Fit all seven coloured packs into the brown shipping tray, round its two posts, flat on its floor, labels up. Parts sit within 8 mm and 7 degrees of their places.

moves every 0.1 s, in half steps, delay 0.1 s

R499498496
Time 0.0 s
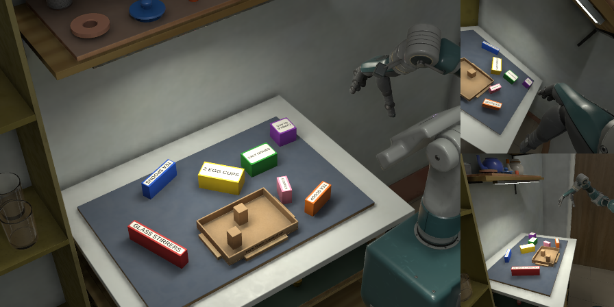C542 R572775594500600500440500580096t515488623i521606624m504606625r487607622l472604602e657770574

B503504501
B512513503
B523526505
B532536507
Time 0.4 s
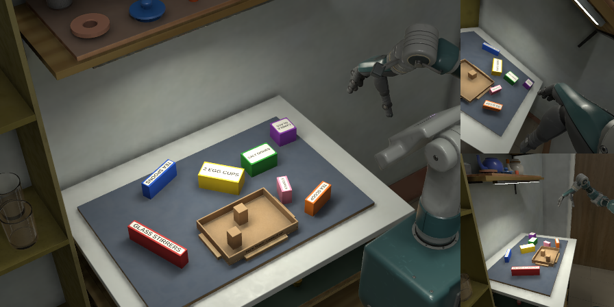C542 R566775594499600500439499579096t515488623i521606624m504606625r487607622l472604602e650770575

R487502500 B535540509
B532537509
B524528506
B512515502
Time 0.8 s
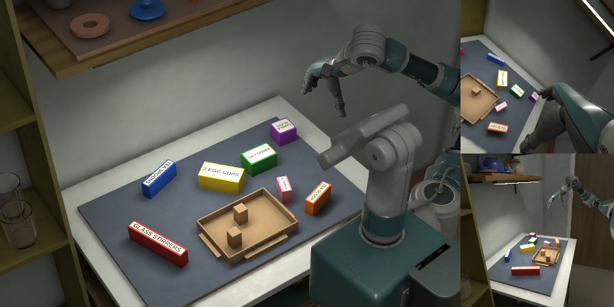C542 R541776595500600500437500578096t515488623i521606624m504606625r487607622l472604602e631770578

hold
hold
hold
hold
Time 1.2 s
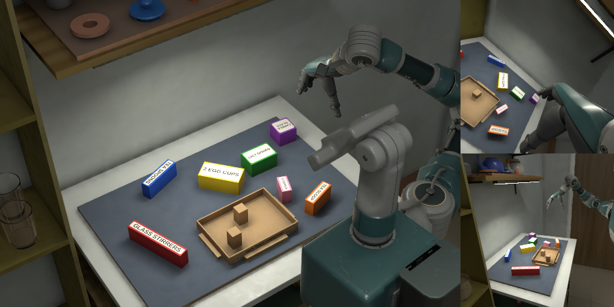C542 R542775595499600500437499578096t515488623i521606624m504606625r487607622l472604602e627770577

hold
hold
hold
hold
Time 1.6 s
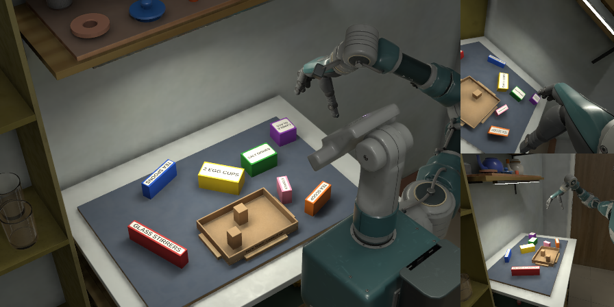C542 R540775595500600500437500578096t515488623i521606624m504606625r487607622l472604602e626770578

hold
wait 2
Rr500498500
Ri501500500m501500500r500475500l501490505
Ri502500500m502500500r501445484l504460505
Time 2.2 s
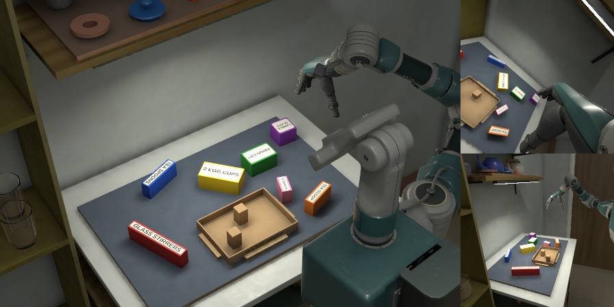C542 R540775595500600500437500578096t515488623i521606624m504606625r487605622l472604602e626770578

Rr502441459l507438484
Ri502500500r502461446l506448457
Rr502487462l503475456
Rl500497475
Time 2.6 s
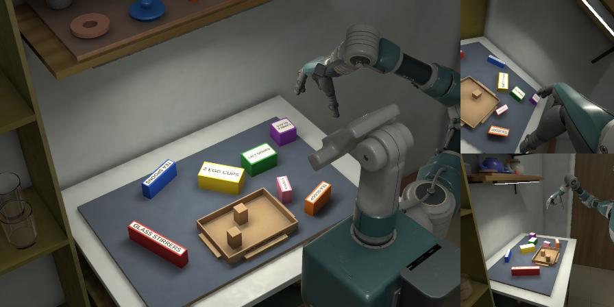C542 R540775595500600500437500578096t515488623i523605624m506606625r489541584l478542588e626770578

Rr500500495l500500493
Rr500500498l501500498
R498500494498500501500l501500498
R492502491495500504500l501500498
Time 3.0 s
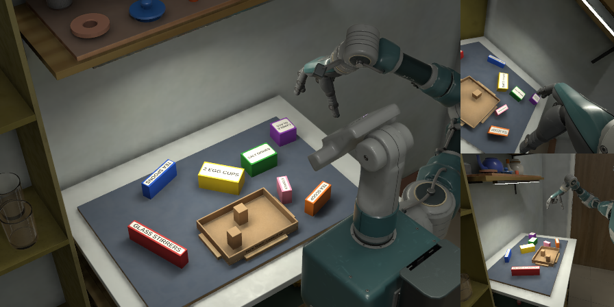C542 R540775595500600500437500578096t515488623i524605624m506606625r490540566l479538563e626770578

R486504486489500506500
R479506481483502511500l500500498
R474508474477502513500
R469510468471504518500
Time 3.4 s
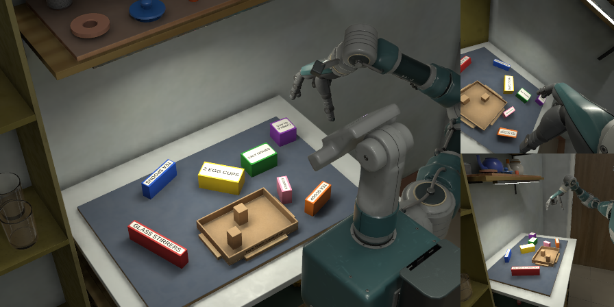C542 R537777592494599491438503578096t515488623i524605624m506606625r490540566l479538560e626771578

R464510462464504519500l500501500
R461506454456506522500
R457502450448508524500
R455496447442510526500
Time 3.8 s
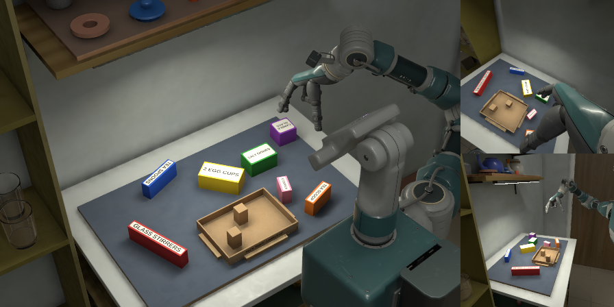C542 R529778583479591464439516578096t515488623i524605624m506606625r490540566l479539560e625773579

R455488447433514525500
R455478447425516524500e490532503
R454468449417518521500
R456458458408520520500
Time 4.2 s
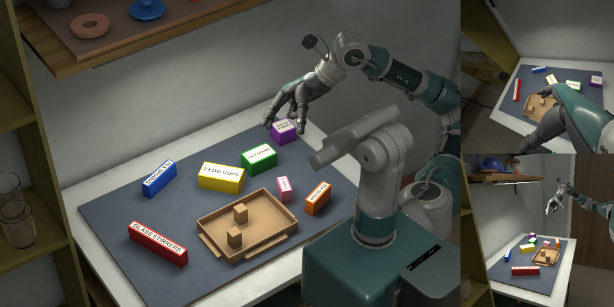C542 R517773570458551425442548566096t515488623i524605624m506606625r490540566l479539560e623779580

R459446468400522516500
R463440483392522512500
R467434501384522506500e492538499
R470434524376522502500
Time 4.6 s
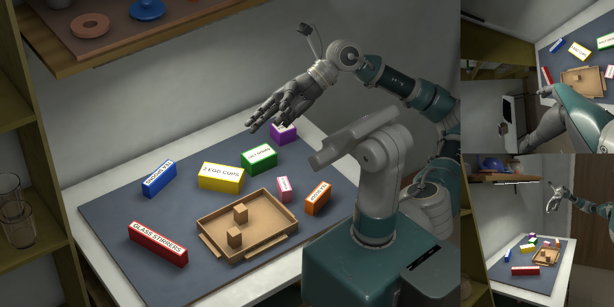C542 R509760566444493417443576532096t515488623i524605624m506606625r490540566l479539560e622783580

R473440547369520497500
R478450572363516495500
R481464592358512493500
R484486611353506492500
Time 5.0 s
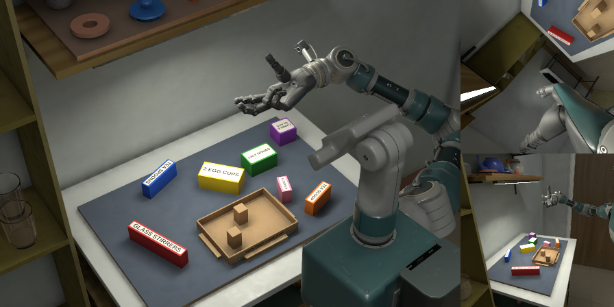C542 R504746580434433465445574462096t515488623i524605624m506606625r490540566l479539560e621791579

R485512625349502490500
R484540633346500490500
R481570633346498490500
R469598625346496490500
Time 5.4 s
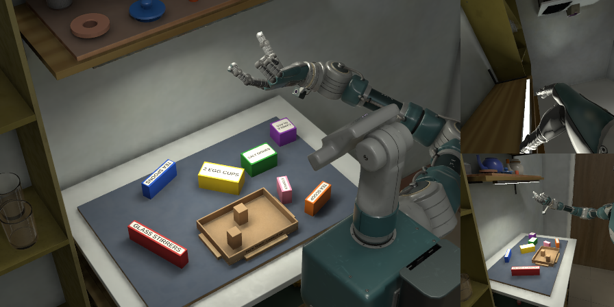C542 R501751610429443541448503415096t515488623i524605624m506606625r490540566l479539560e620798578

R454622609349498488500e476506509
R441630583365500482500e470488517
R441624558393504478500e466474522
R448608537416508475500
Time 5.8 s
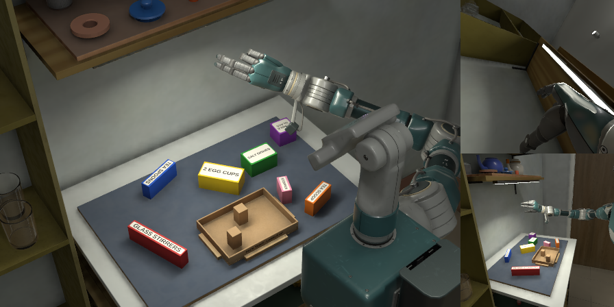C542 R489782634427518566443431455096t515488623i524605624m506606625r490540566l479539560e613799581

R461596528429510472500
R475588523438512473500
R490586523442516472500
R502582522445520473500
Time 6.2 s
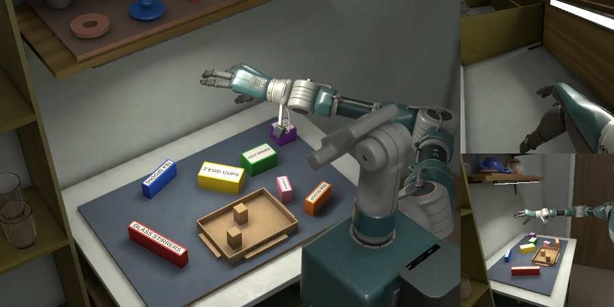C542 R484804640440560552428431496096t515488623i524605624m506606625r490540566l479539560e607790585

R514572524449524472500e479450512
R524566524453526473500e480446511
R536556525457528475500e483446508
R544548526460530476500e487450506
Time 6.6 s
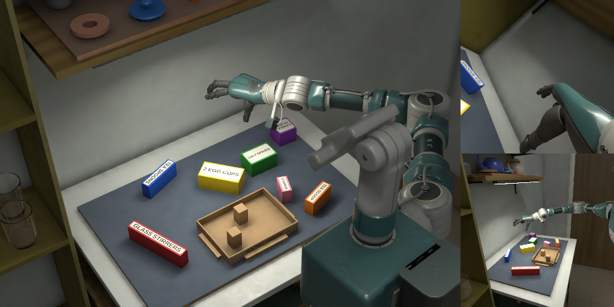C542 R490819645461585535419450531096t515488623i524605624m506606625r490540566l479539560e603780587

R550538524464532478500
R554530523468534479500
R557524523472532481500
R557514523476532483500
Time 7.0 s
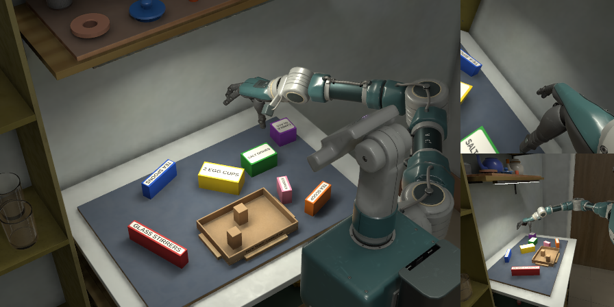C542 R500826650479595522423470557096t515488623i524605624m506606625r490540566l479539560e602776587

R557508521477532485500
R555504517482530487500e489440499
R552500514484528490500e483406495
R548492515488526492500e485426494
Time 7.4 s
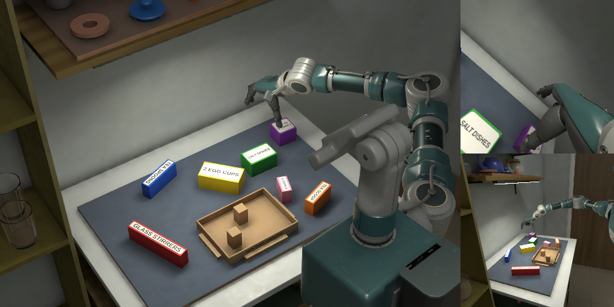C542 R513829654492599509436488576096t515488623i524605624m506606625r490540566l479539560e602771587

R544496511488522492500e492468496
R539496510489518493500e496484498
R532496508493514495500e499490498
R522496502496512495500e499494498
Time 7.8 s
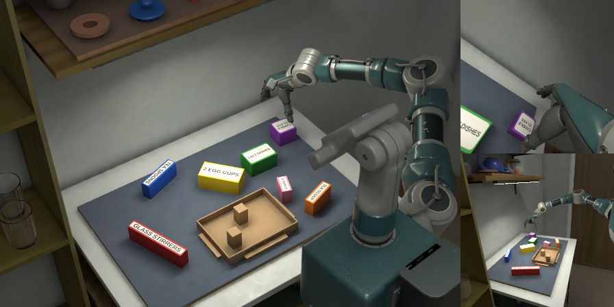C542 R522828657498600502448497585096t515488623i524605624m506606625r490540566l479539560e600759586

R514496499497508497500e497496500
R507496497e496496501
R503498497
R500498497500500500500
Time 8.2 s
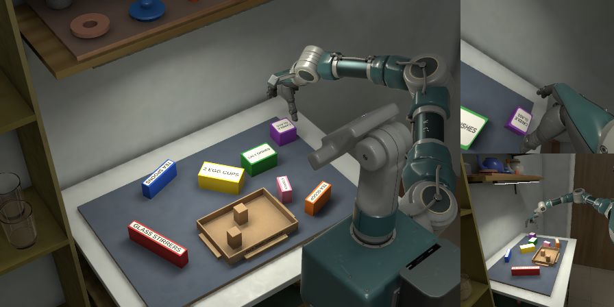C542 R525827658499600501452499588096t515488623i524605624m506606625r490540566l479539560e600757586

hold
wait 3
R499498493
R499496493
hold
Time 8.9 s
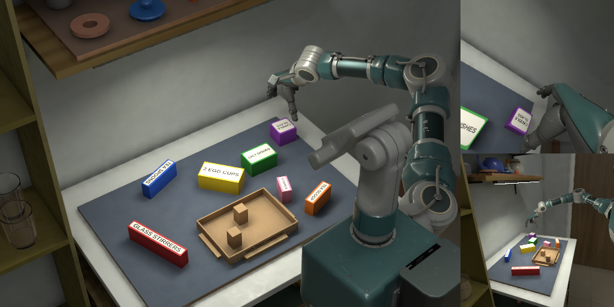C542 R525827657499600500452499588096t515488623i524605624m506606625r490540566l479539560e600757586

hold
hold
R499510496t500504501i500493501m500496500
R501522494t500509501i500488501m500491500e499524506
R502534496t500511501i500486501m500488500e498530507
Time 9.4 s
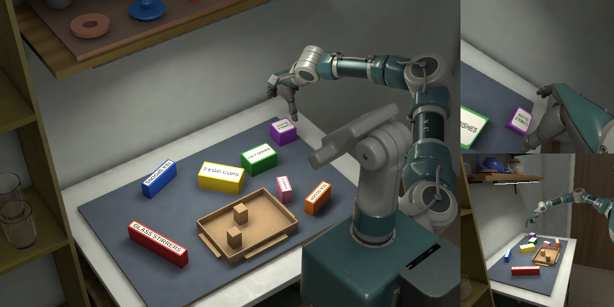C542 R525828657499600500452499588096t515489623i524604625m506606625r490540566l479539560e601757586

R503538497t500513500i500490500m500488500e496534508
R500540497500500497500t500505500i500496500m500490500e497536505
R499540496t500506500i500497500m500495500e494532505
R499540496t500504500m500499500l500500499
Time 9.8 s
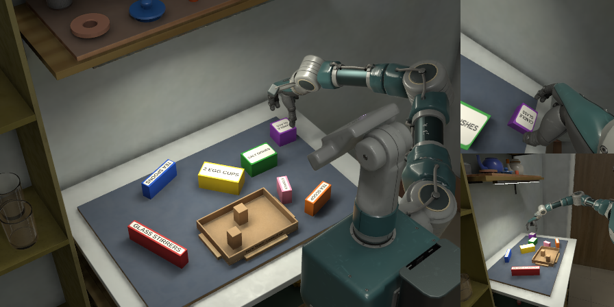C542 R525835657500600500452500588072t515503624i524589626m506591625r490540566l479539560e601764587

R499536496t500509500i500496500m500499500r500501498l500500498
R500532497t500504500m500495500r500501500l501500500
R500526497t500505500i500496500
Rt500504500i500496500m501495500r500500501l500500501
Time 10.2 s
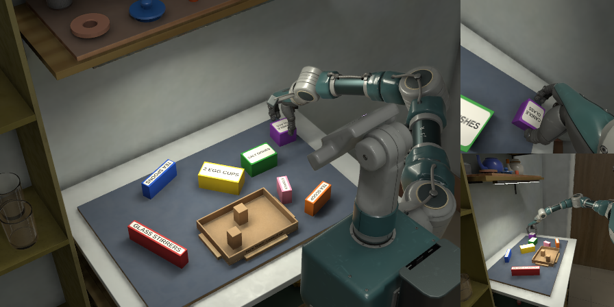C542 R525844657501600500452500588062t515509624i524585626m506587625r490541565l479539559e599768588

R499502496t500504500i500496500m501495500
Rt500504500i500495500m500495500
Rt500504500i500495500m500495500
Rt500499500i500499500m500495500
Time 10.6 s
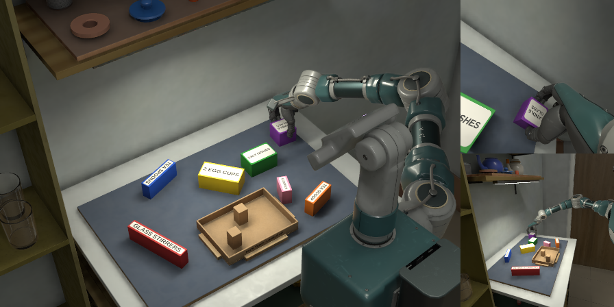C542 R525846657501600500452500588053t515513624i524581626m507581625r490541566l479539560e599769588

Rt500502500i500499500m500499500
Rt500508499i500498499m500498499r500500498l500500498
Rt500512499i499495499m500497499r500500497l501500497
hold
Ri499494500m500494499r500500497l501501497
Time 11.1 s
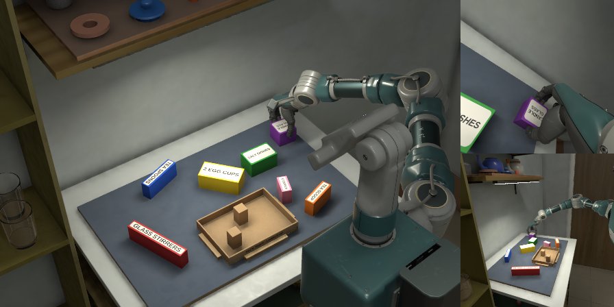C542 R525846657501600500452500588050t515514624i524580625m507580625r490541563l479539557e599769588

R500496497t501510499r500500497
R500488497l500500498
R499474496r500500497l500500498
R498452491
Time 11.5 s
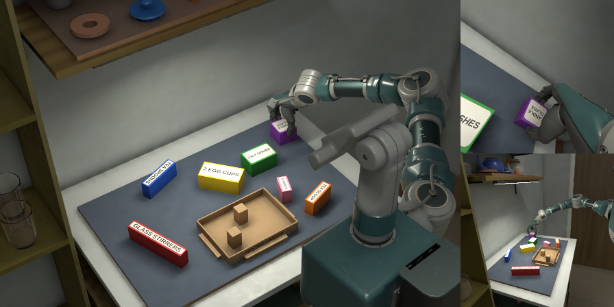C542 R525844657501600500452500588050t515514624i523579626m507579625r490541561l479540555e599768588

R496434488r500501497l500501498
R490430478500494500500
R484436464500488500500r499501498l500501498e513476494
R478450451500482500500e515478493
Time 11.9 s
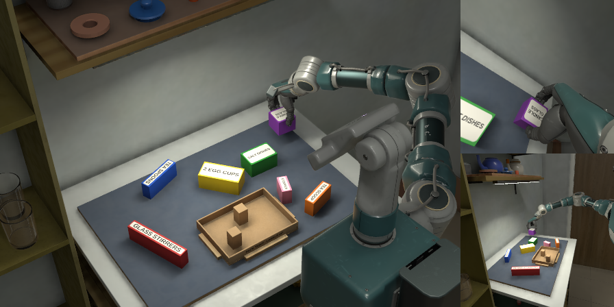C542 R523832654501600500450500587050t515514624i523579626m507579625r490541558l479541553e602764587

R472464440500476500500e513484494
R464478426500466500500r500501499l500501499e516494495
R458488413500454500500e513500497
R455496403500444500500e513506497
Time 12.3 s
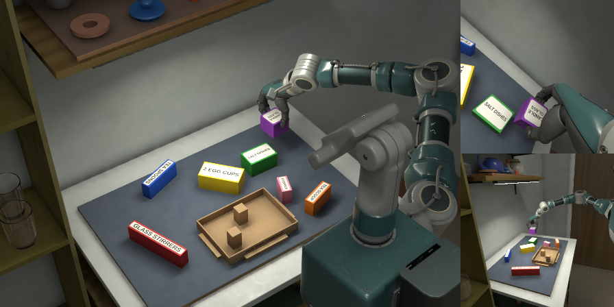C542 R517826641500600501433500575050t515514624i523579626m507579625r490542556l478542551e605761585

R453498399500436500500e503508500
R453498399498432501500
R452498402498432501500
R454498404498432501500
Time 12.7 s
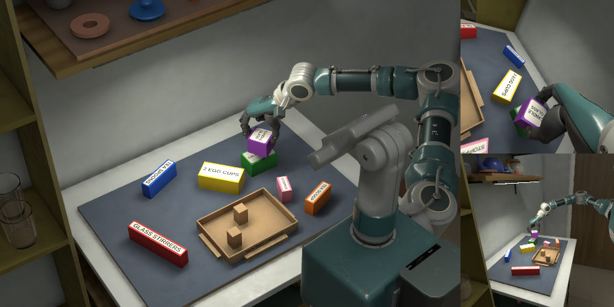C542 R507825621500600501407500537050t515514624i523579626m507579625r490542556l478542551e607762585

R454498404500430500500
R454498401500430500500e462514510
R453500397500432500500e456510509
R451500394500436500500e446512510
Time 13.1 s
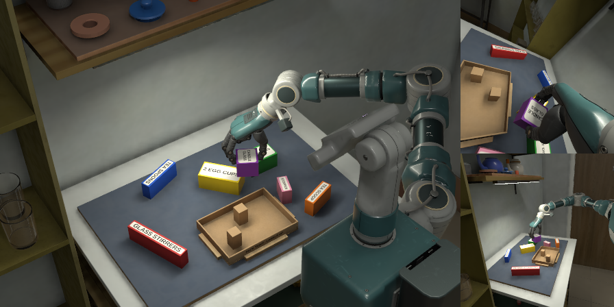C542 R498825602500600501401500488050t515514624i523579626m507579625r490542556l478542551e601765587

R449498392498442501500e441516509
R449498392498452501500e438508506
R450500396500464500500
R457504409500478500500
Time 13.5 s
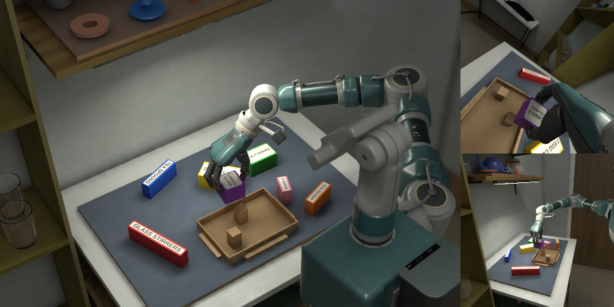C542 R487826580500600500413500451050t515514624i523579626m507579625r490542556l478542551e589767589

R467506427500490500500
R478508453
R489510473
R496508488
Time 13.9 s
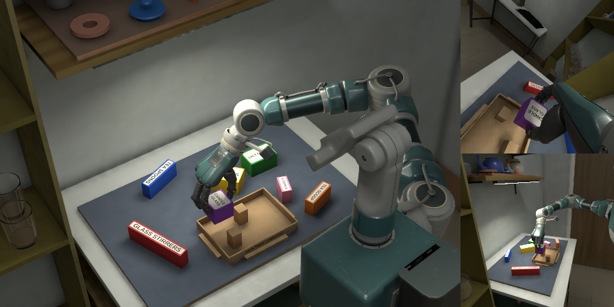C542 R481827567500600501417500445050t515514624i523579626m507579625r490542556l478542551e580767589

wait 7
R500500497
hold
hold
hold
R503512497499498498500
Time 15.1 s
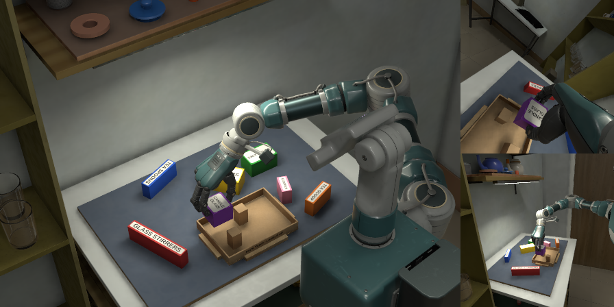C542 R481828566500600500416500445050t515514624i523579626m507579625r490542556l478542551e580767589

R506524495497496497500e496512501
R506530495e496514501
R502528496e496514501
R502528496e498514501
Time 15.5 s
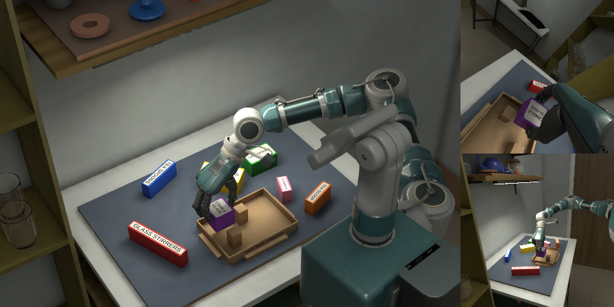C542 R482833566501600499417501444050t515514624i523579626m507579625r490542556l478542551e579769589

R502528493
R501528494
R501530494
R496526495
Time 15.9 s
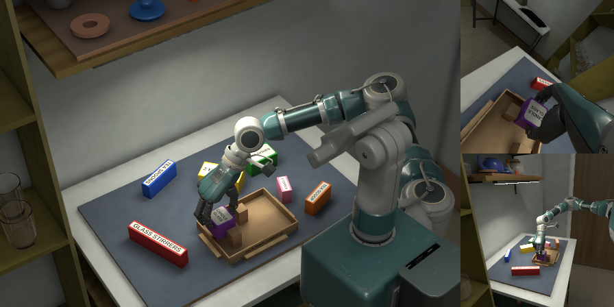C542 R482839566501600499417501444050t515514624i523579626m507579625r490542556l478542551e579772589

R495522494t499510499i501495499m499495499r500501499
R496516495
R499512496
R500506497
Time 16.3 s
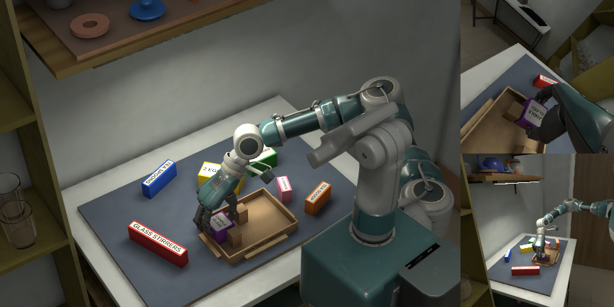C542 R481844565501600499417501444050t514514624i524579625m506579625r490543556l478542551e578774589

hold
Rt501511499
hold
Rt501508499i500496500m500496499
R500500497t500503500i500499500m500499500
R500502497t500499500i500501500m500501500
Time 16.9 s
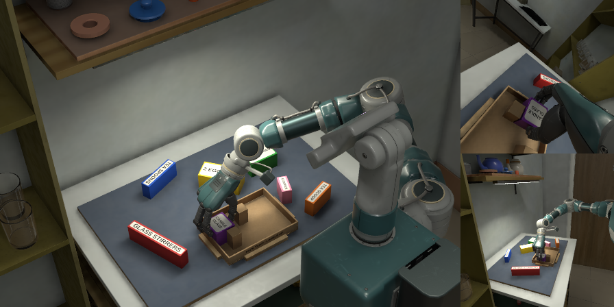C542 R481845565501600499417500444051t514514624i525580625m506580625r490543555l478542551e578775589

Rt500499500i500501500m500501500
Rt500498500i500502500m500502500
Rt500498500i500502500m500502500
Rt500496500i500503500m500503500
Rt500497500r500499502l500499501
R499498496i499502500r500498506l501498505
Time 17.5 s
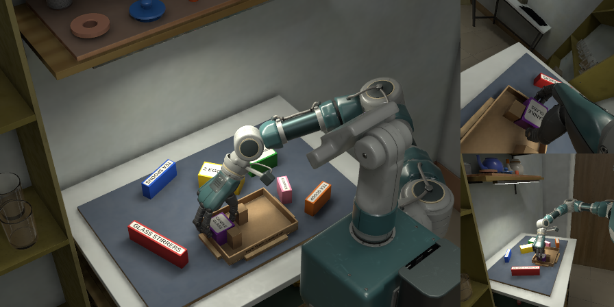C542 R481845565501600499417500444058t514510624i525583625m506583625r490543556l478542551e578775589

R499488496t501500500r500498504l501497505
R499476498t501504500i499497500m500497500r500498508l501498507
R497462503t501509500i500495500m500495500r500499506
R492454509t500505500i500495500m500495500
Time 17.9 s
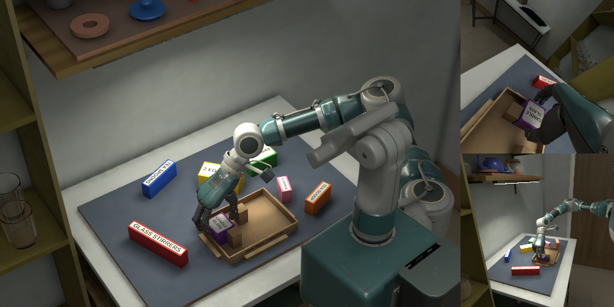C542 R481842565501600499417500444057t515511624i524583625m506583625r490540563l479539558e578774589

R479454525500508500500t500504500i500495500m500495500
R464462542500518500500t500504500i500495500m500495500e478480498
R452476559500534500500i500495500m500495500
R445486569503550500500t500499500i500500501m500499500
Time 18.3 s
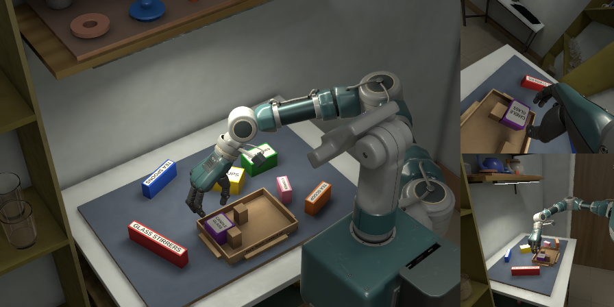C542 R476833572501600499413500451044t515517624i524576625m506576625r490540566l479539559e576771589

R445498569503560500500t500504500i500498500m500498500r500500499
R447496565501564502500t500501500i500499500m500499500r500500501e461466490
R449500561501564502500t500503499i500497499m500498499r499500500
R449498558503564500500t500501500i500499500m501500500r500500501
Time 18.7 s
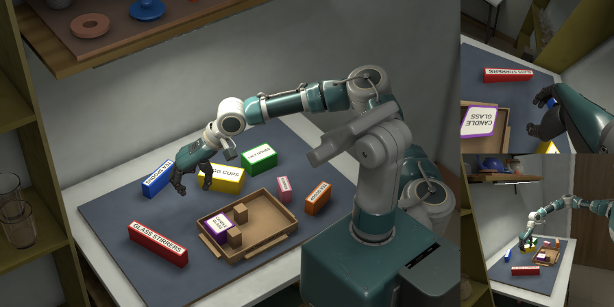C542 R465833587501600499400500492039t515519624i524574625m506574625r490540566l479539559e569765587

R449498558503564500500m500501500
R446498564503564500500
R442502572501562502500t500499500e419494470
R440506576502556499500e413516465
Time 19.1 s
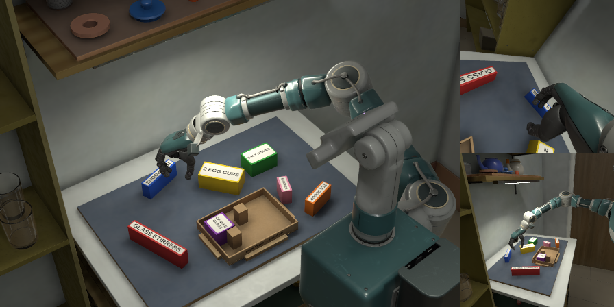C542 R454832601500600500407501536038t515520624i524573625m506574625r490540566l479539559e557759583

R447514568502538499500e420536467
R457522552503522500500
R477524532
R490520510
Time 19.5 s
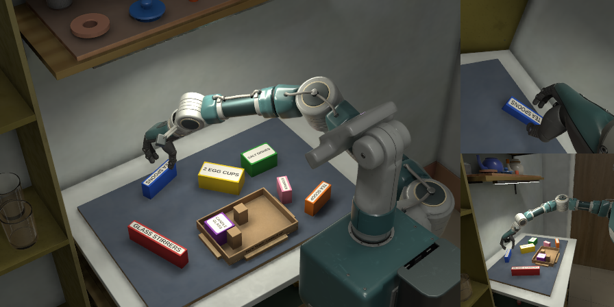C542 R443835614500600500418500558039t515519624i524573626m506574625r490540566l479539559e542764577

R498512501
hold
hold
hold
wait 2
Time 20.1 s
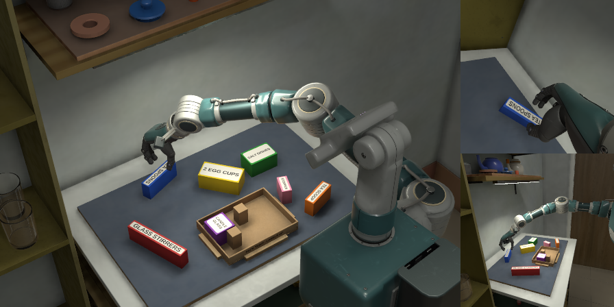C542 R443838615500600500418500558039t515519624i524573626m506574625r490540566l479539559e539768576

hold
R501498494
hold
hold
R502498496
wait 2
R500506497
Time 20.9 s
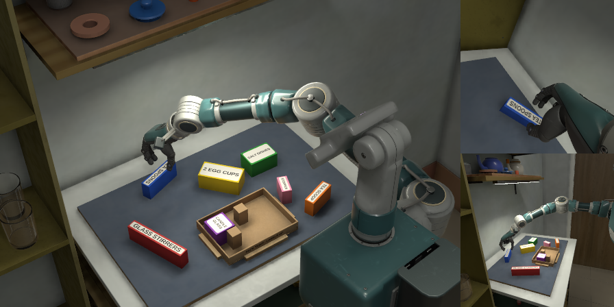C542 R443838615500600500418500558039t515519624i524573626m506574625r490540566l479539559e540767576

R499516498t500503500i500497500m500497500
R499528498t500505500i500495500m500495500
R500532497i500495500
R502528496t500504500i500495500m500495500
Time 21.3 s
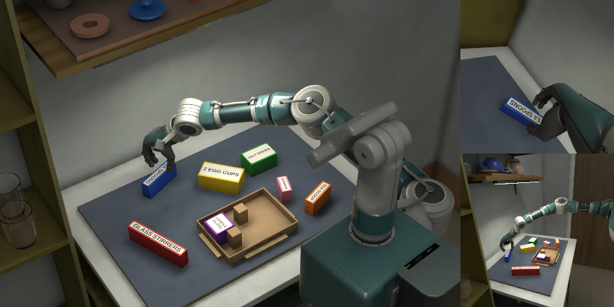C542 R443841615500600500418500558035t515522624i524571626m506572625r490540566l479539559e539770576

R502520496t500504500i500495500m500495500
R500510497t500504500i500494500m500495500
R499502496t500504500i500494500m500495500
Rt500499500i500500499m500495500
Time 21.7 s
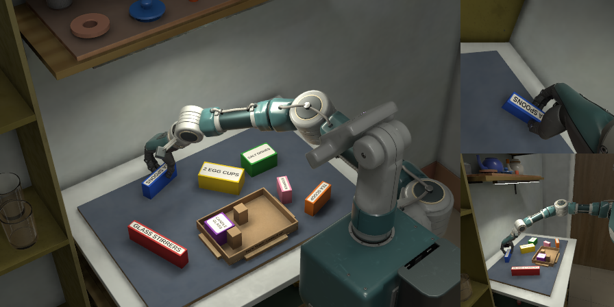C542 R443846616500600500418500558024t515526624i524565626m506566625r490540566l479539559e538773576

Rt500503499i500498499m500499499
Rt500508498i499496499m500499499r500500498l500500499
Rt501513497i499494499m500497498r500500497l500500497
R502498496t501511498l501500497
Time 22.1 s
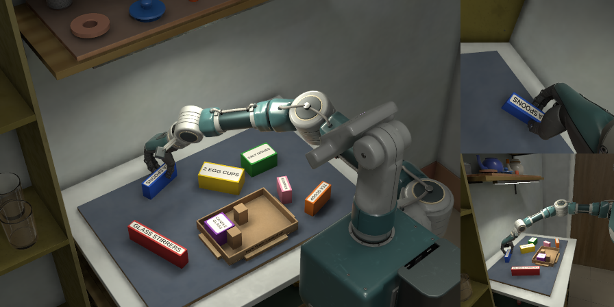C542 R443846615500600500418500558023t515526624i524564625m506565625r490540566l479539559e538773575

R502488496r500500497
R502476496r500500497l501501498
R503452495500502500500r500500497l500500498
R507436492r500500497l500500498
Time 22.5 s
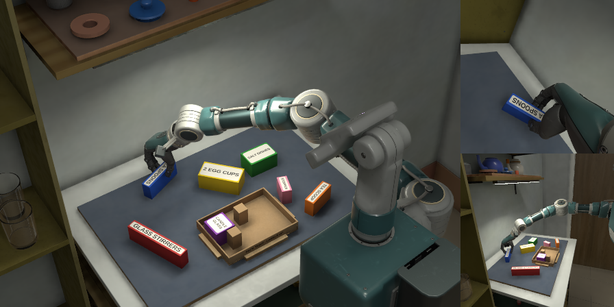C542 R443843615500600500418500558022t515527624i524564626m506564625r490540562l479540556e539770576

R516432485500504500500r500500497l500500498
R526438474500508500500
R537448466500512500500r500501497l500501498
R546460458500514500500
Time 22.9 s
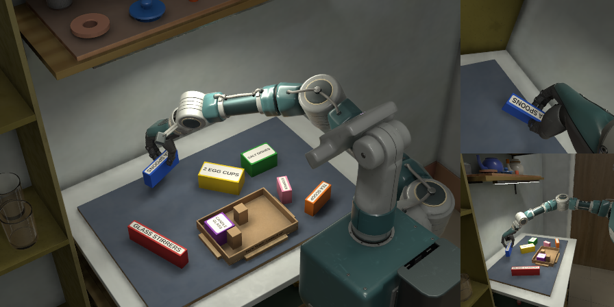C542 R447830612500600501421500562022t515527624i524564626m506564625r490540559l479540553e546758579

R557476449500518500500
R566488442499522498500
R576496432499526498500r499501499l500501499
R584500425499528498500
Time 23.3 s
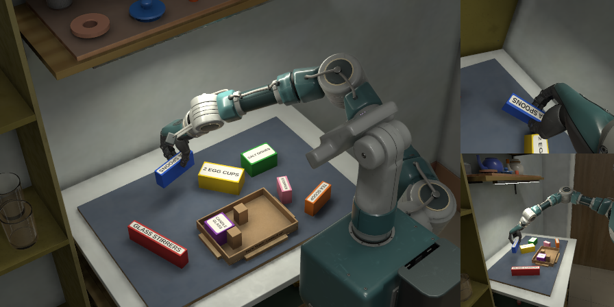C542 R457826603500600501429499570022t515527624i524564626m506564625r491541557l479540552e554750580

R588500422500526500500
R585502424499522498500r500502499e550492511
R573504434499514498500
R557508449
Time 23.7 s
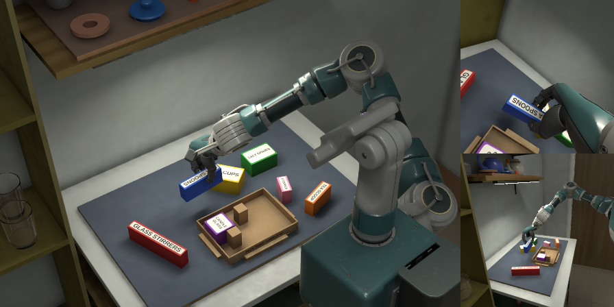C542 R475826588499600501443499582022t515527624i524564626m506564625r490542556l478541551e565744581

R537510466
R519512479
R507508489
hold
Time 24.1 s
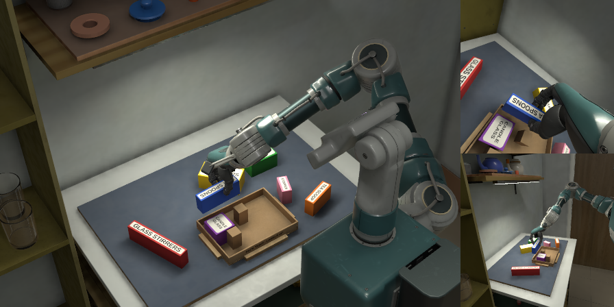C542 R484828581500600501445499583022t515527624i524564626m506564625r490543556l478541551e570744583

hold
hold
R500498497
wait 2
R500512500498504504500
R500524500496506508500
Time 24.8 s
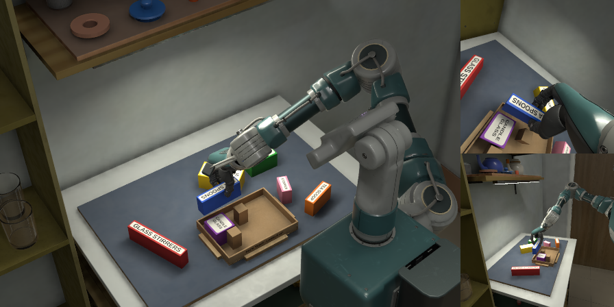C542 R484828580500600500445500583022t515527624i524564626m506564625r490543556l478541551e570744583

R500530500
R500528497e497516505
R501528494e491512502
R504528492500500500500
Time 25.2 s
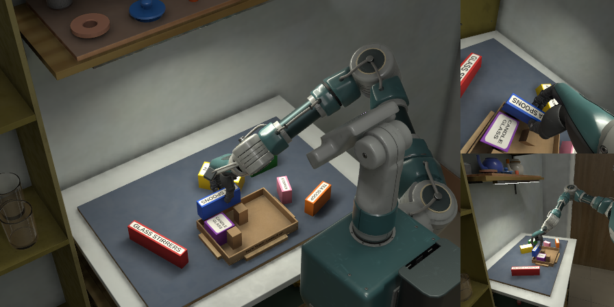C542 R484835581496600499447499585022t515527624i524564626m506564625r490543556l478541551e570749584

R502528493
R502528496
R500526497
R497522497
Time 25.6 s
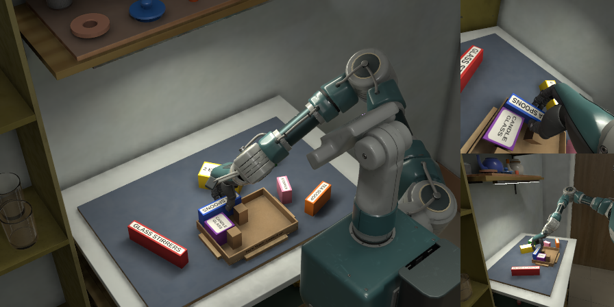C542 R484841580496600498447499585022t515527624i524564626m506564625r490543556l478541551e569752585

R497518497
R500514497t502510498
R500506497
hold
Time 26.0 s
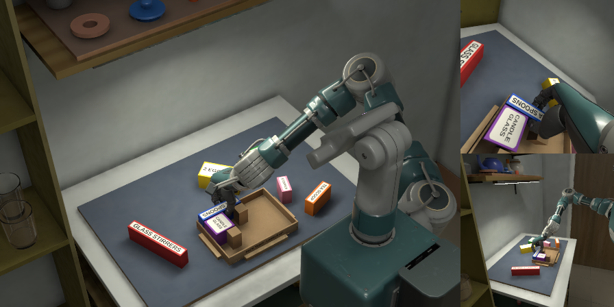C542 R484844580496600498447499585022t515527624i524564626m506564625r490543556l478541551e567755585

hold
hold
hold
R499498498
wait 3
R500500497t501505499i500497499m500498499
R500502497t500501500i500499500m500499500
Rt500499500i500501500m500501500
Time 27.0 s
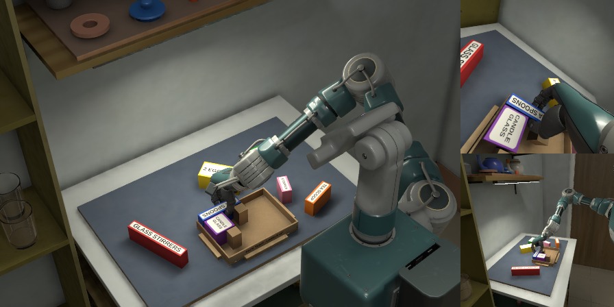C542 R484845580496600498447499585023t515526624i524564626m506565625r490543556l478541551e567755585

Rt500498500i500502500m500502500
Rt500498500i500503500m500503500
Rt500497500i500503500m500503500
Ri500505500m500503500r500499501l500499501
Rt500499500r500499502l501498503
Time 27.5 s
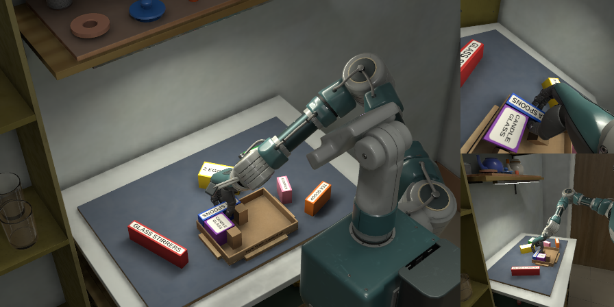C542 R484845580496600498447499585028t515524625i524567626m506568625r490543556l478541551e567755585

R499494498m500502500r500498506l500498505
R499484498r500499504e500486497
R502470499t500497500i500503500m500504500
R507458497r500498503l501500502
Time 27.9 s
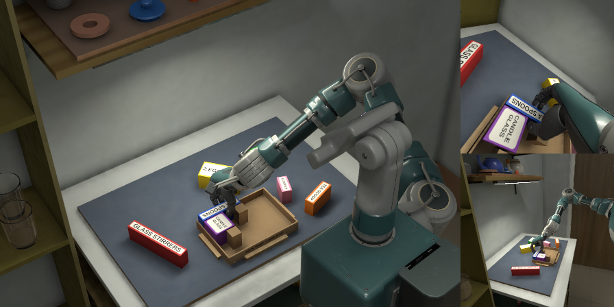C542 R484844581496600498447499585033t515522625i524571626m506570625r490541561l478539555e567754585

R520454499m500503500r500498503
R541456506500496500500r500499503l501500502
R564466510500492500500r500500502l500500502e589500508
R585480514502486499500e616518510
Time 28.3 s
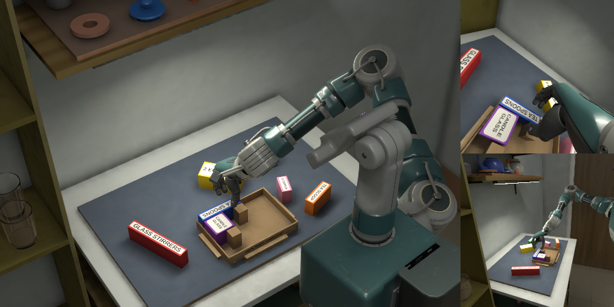C542 R490834582496600498445499584039t515520625i524574626m507574625r490539564l479539558e580749585

R599492515502482496500r500501501e636538506
R605498516502478496500r500501501l500500501e643540493
R606500517502474496500e649548478
R605498516503472497500e654556461
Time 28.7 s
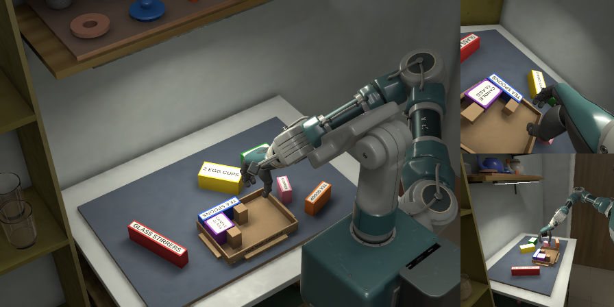C542 R508832585498600499436500577039t515520625i524574626m507574625r490540565l478539559e601755585

R606500517503476497500e650560447
R606504517502480499500
R598510516500484497500
R580518513500490497500
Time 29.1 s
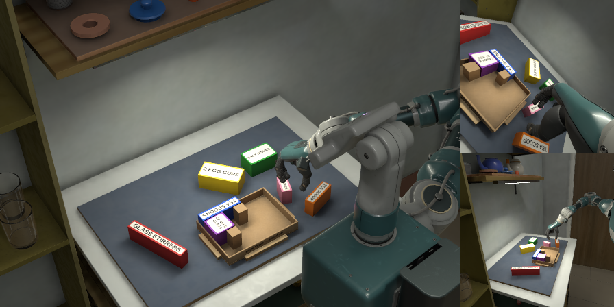C542 R533833589499600500423499564039t515520625i524574626m507574625r490540566l478539560e637769571

R555522507502494499500
R528520503
R510514500
R503508497
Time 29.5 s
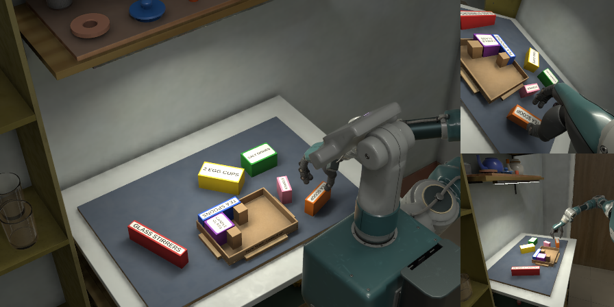C542 R543837591500600501420499561039t515520625i524574626m507574625r490540566l478539560e643773565

hold
hold
hold
R499498498
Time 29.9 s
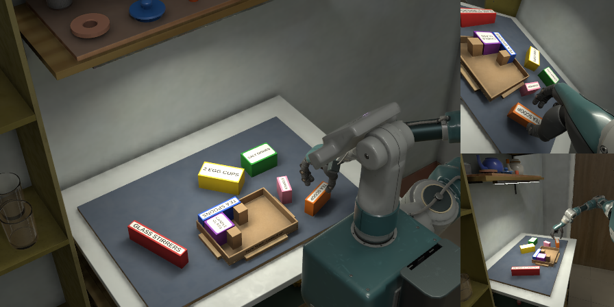C542 R543838591500600501421500561039t515520625i524574626m507574625r490540566l478539560e644773565

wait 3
R497512497t500506500i500493500m500495500
R496526495
R497534497i500493500m500495500
R500530497t500505500i500493500m500495500
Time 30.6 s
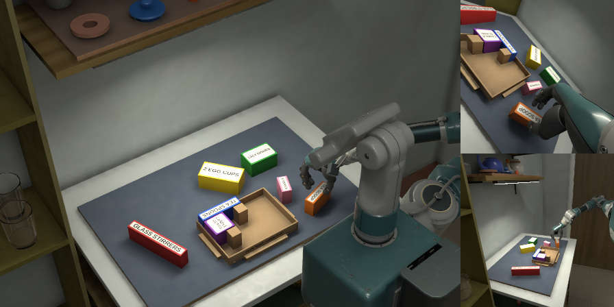C542 R543842591500600500421500561028t515525625i524567626m507569625r490540566l478539560e642773566

R500516497t500505500i500493500m500495500
Rt500499500m500495500
Ri499498499m500495500
Rt500504499i499495499m500499500
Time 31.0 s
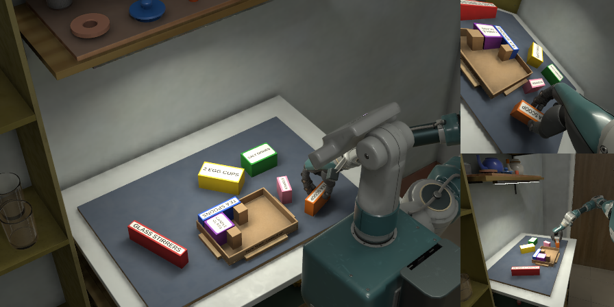C542 R543844591500600501421500561024t515525625i525563627m507564625r490540566l478539560e642773567

Rt501511498i499494498m500499499r500500499l501500499
Rt501516496i499493498m500498498r500500497l501500497
Rt501514497
Ri499492498m499496499r500500497l501500497
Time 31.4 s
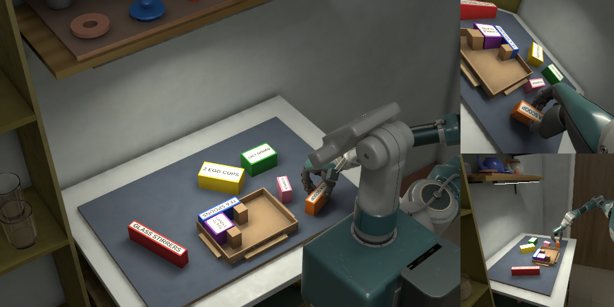C542 R543844591500600501421500561022t514527624i524563626m507565625r490540563l479539557e642773567

Rr500500497l501500498
R499490496l501500498
R497476497t502512497m500495498r500500497l500500498
R495454497
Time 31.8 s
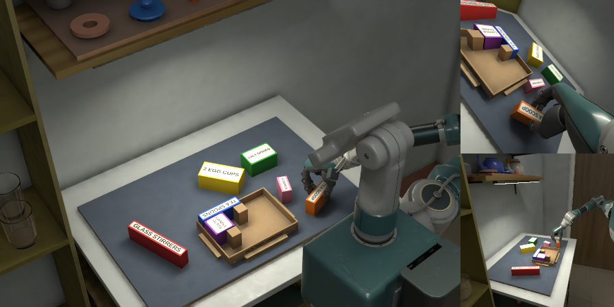C542 R543843591500600500421500561022t514527624i525563626m506565625r491540561l480539555e642773566

R491440495500496500500t503512497r500501497l500500498
R483434488500488500500
R472438484500478500500
R457450478500466500500m500496498r499501499l500501499
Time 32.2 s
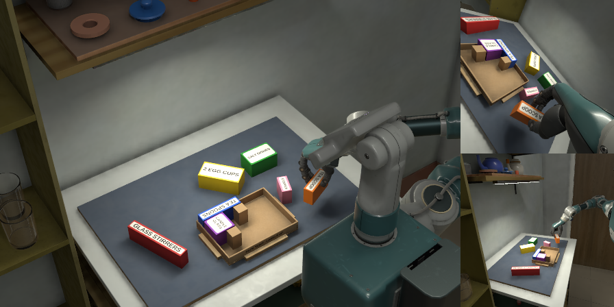C542 R540830589500600501416500554022t515526625i525563626m506564625r491541558l479539553e642772566

R446464474500456500500
R437476469500446500500
R428486465500438500500r500501499l500501499
R428494465500434500500
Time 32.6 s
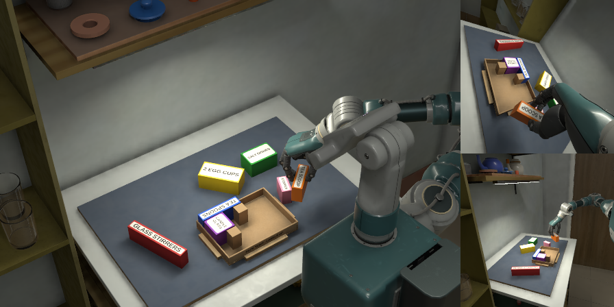C542 R529825585500600500403500525022t515526625i525563626m507564625r490541557l479540552e636768572

R428498465500434500500
R428500465500434500500e419480539
R423500462501434502500
R415500458501436502500
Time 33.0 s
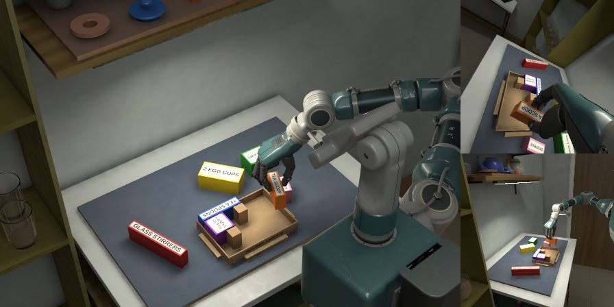C542 R514824578501600500402501478022t515526625i525563626m507564625r490542556l478541551e619763581

R410500454498444501500
R419502460498462501500e404502521
R435506467500480500500
R458508477
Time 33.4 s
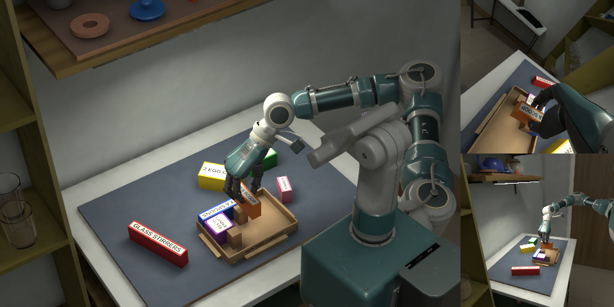C542 R495825570501600500416501445022t515526625i525563626m507564625r490542556l478541551e594762588

R477510485
R492508493
R497502497501500502500
hold
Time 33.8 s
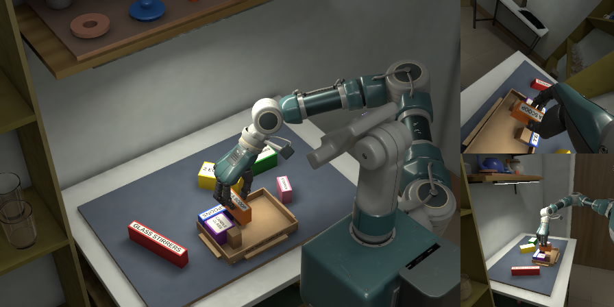C542 R492827568501600500417501445022t515526625i525563626m507564625r490542556l478541551e590763588

hold
hold
R499512498497504500500
R499524498496508498500
R499530498496506498500
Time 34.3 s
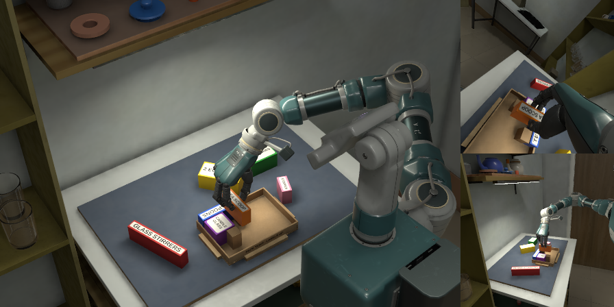C542 R492829568500600499416500446022t515526625i525563626m507564625r490542556l478541551e590764588

R499528496
R499528496
R499528496
R499528498
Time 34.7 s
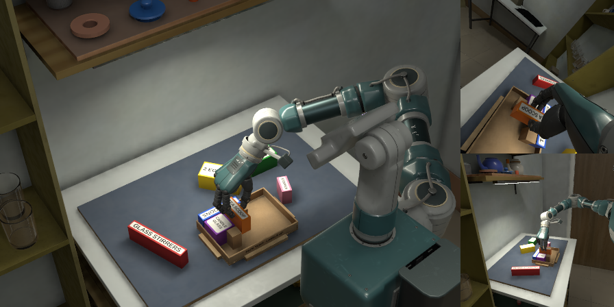C542 R491835568501600498415500448022t515526625i525563626m507564625r490542556l478541551e589768589

R500528497e496508501
R500520497
R499508496
hold
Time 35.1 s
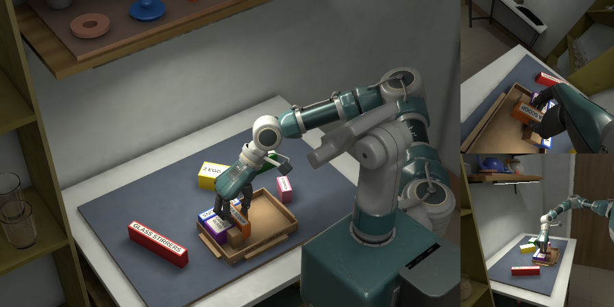C542 R491840568501600498415500448022t515526625i525563626m507564625r490542556l478541551e588768589

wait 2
R500500497t501506499i499496499m500498500
R500502497t499500500i500499500m500499500
Rt500499500i500501500m500501500
Rt500499500i500502500m500502500
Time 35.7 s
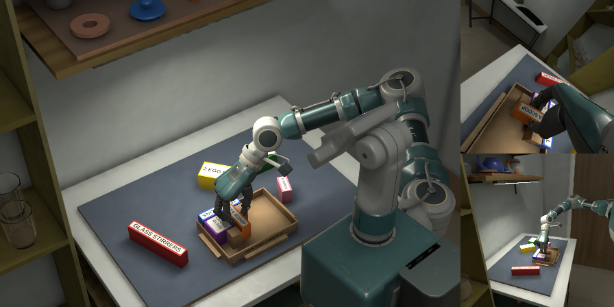C542 R491840568501600498415500448023t515526625i525563626m507565625r490542556l478541551e588769589

Rt501499500i500503500m500503500
Rt501498500i500504500m500503500
Rt500497500i500510500m500504500r500500503l500499502
Rt500499500i499509499r500499504l500498505
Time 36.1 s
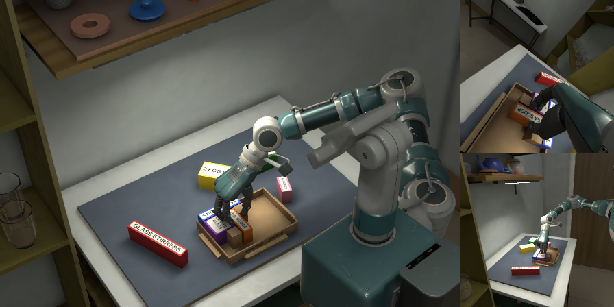C542 R491840568501600498415500448027t515524625i525565626m507567625r490542556l478541551e588769589

Ri499507499r500497505
Ri499501499r500499505
R500498497t500498500i499500500m499503500r500500504l501500502
R503486500i500501500m499505500r500501503
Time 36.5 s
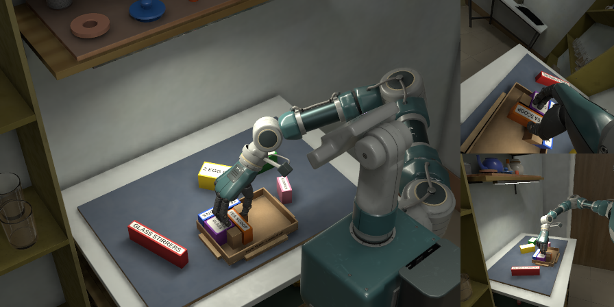C542 R491840568501600498415500448034t515522625i524574625m507570625r490540562l478539556e588769589

R508474507500502500500i500501500r500500502l501500502
R525466521500506500500t500498500m500502500r500500502l500500502
R544468536502510499500
R568476556503520500500l500500501e582490488
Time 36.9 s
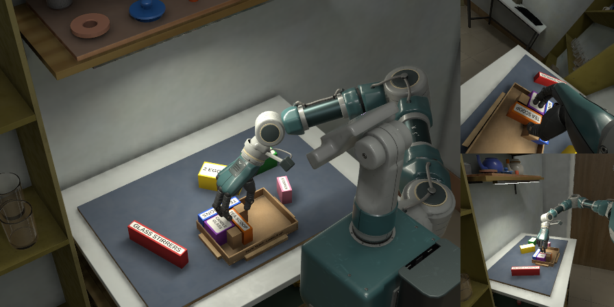C542 R494836570501600498414500449039t515520625i523574625m506575625r490540565l479539558e592768589

R581488569503530500500e593496482
R586496575503536500500e594502476
R584504573503534500500e590504471
R573510565503524500500
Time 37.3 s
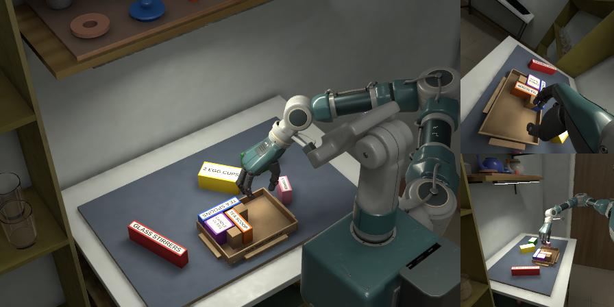C542 R509833584500600499406500467040t515519625i523574625m506575625r490541566l479539559e610766585

R560516552502514499500
R536520532
R517518515
R504510502
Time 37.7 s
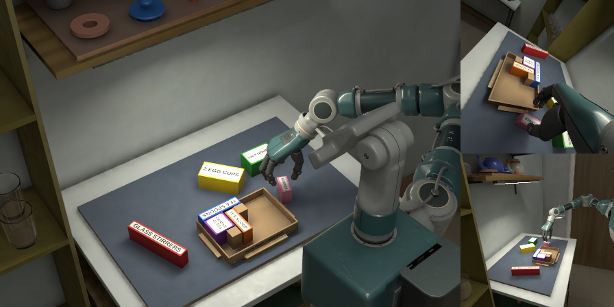C542 R522836596500600500402500479040t515519625i523574625m506575625r490541566l479539559e621769581

hold
hold
hold
hold
R499508496
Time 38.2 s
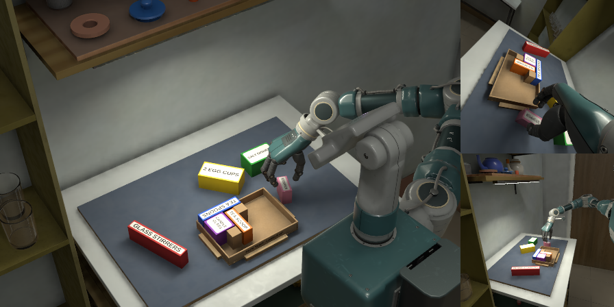C542 R523838596500600500402500478040t515519625i523574625m506575625r490541566l479539559e621769581

R501518494500502500500t500504499i500498500m500497500
R501528494t500506499i500496500m500495500
R500532497t500506500
R500530497i500496500m500495500
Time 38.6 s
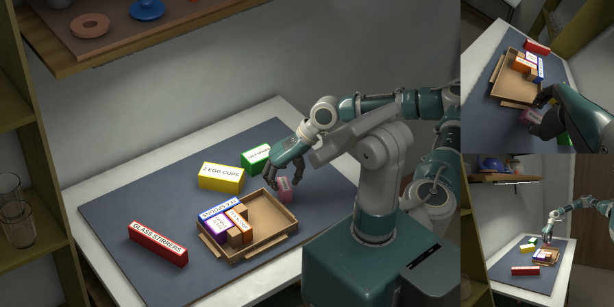C542 R523842596500600500402500479032t515523624i523572625m506571625r490541566l479539559e621770581

R499522496t500503500i500496500m500495500
R499510496t500504500i500496500m500495500
Rt500505500i500496500m500495500
Rt500499500i500496500m501500500
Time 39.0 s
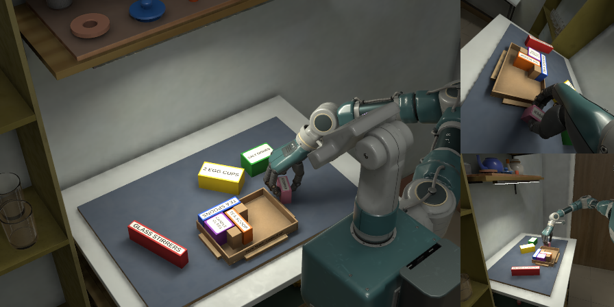C542 R523846596500600500402500479024t515527625i523567625m506566625r490541566l479539559e620772581

Rt500502499i501500500m500499499
R500500497502500499500t500507498i500499499m500497498r500500499
Rt501512497i499498499m500495498r500500497l501500497
Ri499496499
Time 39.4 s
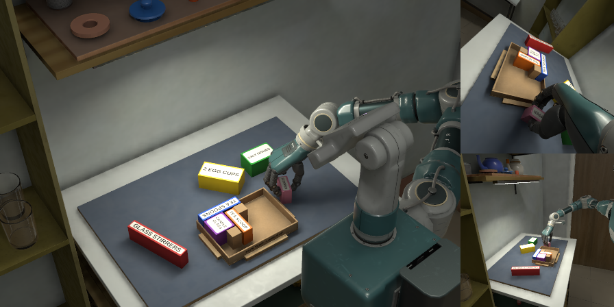C542 R523846596501600501402501479023t515527624i524566625m506566625r490541565l479539559e620772581

R499496496r500500497
R499490496r500500497l501500497
R497478497m499495499
R497458497r500500497e503484497
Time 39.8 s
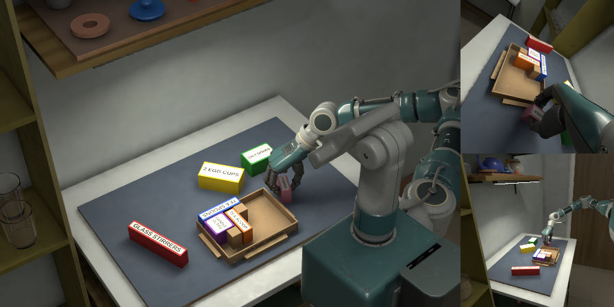C542 R523845596501600501402501479022t515528624i523566625m507566625r490540561l479539555e620772581

R497442493r500500497l500500498
R492436483500498500500
R484440474500494500500
R474450464500492500500r499501498l500501499
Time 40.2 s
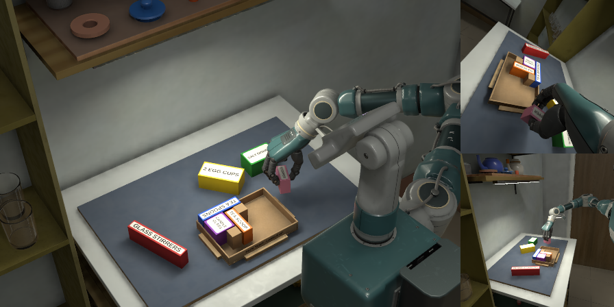C542 R522834594501600501402501478022t515528624i523566625m506566625r491540558l479539553e621768580

R468460457500490500500
R461472444500486500500e470484511
R454484437500482500500t500509498r500501499l500501499e463484514
R446494423498478501500e445488518
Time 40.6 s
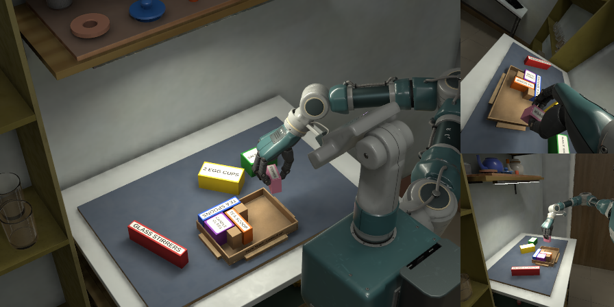C542 R513826583501600501405501468022t515528624i523566625m506566625r490541557l479540552e615764583

R440498415498476501500e438490519
R435498409500474500500r500501499l500501499e425490519
R435498409500476500500e418492517
R436500410500480500500e418490512
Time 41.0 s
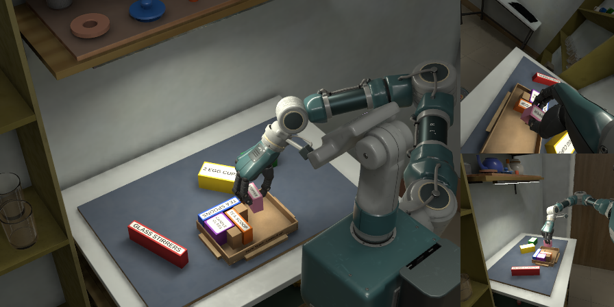C542 R502826568501600501411501454022t515528624i523566625m506566626r490542556l478541551e604762586

R440502415500484500500e418486507
R448504426501490502500
R461506442
R477508462
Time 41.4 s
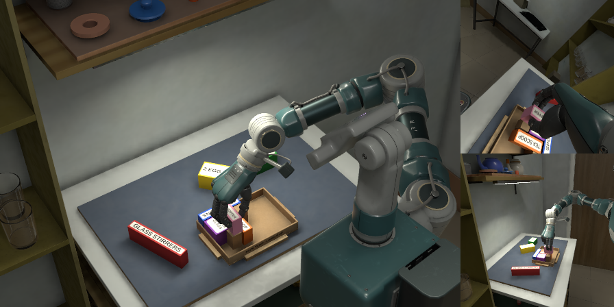C542 R490827552500600501416501445022t515528624i523566625m506566626r490542556l478542550e587759588

R488510479498500501500
R494508489
hold
hold
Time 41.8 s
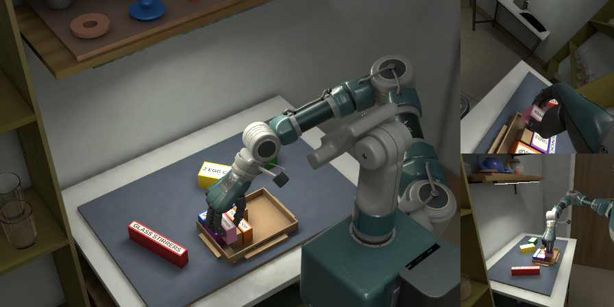C542 R487829548500600500416500445022t515528624i523566625m506566626r490542556l478542550e582759588

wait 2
R503510497503494503500
R505522496505490506500
R505530496
R500530497503498503500
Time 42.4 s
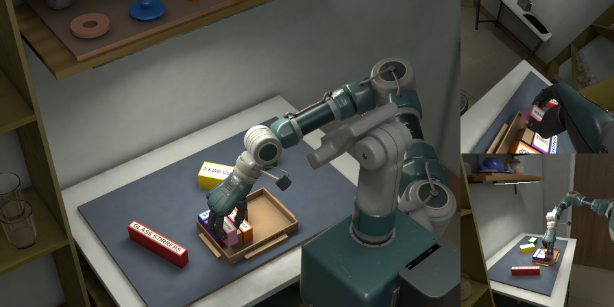C542 R488831548497600502419499442022t515528624i523566625m506566626r490542556l478542550e582761588

R500530503
R501530504e496512501
R503530503
R502528499
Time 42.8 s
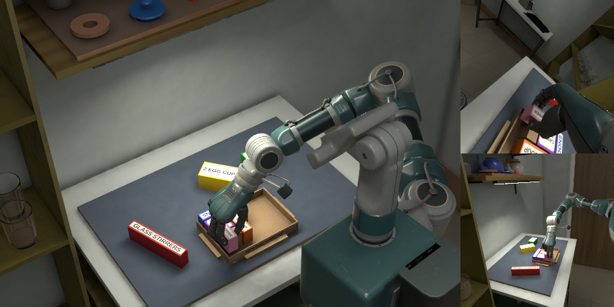C542 R488838549496600503419499441022t515528624i523566625m506566626r490542556l478542550e582764588

R499526496
R498522494
R498518494i499495499m500494498r500501500
R499514496
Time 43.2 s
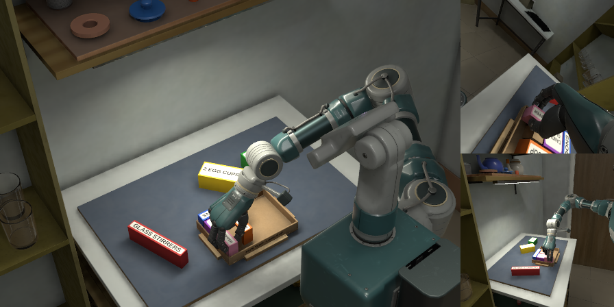C542 R488843549496600503419499441022t515528624i523566625m506566626r490542556l478542550e580767589

hold
hold
hold
R500500497t500505499i500498499m500497499
R500502497t500501500i501500500m500499500
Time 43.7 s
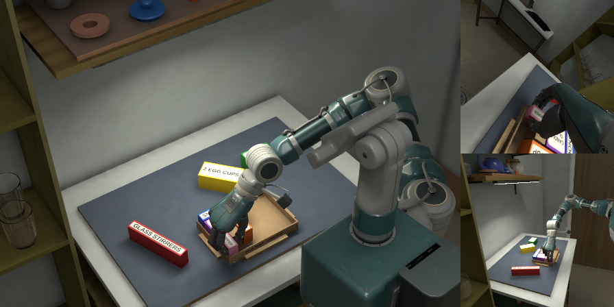C542 R488845549496600503419499441022t515528624i523566625m506565625r490543556l478542550e580768589

Rt500499500i500501500m500501500
Rt500498500i500502500m500502500
Rt500498500i499503500m500503500
Rt500497500i500503500m500503500
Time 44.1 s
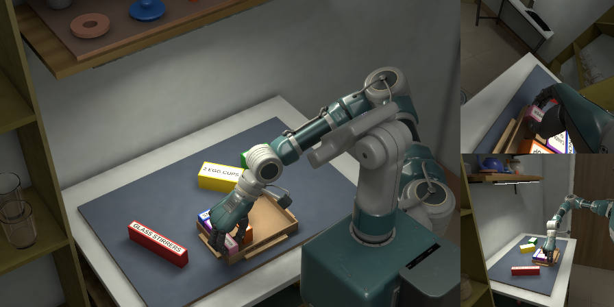C542 R488845549496600503419499441026t515526624i523568625m506567626r490543556l478542550e580768589

Rt500498500m500503500r500499502l500499501
R500486497r500500504l501498505
R497472497t500498500i500502500m500502500r500499504l500499504
R490458498t500496500i500504500m500504499r500498506l501498504
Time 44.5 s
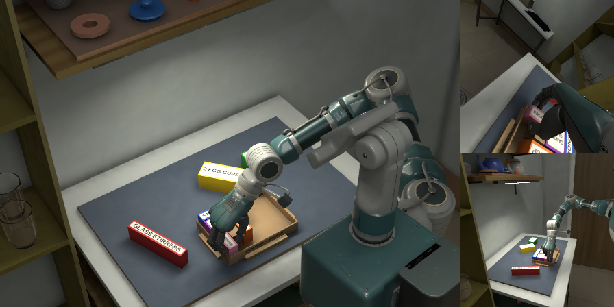C542 R488843549496600503419499441031t515524624i523570625m506570626r490543559l478540553e580767589

R479452499500498500500r500498505l500499504e490482498
R453456505499494498500r500500503l501499504e463490496
R428468509500488497500m500501500r500500502e435504493
R405482512500478497500r500500502e412526489
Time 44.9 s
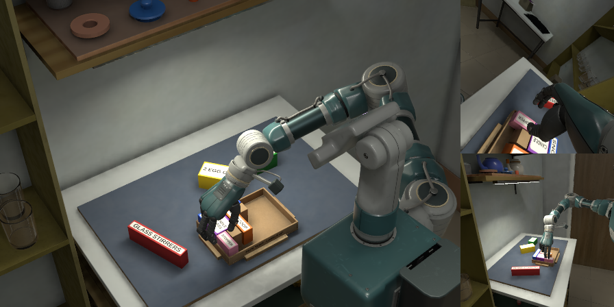C542 R481834550497600502421499439038t515520624i523574625m506574625r490541564l479539558e577764588

R390492514499472496500l500500501e390536478
R383498514497470497500r500499501e378546467
R385502513499470498500e376542454
R400510513500478500500
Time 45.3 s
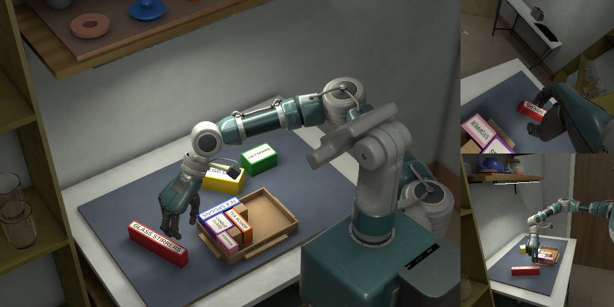C542 R458833553500600500434500425039t515520624i523574625m506574625r490540566l479539559e555771584

R421518510502488499500
R451520509
R477518503
R496512501
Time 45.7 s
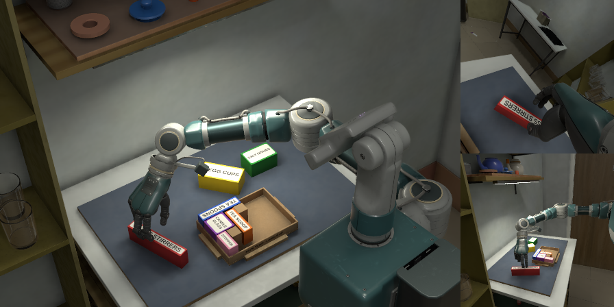C542 R444837555501600500441501419039t515520624i523574625m506574625r490540566l479539559e536778574

hold
hold
R499500498
hold
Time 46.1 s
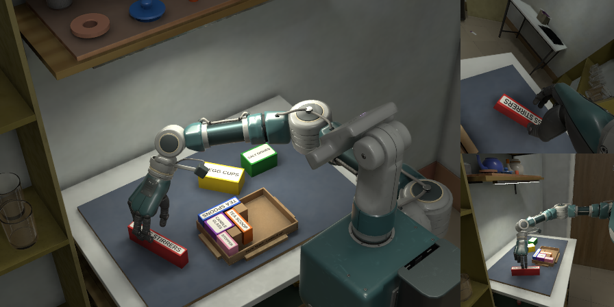C542 R444837556500600501441501420039t515520624i523574625m506574625r490540566l479539559e536778574

hold
hold
R500508497
R500518497t500503500i500498500m500498500
R499530496500498500500t500505500i500496500m500496500
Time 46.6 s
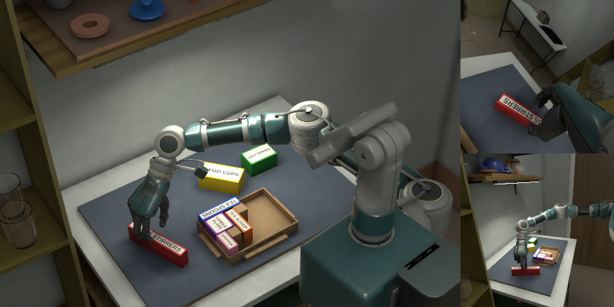C542 R443839556500600501441501420039t515520624i523574625m506574625r490540566l479539559e536778574

R499534496i500496500m500496500
R502530496t500504500i500496500m500496500
R502520499t500504500i500496500m500496500
R500512497t500504500i500496500m500496500
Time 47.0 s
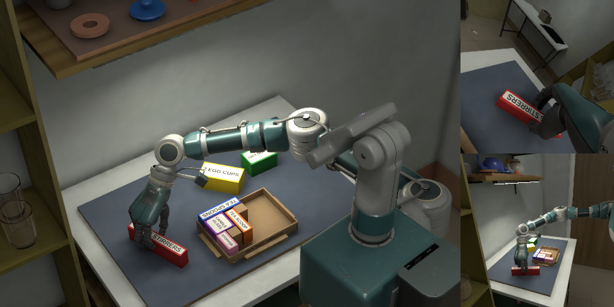C542 R443845556500600501441501419029t515525624i523569625m506569625r490540566l479539559e535782573

Rt500504500i500496500m500496500
R500500497500500500500t500499500i500496500m500496500
Rt500501500i501500500m500501500
Rt501506498i500499499m500499499r500500499l500500499
Rt501512497i500497499m500497499r500500497l501500497
Ri499496499
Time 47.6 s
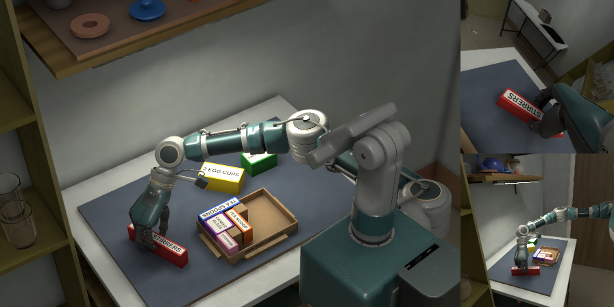C542 R443846556500600500441500419024t515527625i524566625m506566625r490540566l479539559e535784573

Rt501509498m500495499r500500497l501501497
R499494496i499495499r500500497l501501497
R499484496
R502466496r500500497l500500498e500474503
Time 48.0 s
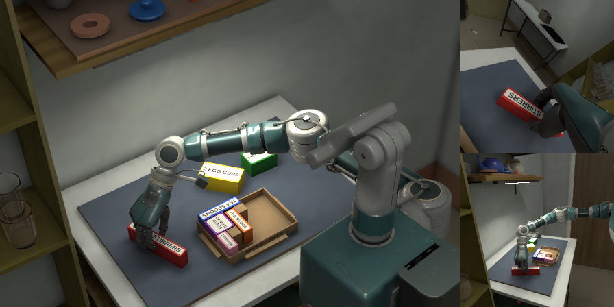C542 R443846556500600500441500419022t515528624i524566625m507566625r491540561l479540555e535783573

R506446498500502500500
R513436500500508500500r500500497l500500498
R522436498500518500500
R534444501500528500500
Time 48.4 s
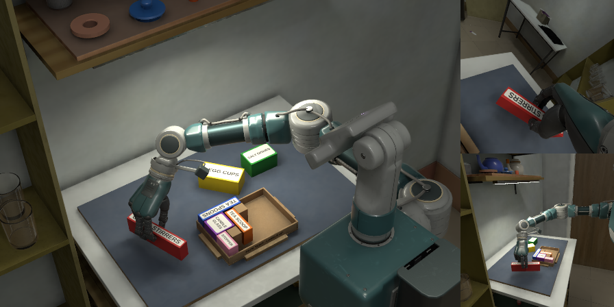C542 R445835556500600500438500421022t515528624i523566625m507566625r491540558l479540553e540775576

R548454502500540500500r499501499l500501499
R558466505500550500500e579438534
R564478503500558500500e580428526
R562488501499562498500r500502499l500501499e571418512
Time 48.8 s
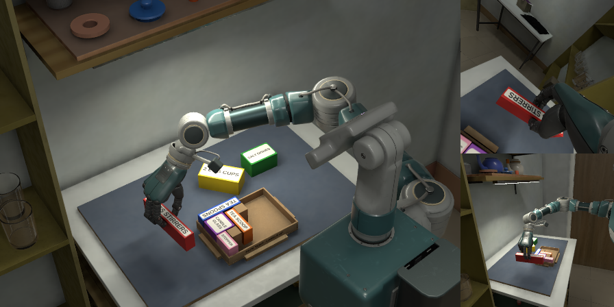C542 R454827557500600501420501440022t515528624i523566625m507566625r490540557l479541552e552766582

R558494499499564498500
R551496500500562500500
R548498500500558500500
R548500500499556498500e528456490
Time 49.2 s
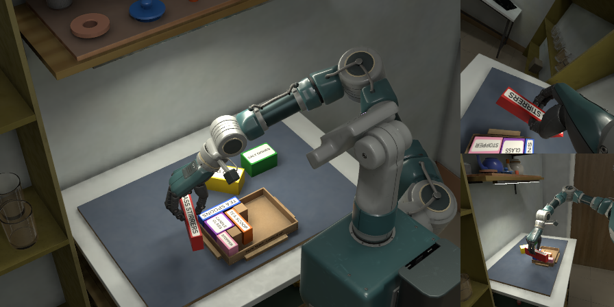C542 R466826558500600501402500480022t515528624i523566625m507566625r490542556l478541551e564747582

R550500501499560498500e531492503
R552502504499564498500e532502508
R555498505500566500500e524500504
R558498502500568500500e518500503
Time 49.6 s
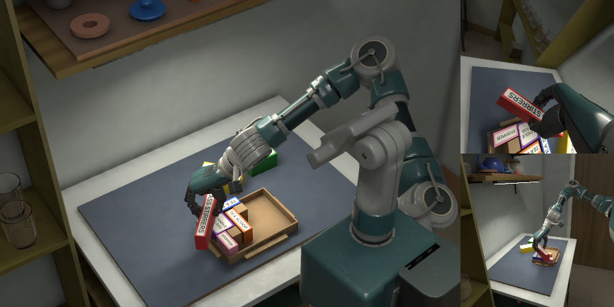C542 R477826559500600500402500522022t515528624i523566625m507566625r490542556l478541551e570741581

R561498502500568500500e514498502
R568498505500566500500e514494499
R579500506502562499500
R589500506500554497500
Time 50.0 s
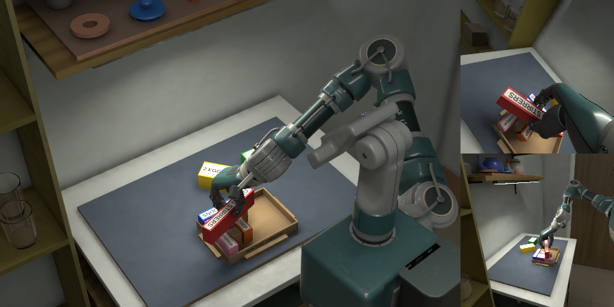C542 R490826560499600500424499564022t515528624i523566625m507566625r490542556l478541551e574740581

R583504505500538497500
R569508503500520497500
R544512501
R524512498
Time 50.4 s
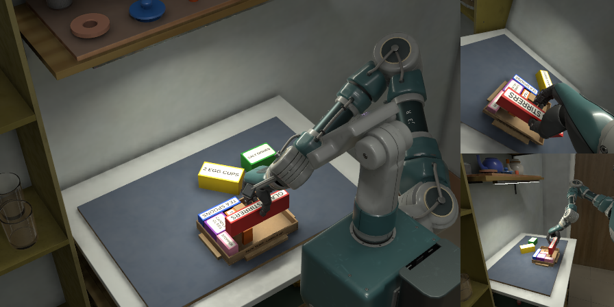C542 R507827562499600501445499583022t515528624i523566625m507566625r490542556l478541551e582741582

hold
hold
hold
hold
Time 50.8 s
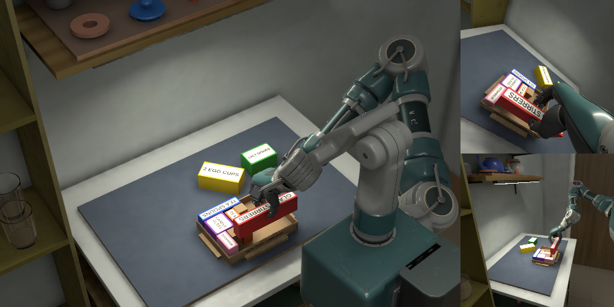C542 R510828562500600501445500583022t515528624i523566625m507566625r490542556l478541551e584742583

hold
R503512497503500503500
R506526495505500503500
R506532495e500544516
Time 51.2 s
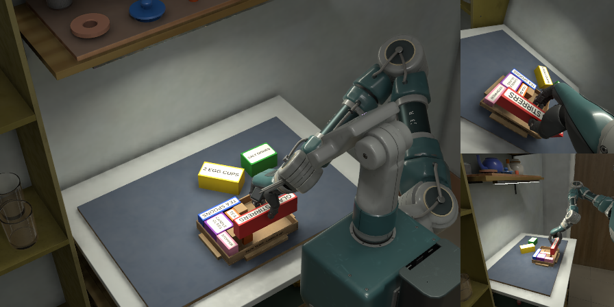C542 R510830562499600502445498583022t515528624i523566625m507566625r490542556l478541551e584743583

R500528497
R497528500
R493528501
R493528498
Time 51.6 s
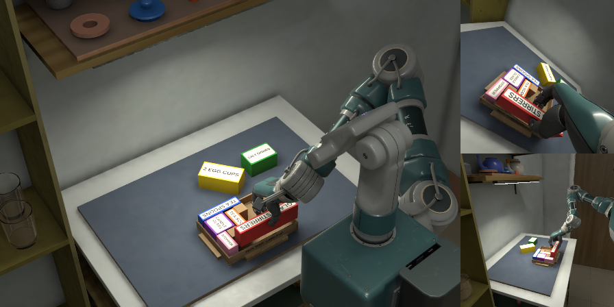C542 R510836562499600503445497583022t515528624i523566625m507566625r490542556l478541551e583750586

R497528497e496532508
R500526497e506536511
R502524499t500508498m499495498r500501499e506536508
R500518497e505524506
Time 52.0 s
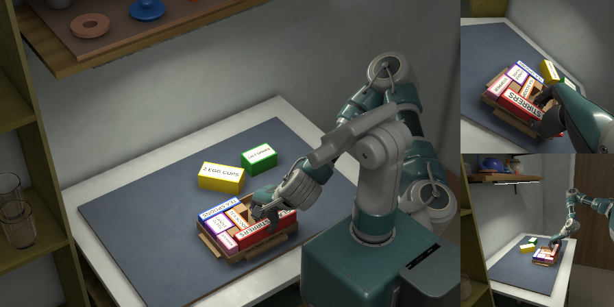C542 R509842562499600503445497583022t515528624i523566625m507566625r490542556l478541551e581757587

R500512497
R500506497
hold
hold
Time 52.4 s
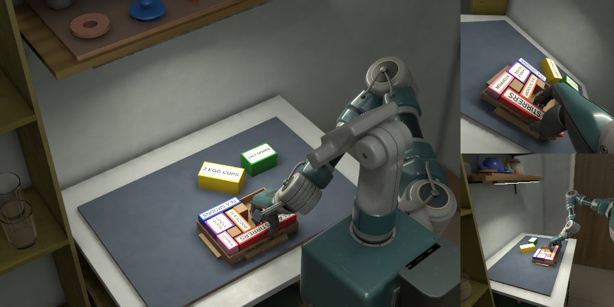C542 R509845562499600503445497583022t515528624i523566625m506566625r490543556l478542551e581760588

hold
R499500498t500504499i500498499m500498499
R499502498t500499500i500499500m500499500
Ri500501500m500501500
Rt500499500i500502500m500502500
Rt500498500i500503500m500503500
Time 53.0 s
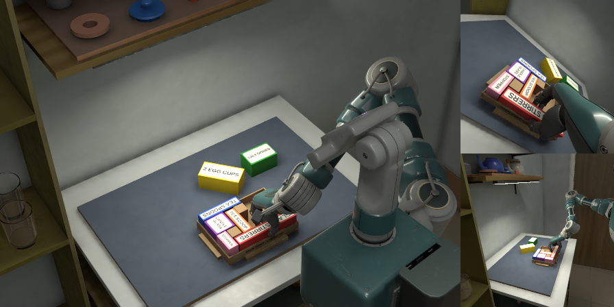C542 R509845562499600503445497583025t515526624i524567625m506567625r490543556l478542551e581760588

Ri500503500m500503500
R500498497t500498500
R500486497t500498500r500498504l500499503
R500472497t500497500i500502500m500502500
R500458503t500492500i500508500m500508500r500498507l501498506
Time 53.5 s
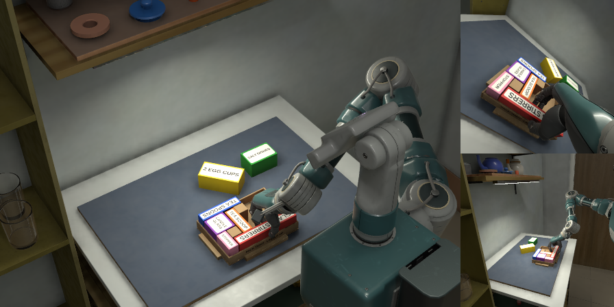C542 R509843562499600503445497583030t515524624i524570625m506570625r490542558l478541552e582759588

R498452514t500487500i500513500m500513500l500499503
R497454538t500484500i500516500m500516500e545468492
R496462562i500511500r500500502l500500502e555472492
R496476588r500500502e562490494
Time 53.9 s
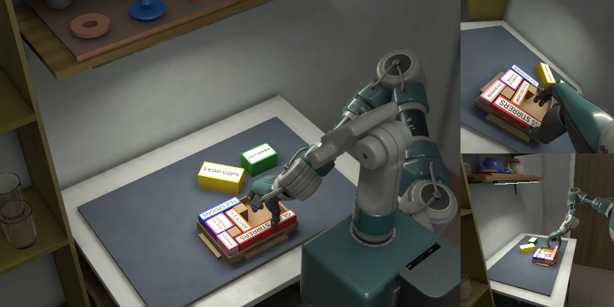C542 R509835566499600503445497583055t515512624i524582625m506582625r490540563l478539556e587754587

R496488603500502500500e556504496
R496496613r500500502l500500502e547520498
R494498615499502498500e538526500
R494500615
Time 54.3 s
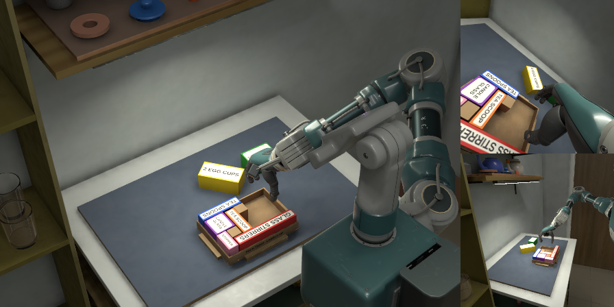C542 R509832587499600502445498584067t515506624i524588625m506588625r490540565l478539558e598754586

R494498615500504500500l501500501
R497500615500504500500
R496504611e490504503
R496512598
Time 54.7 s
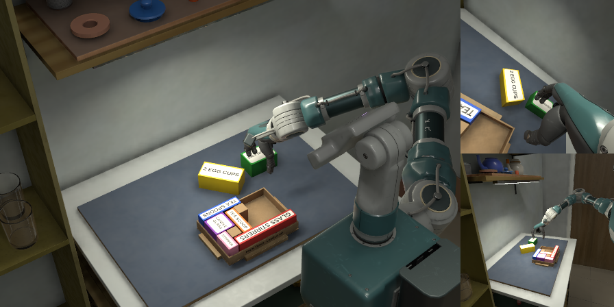C542 R508832612500600500447500585067t514506624i524588625m506588625r490540566l479539560e600758586

R496516578
R498520545
R499518518
R500512500
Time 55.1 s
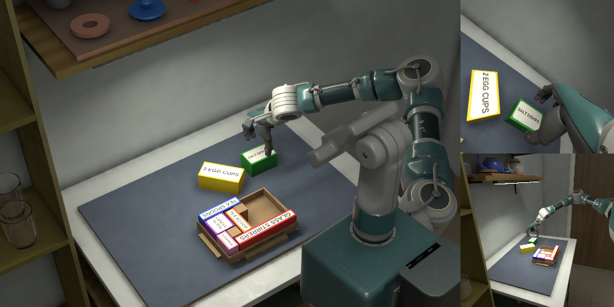C542 R507836629500600500447500585067t514506624i524588625m506588625r490540566l479539560e597760587

hold
hold
hold
hold
R500506497
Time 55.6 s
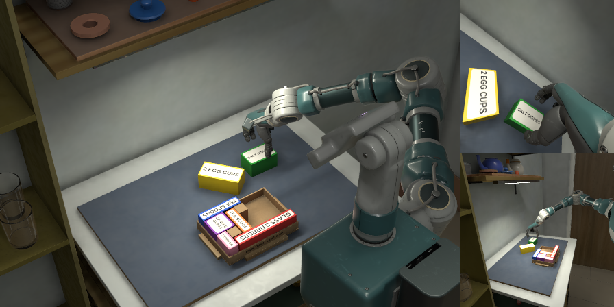C542 R507838629500600501447500585067t514506624i524588625m506588625r490540566l479539560e596761587

R499516496t501504500i500497500m500497500
R499528496500502500500t501506500i500495500m500495500
R497532497i500495500
R500530497t500505500i500495500m500495500
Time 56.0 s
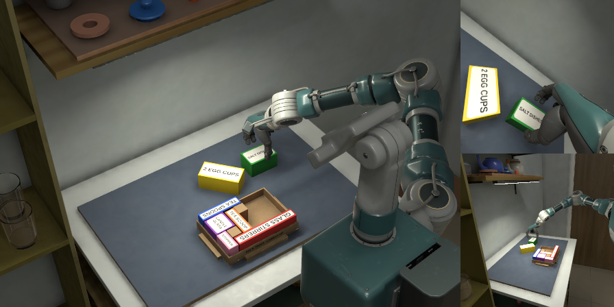C542 R507841629500600501448500585062t515509624i524585625m506586625r490540566l479539560e596762588

R500520497t500505500i500495500m500495500
R500510497i500495500m500495500
Rt500499500i500495500m500495500
Rt500503500i500499500m500499500
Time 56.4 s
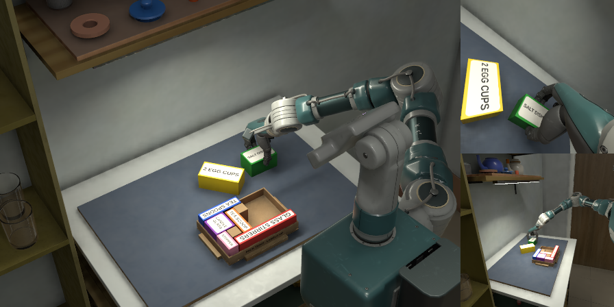C542 R507846629500600501448500585052t515513624i524580625m506580625r490540566l479539560e595765588

Rt500508500i500498500m500498500r500500498l500500498
Rt501513499i500497500m500498499r500500497
Rt501511499m500497499l501500497
R500498497t501511499i499494499m500494499r500500497
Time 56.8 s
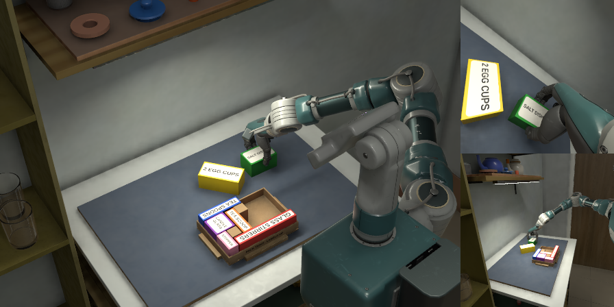C542 R507846629500600501448500585051t515513624i524579626m506580626r490540565l479539558e595765588

R500490497r500500497l501500497e497492500
R500476497e503484497
R498454494r500500497l500500498e507480497
R498438488l500500498e513476494
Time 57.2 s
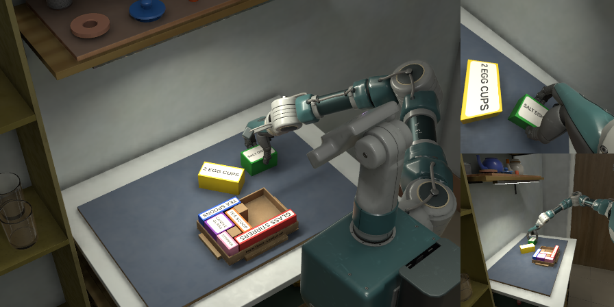C542 R507844629500600500448500585050t515514624i523579625m506579625r491540561l480539555e595763588

R498432478500498500500m500495499r499500497l500500498e515472493
R498436466e515474493
R497448451t500511499r499501498l500501498e515478493
R497462438500498500500e513482494
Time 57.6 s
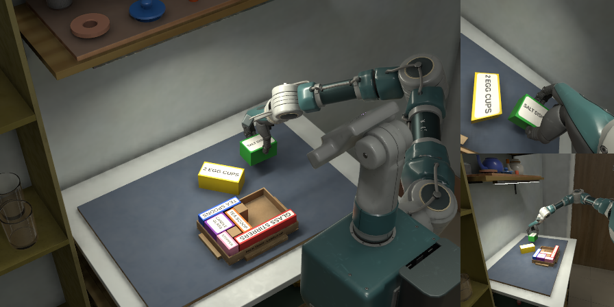C542 R507831626500600501447499585050t515514624i523579625m506579625r490540558l479540553e598757586

R497478426e509486495
R495486414500498500500r500501499l500501499
R494494400
R493498395500498500500
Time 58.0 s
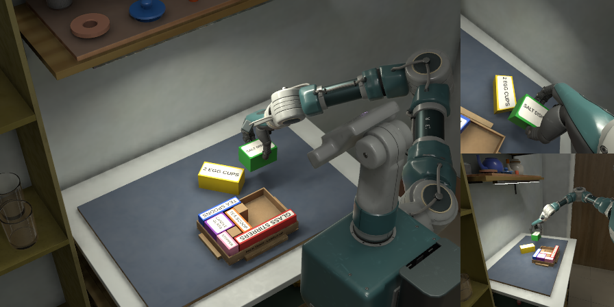C542 R506826611500600501447499584050t515514624i523579625m506579625r490541557l479541551e600754585

R495504404i500495500r500502499
R496508424499498498500e483494501
R497510451e486494501
R497510471
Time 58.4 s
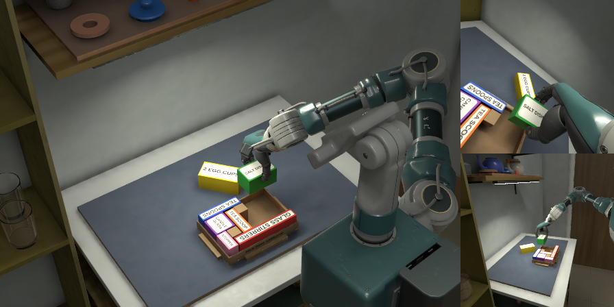C542 R505827591500600501445499584050t515514624i524579626m506579625r490543556l478541551e597753585

hold
R499502493
R500498497
hold
hold
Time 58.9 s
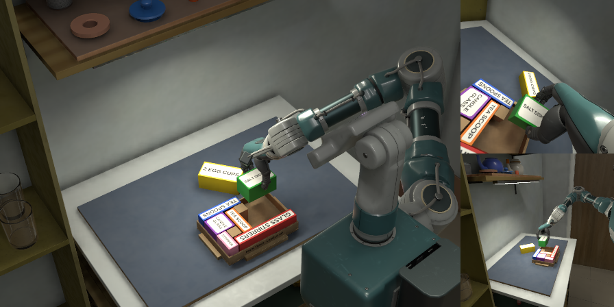C542 R505828589500600500445500584050t515514624i524579626m506579625r490543556l478541551e596753586

R502508496
R501520494500502500500
R501528494
R499528496
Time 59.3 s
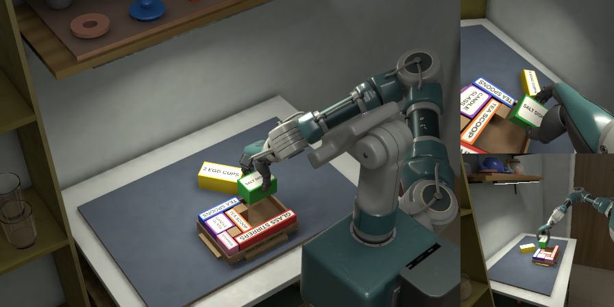C542 R505831589500600500446500584050t515514624i524579626m506579625r490543556l478541551e596754586

R496528495
R495528494
R496526495
R499526496
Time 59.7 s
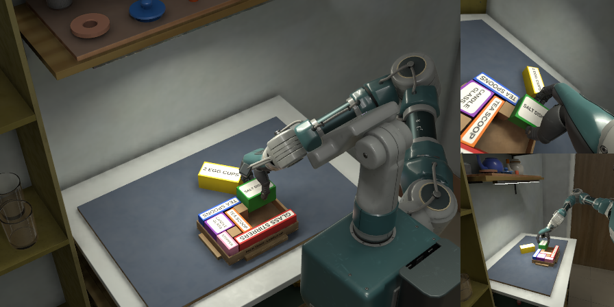C542 R504837588500600500446500584050t515514624i524579626m506579625r490543556l478541551e593758587

R500526500e494510502
R501524502
R498516501
R499510498
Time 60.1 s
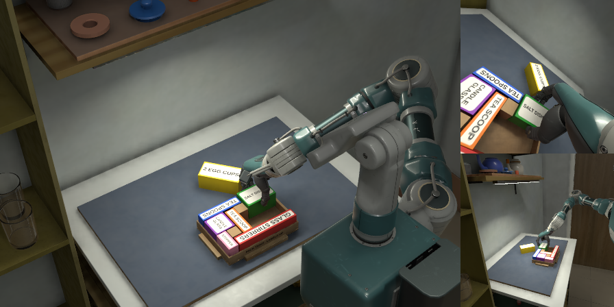C542 R504843589500600500446500584050t515514624i524579626m506579625r490543556l478541551e592760588

R500506497
hold
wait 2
R499500496t501505500i500497500m500497500
Rt499500500i500499500m500499500
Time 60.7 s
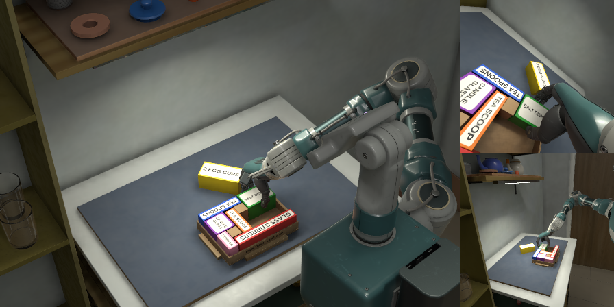C542 R504844589500600500446500584050t515514624i524579626m506579625r490543556l478541551e591761588

R499500498t500499500i500501500m500501500
Rt500499500i500502500m500502500
Rt500499500i500503500m500503500
Rt500498500i500503500m500503500
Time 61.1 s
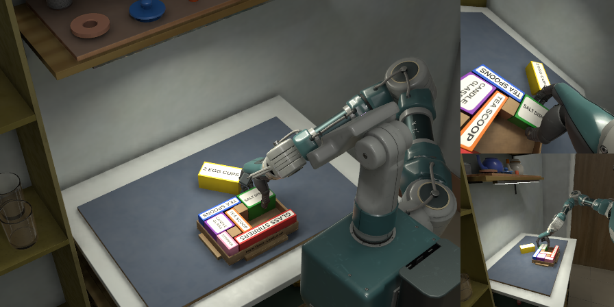C542 R504844589500600500446500584053t515512625i524580626m506580626r490543556l478541551e591761588

Rt500497500i500504500m500503500
R500498497
R500486497t500499500r500498504l500500503
R499474498t500498500i500502500m500503500r500499504l500499503
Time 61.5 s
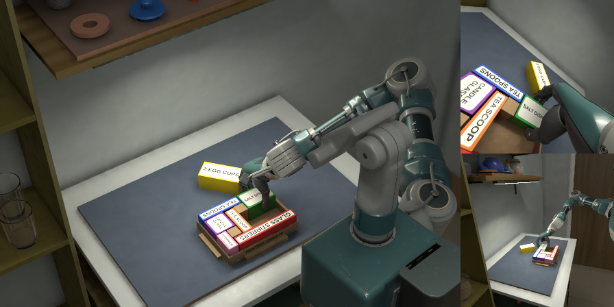C542 R504844589500600500446500584060t515509625i524585626m506584626r490543556l478541551e592761588

R493460503500502500500t500497500i500503500m500504500r500498507l501498506
R483454514500508500500l500499503e489476496
R467460529500528500500r500500504e459472497
R454474542500548500500r500500502l500500502
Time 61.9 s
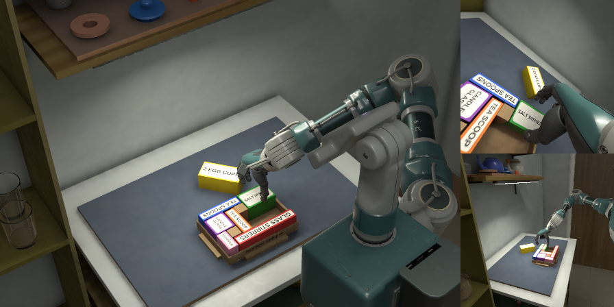C542 R503837591500600500448500585065t515507625i524587626m506587626r490541562l478540556e591758587

R451486544500562500500r500500502
R457494542502568499500
R461498541502568499500r500500502l501500502e410508490
R460502543500566500500e409514486
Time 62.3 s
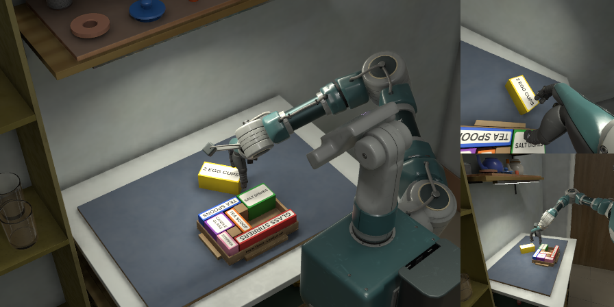C542 R493834600500600500486500599066t515506625i524587626m506588626r490541565l478540558e575756587

R455506543500556500500e415522484
R455512543502542499500e424528482
R467516532502522499500
R483514517
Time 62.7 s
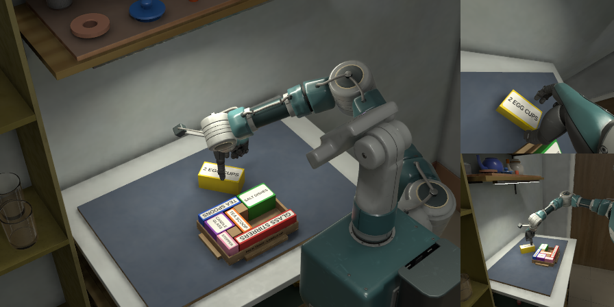C542 R484836611500600500529500596066t515506625i524587626m506588626r490541566l479540559e555761583

R495508504501500502500
hold
hold
hold
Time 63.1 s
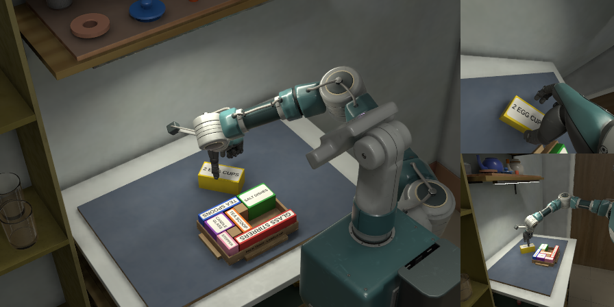C542 R482837612500600500530500596066t515506625i524587626m506588626r490541566l479540559e554762583

hold
R500514497502500499500t500504500i500496500m500495500
R499526496
R499534496t500504500i500496500m500495500
R499528498t500504500i500496500m500495500
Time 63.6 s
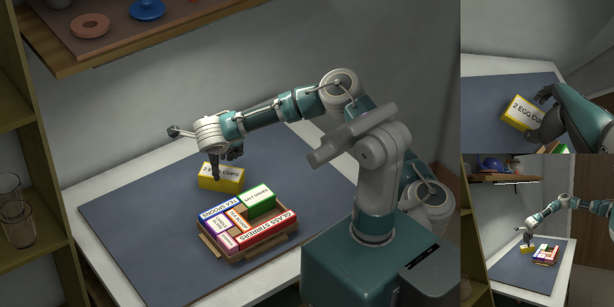C542 R482840612500600501530499596061t515508625i524585626m506584626r490541566l479540559e554764583

R500516497t500504500i500496500m500495500
Rt500504500i500495500m500494500
R500500497503500500500t500499500i500495500m500494500
R500500497i500495500m500500499
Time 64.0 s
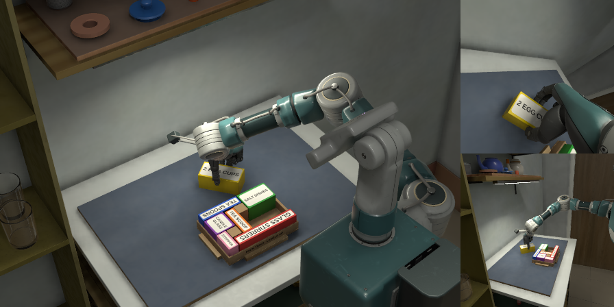C542 R482844612500600501530499596053t515512625i524580626m506579626r490541566l479540559e553766583

Rt500503500i500499500m500499499
Rt500510499i499499499m500497499r500500498l500500498
Rt501513499i499497499m500494499r500500497
Rl501500497
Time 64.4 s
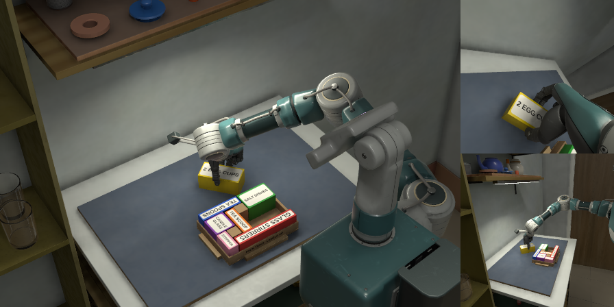C542 R482844612500600502530498596052t515511625i524578626m506578625r490541566l479540559e553766583

R500496497i500495500m500493499r500500497
R500488497r500500497l501500498
R500478497t500511499r500500497l500500498
R502458496500498500500r500500497l500500498e504474499
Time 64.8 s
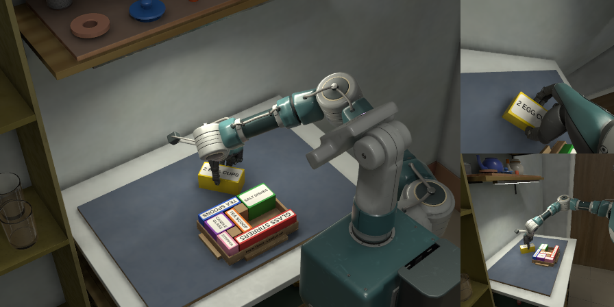C542 R482843612500600502529498596050t516513624i524578626m506578625r490541562l479540556e553766583

R504442492500496500500
R509432485500490500500r500500497l500501498
R516436475500482500500
R524446466500472500500
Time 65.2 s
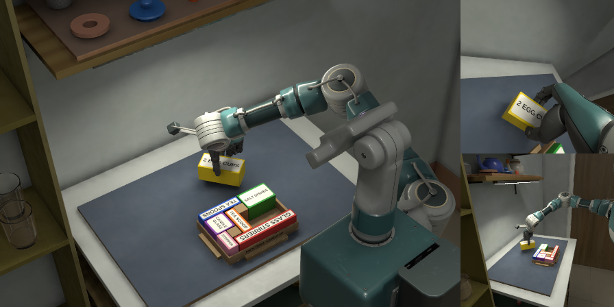C542 R483834611500600502526498597050t515513624i524578626m506578626r490540559l479540554e556760583

R532458457500464500500r499501498l500501498
R539472446499454498500e573472511
R544482437499444498500e582478509
R549492430499440498500r500502499e589488508
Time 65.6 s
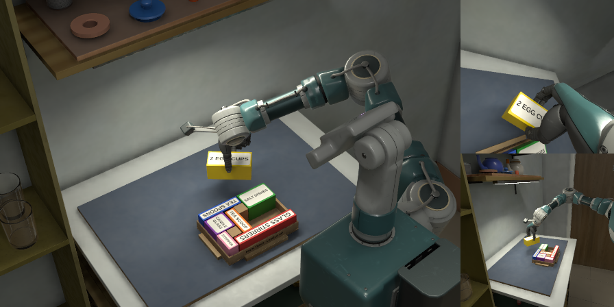C542 R489825603500600502501498600050t515513624i524578626m506578626r490541557l478541551e569753585

R552496427498438501500e593498505
R556498422498442501500e591502501
R557500421500450500500e583504498
R549504430499468498500e560508498
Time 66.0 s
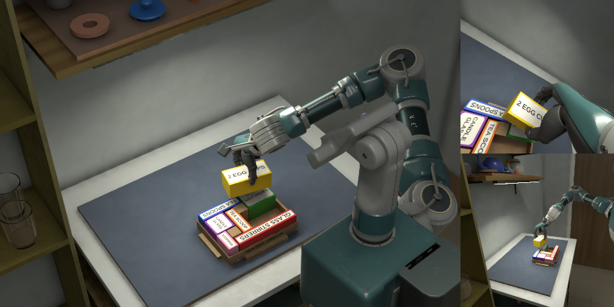C542 R500824588500600501459499591050t515513624i524578626m506578626r490543556l478541551e588751586

R537506444499486498500e534506498
R524510463499496498500e518508501
R514510479e511506501
R507506489e506504501
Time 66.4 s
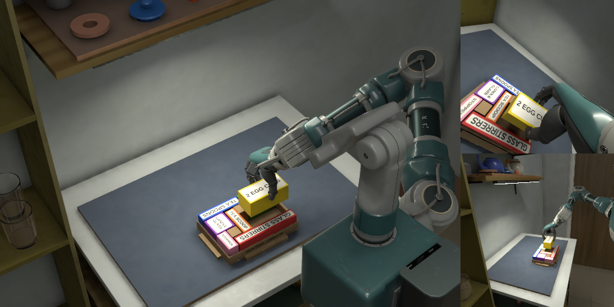C542 R509826576500600501445499584050t515513624i524578626m506578626r490543556l478541551e596753586

Re506502501
hold
hold
hold
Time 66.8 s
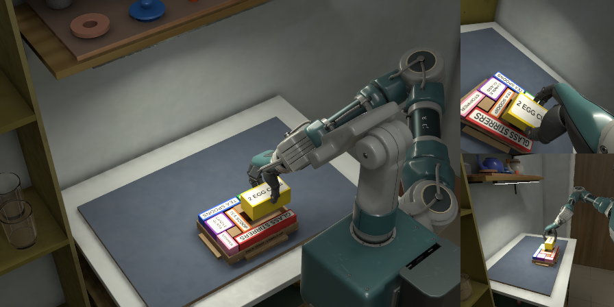C542 R510827575500600501445500584050t515513624i524578626m506578626r490543556l478541551e596753586

R497512497501500502500
R497524497504498502500
R497530497
R497528497e490512503
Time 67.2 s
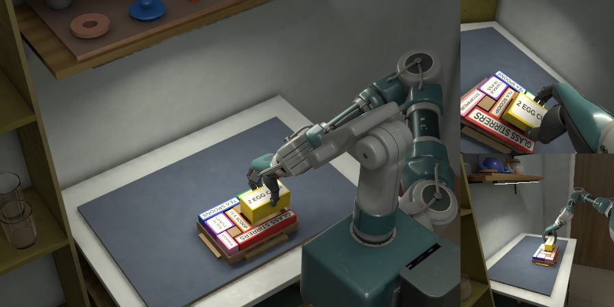C542 R509831575500600502445498583050t515513624i524578626m506578626r490543556l478541551e595756586

R499528496e493510503
R499528496
R499528496
R497526497
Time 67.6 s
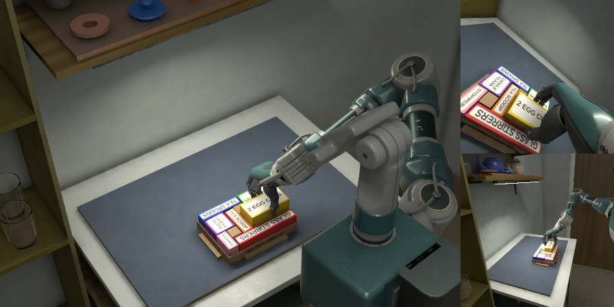C542 R509836575500600502445498583050t515513624i524578626m506578626r490543556l478541551e593757587

R499516498
R500508497
hold
R500498497
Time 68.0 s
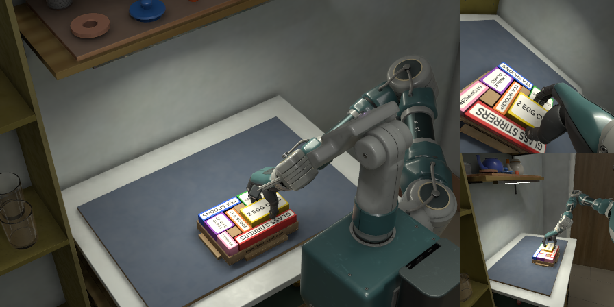C542 R509840575499600502445498583050t515513624i524578626m506578626r490543556l478541551e592760588

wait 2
R500500497t500505500i500498500m500497499
R500502497t500499500i500499500m500499500
Ri500501500m500501500
Rt500498500i500502500m500502500
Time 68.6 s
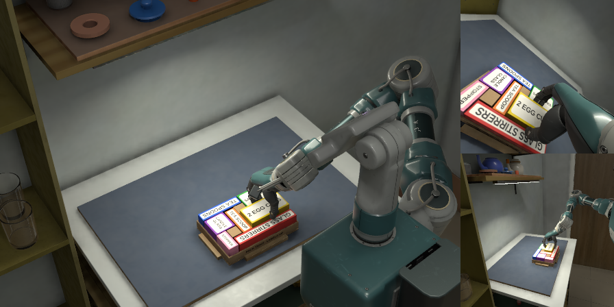C542 R509840575499600502445498583052t515511624i524579626m506578626r490543556l478541551e592760588

Rt500498500i500503500m500502500
Rt500497500i500503500m500503500
Rt500495500i500504500m500504500
Rt500494500
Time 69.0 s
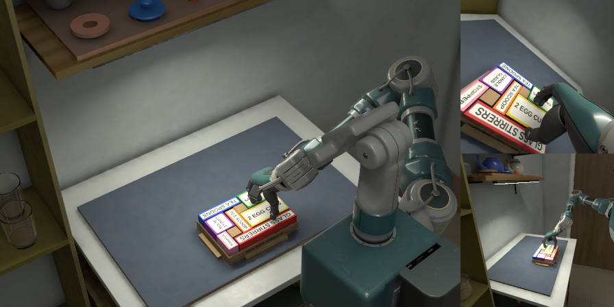C542 R509840575499600502445498583055t515510624i524581626m506581626r490543556l478541551e592760588

Rt500494500
hold
R500498497t500494500i500504500m500505500r500499502l500499501
R500490497t500489499i500510500m500510500r500500504l501497503
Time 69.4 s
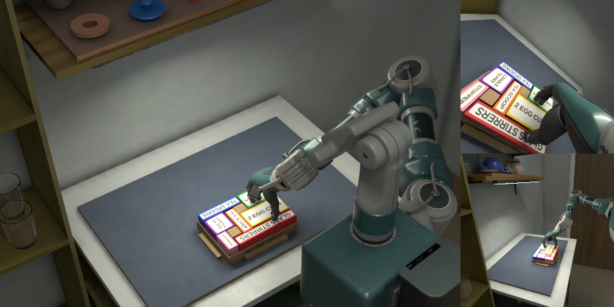C542 R509840575500600502445498583063t515505625i524584626m506584626r490543556l478541551e592760588

R499476498t500484499i500514500m500515500r500499503l500498505
R497452497t500492500i500511500r500498506e509472492
R499432496t500499500r500498505l500500502e521460491
R504414489r500499505l500501503e527454486
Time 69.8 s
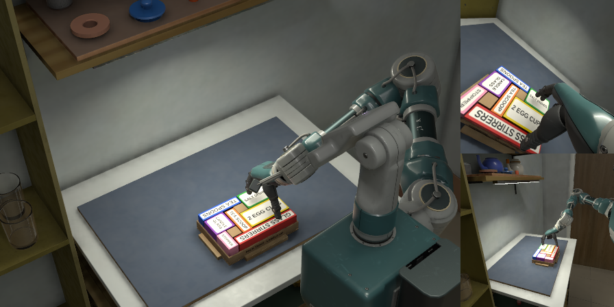C542 R509831575499600502445498583091t515492624i524599626m506599626r490540563l478539556e594755586

R510406484r500500502e533454484
R516412475r500500502l501500502e530460483
R520428471l501500501e529468485
R516452475
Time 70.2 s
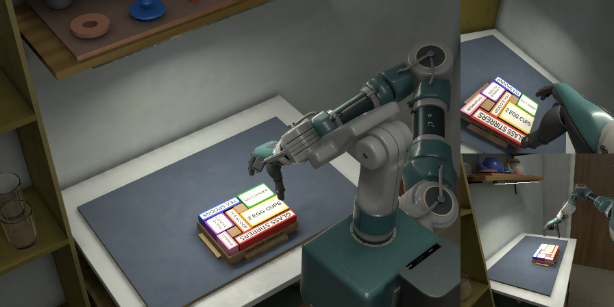C542 R512816572499600502445498583090t515494624i524599626m506599626r490540565l479540558e599748584

R510472484l500500501
R504488492
hold
hold
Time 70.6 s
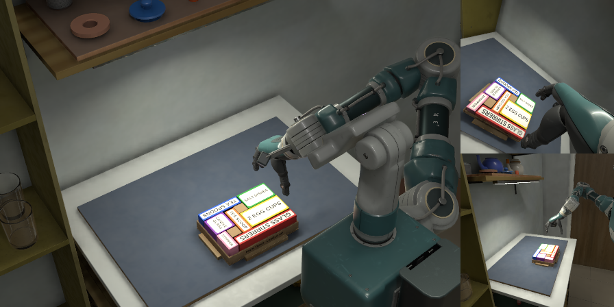C542 R514810570500600502445498583090t515494624i524599626m506599626r490540566l479539559e602745582

hold
hold
hold
hold
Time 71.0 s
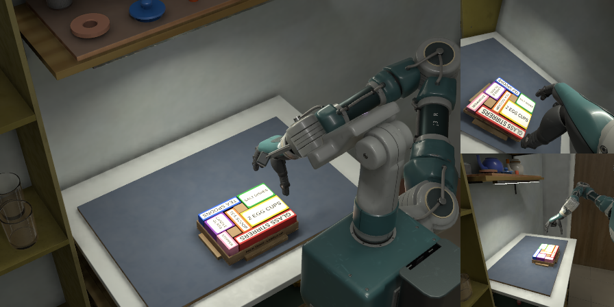C542 R513810569500600502445498583090t515494624i524599626m506599626r490540566l479539559e602745582

hold
hold
hold
hold
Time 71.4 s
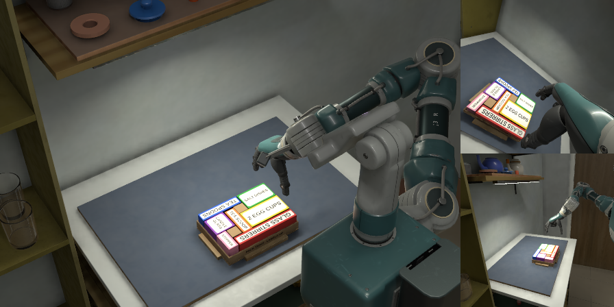C542 R513810569500600502445498583090t515494624i524599626m506599626r490540566l479539559e602745582

done
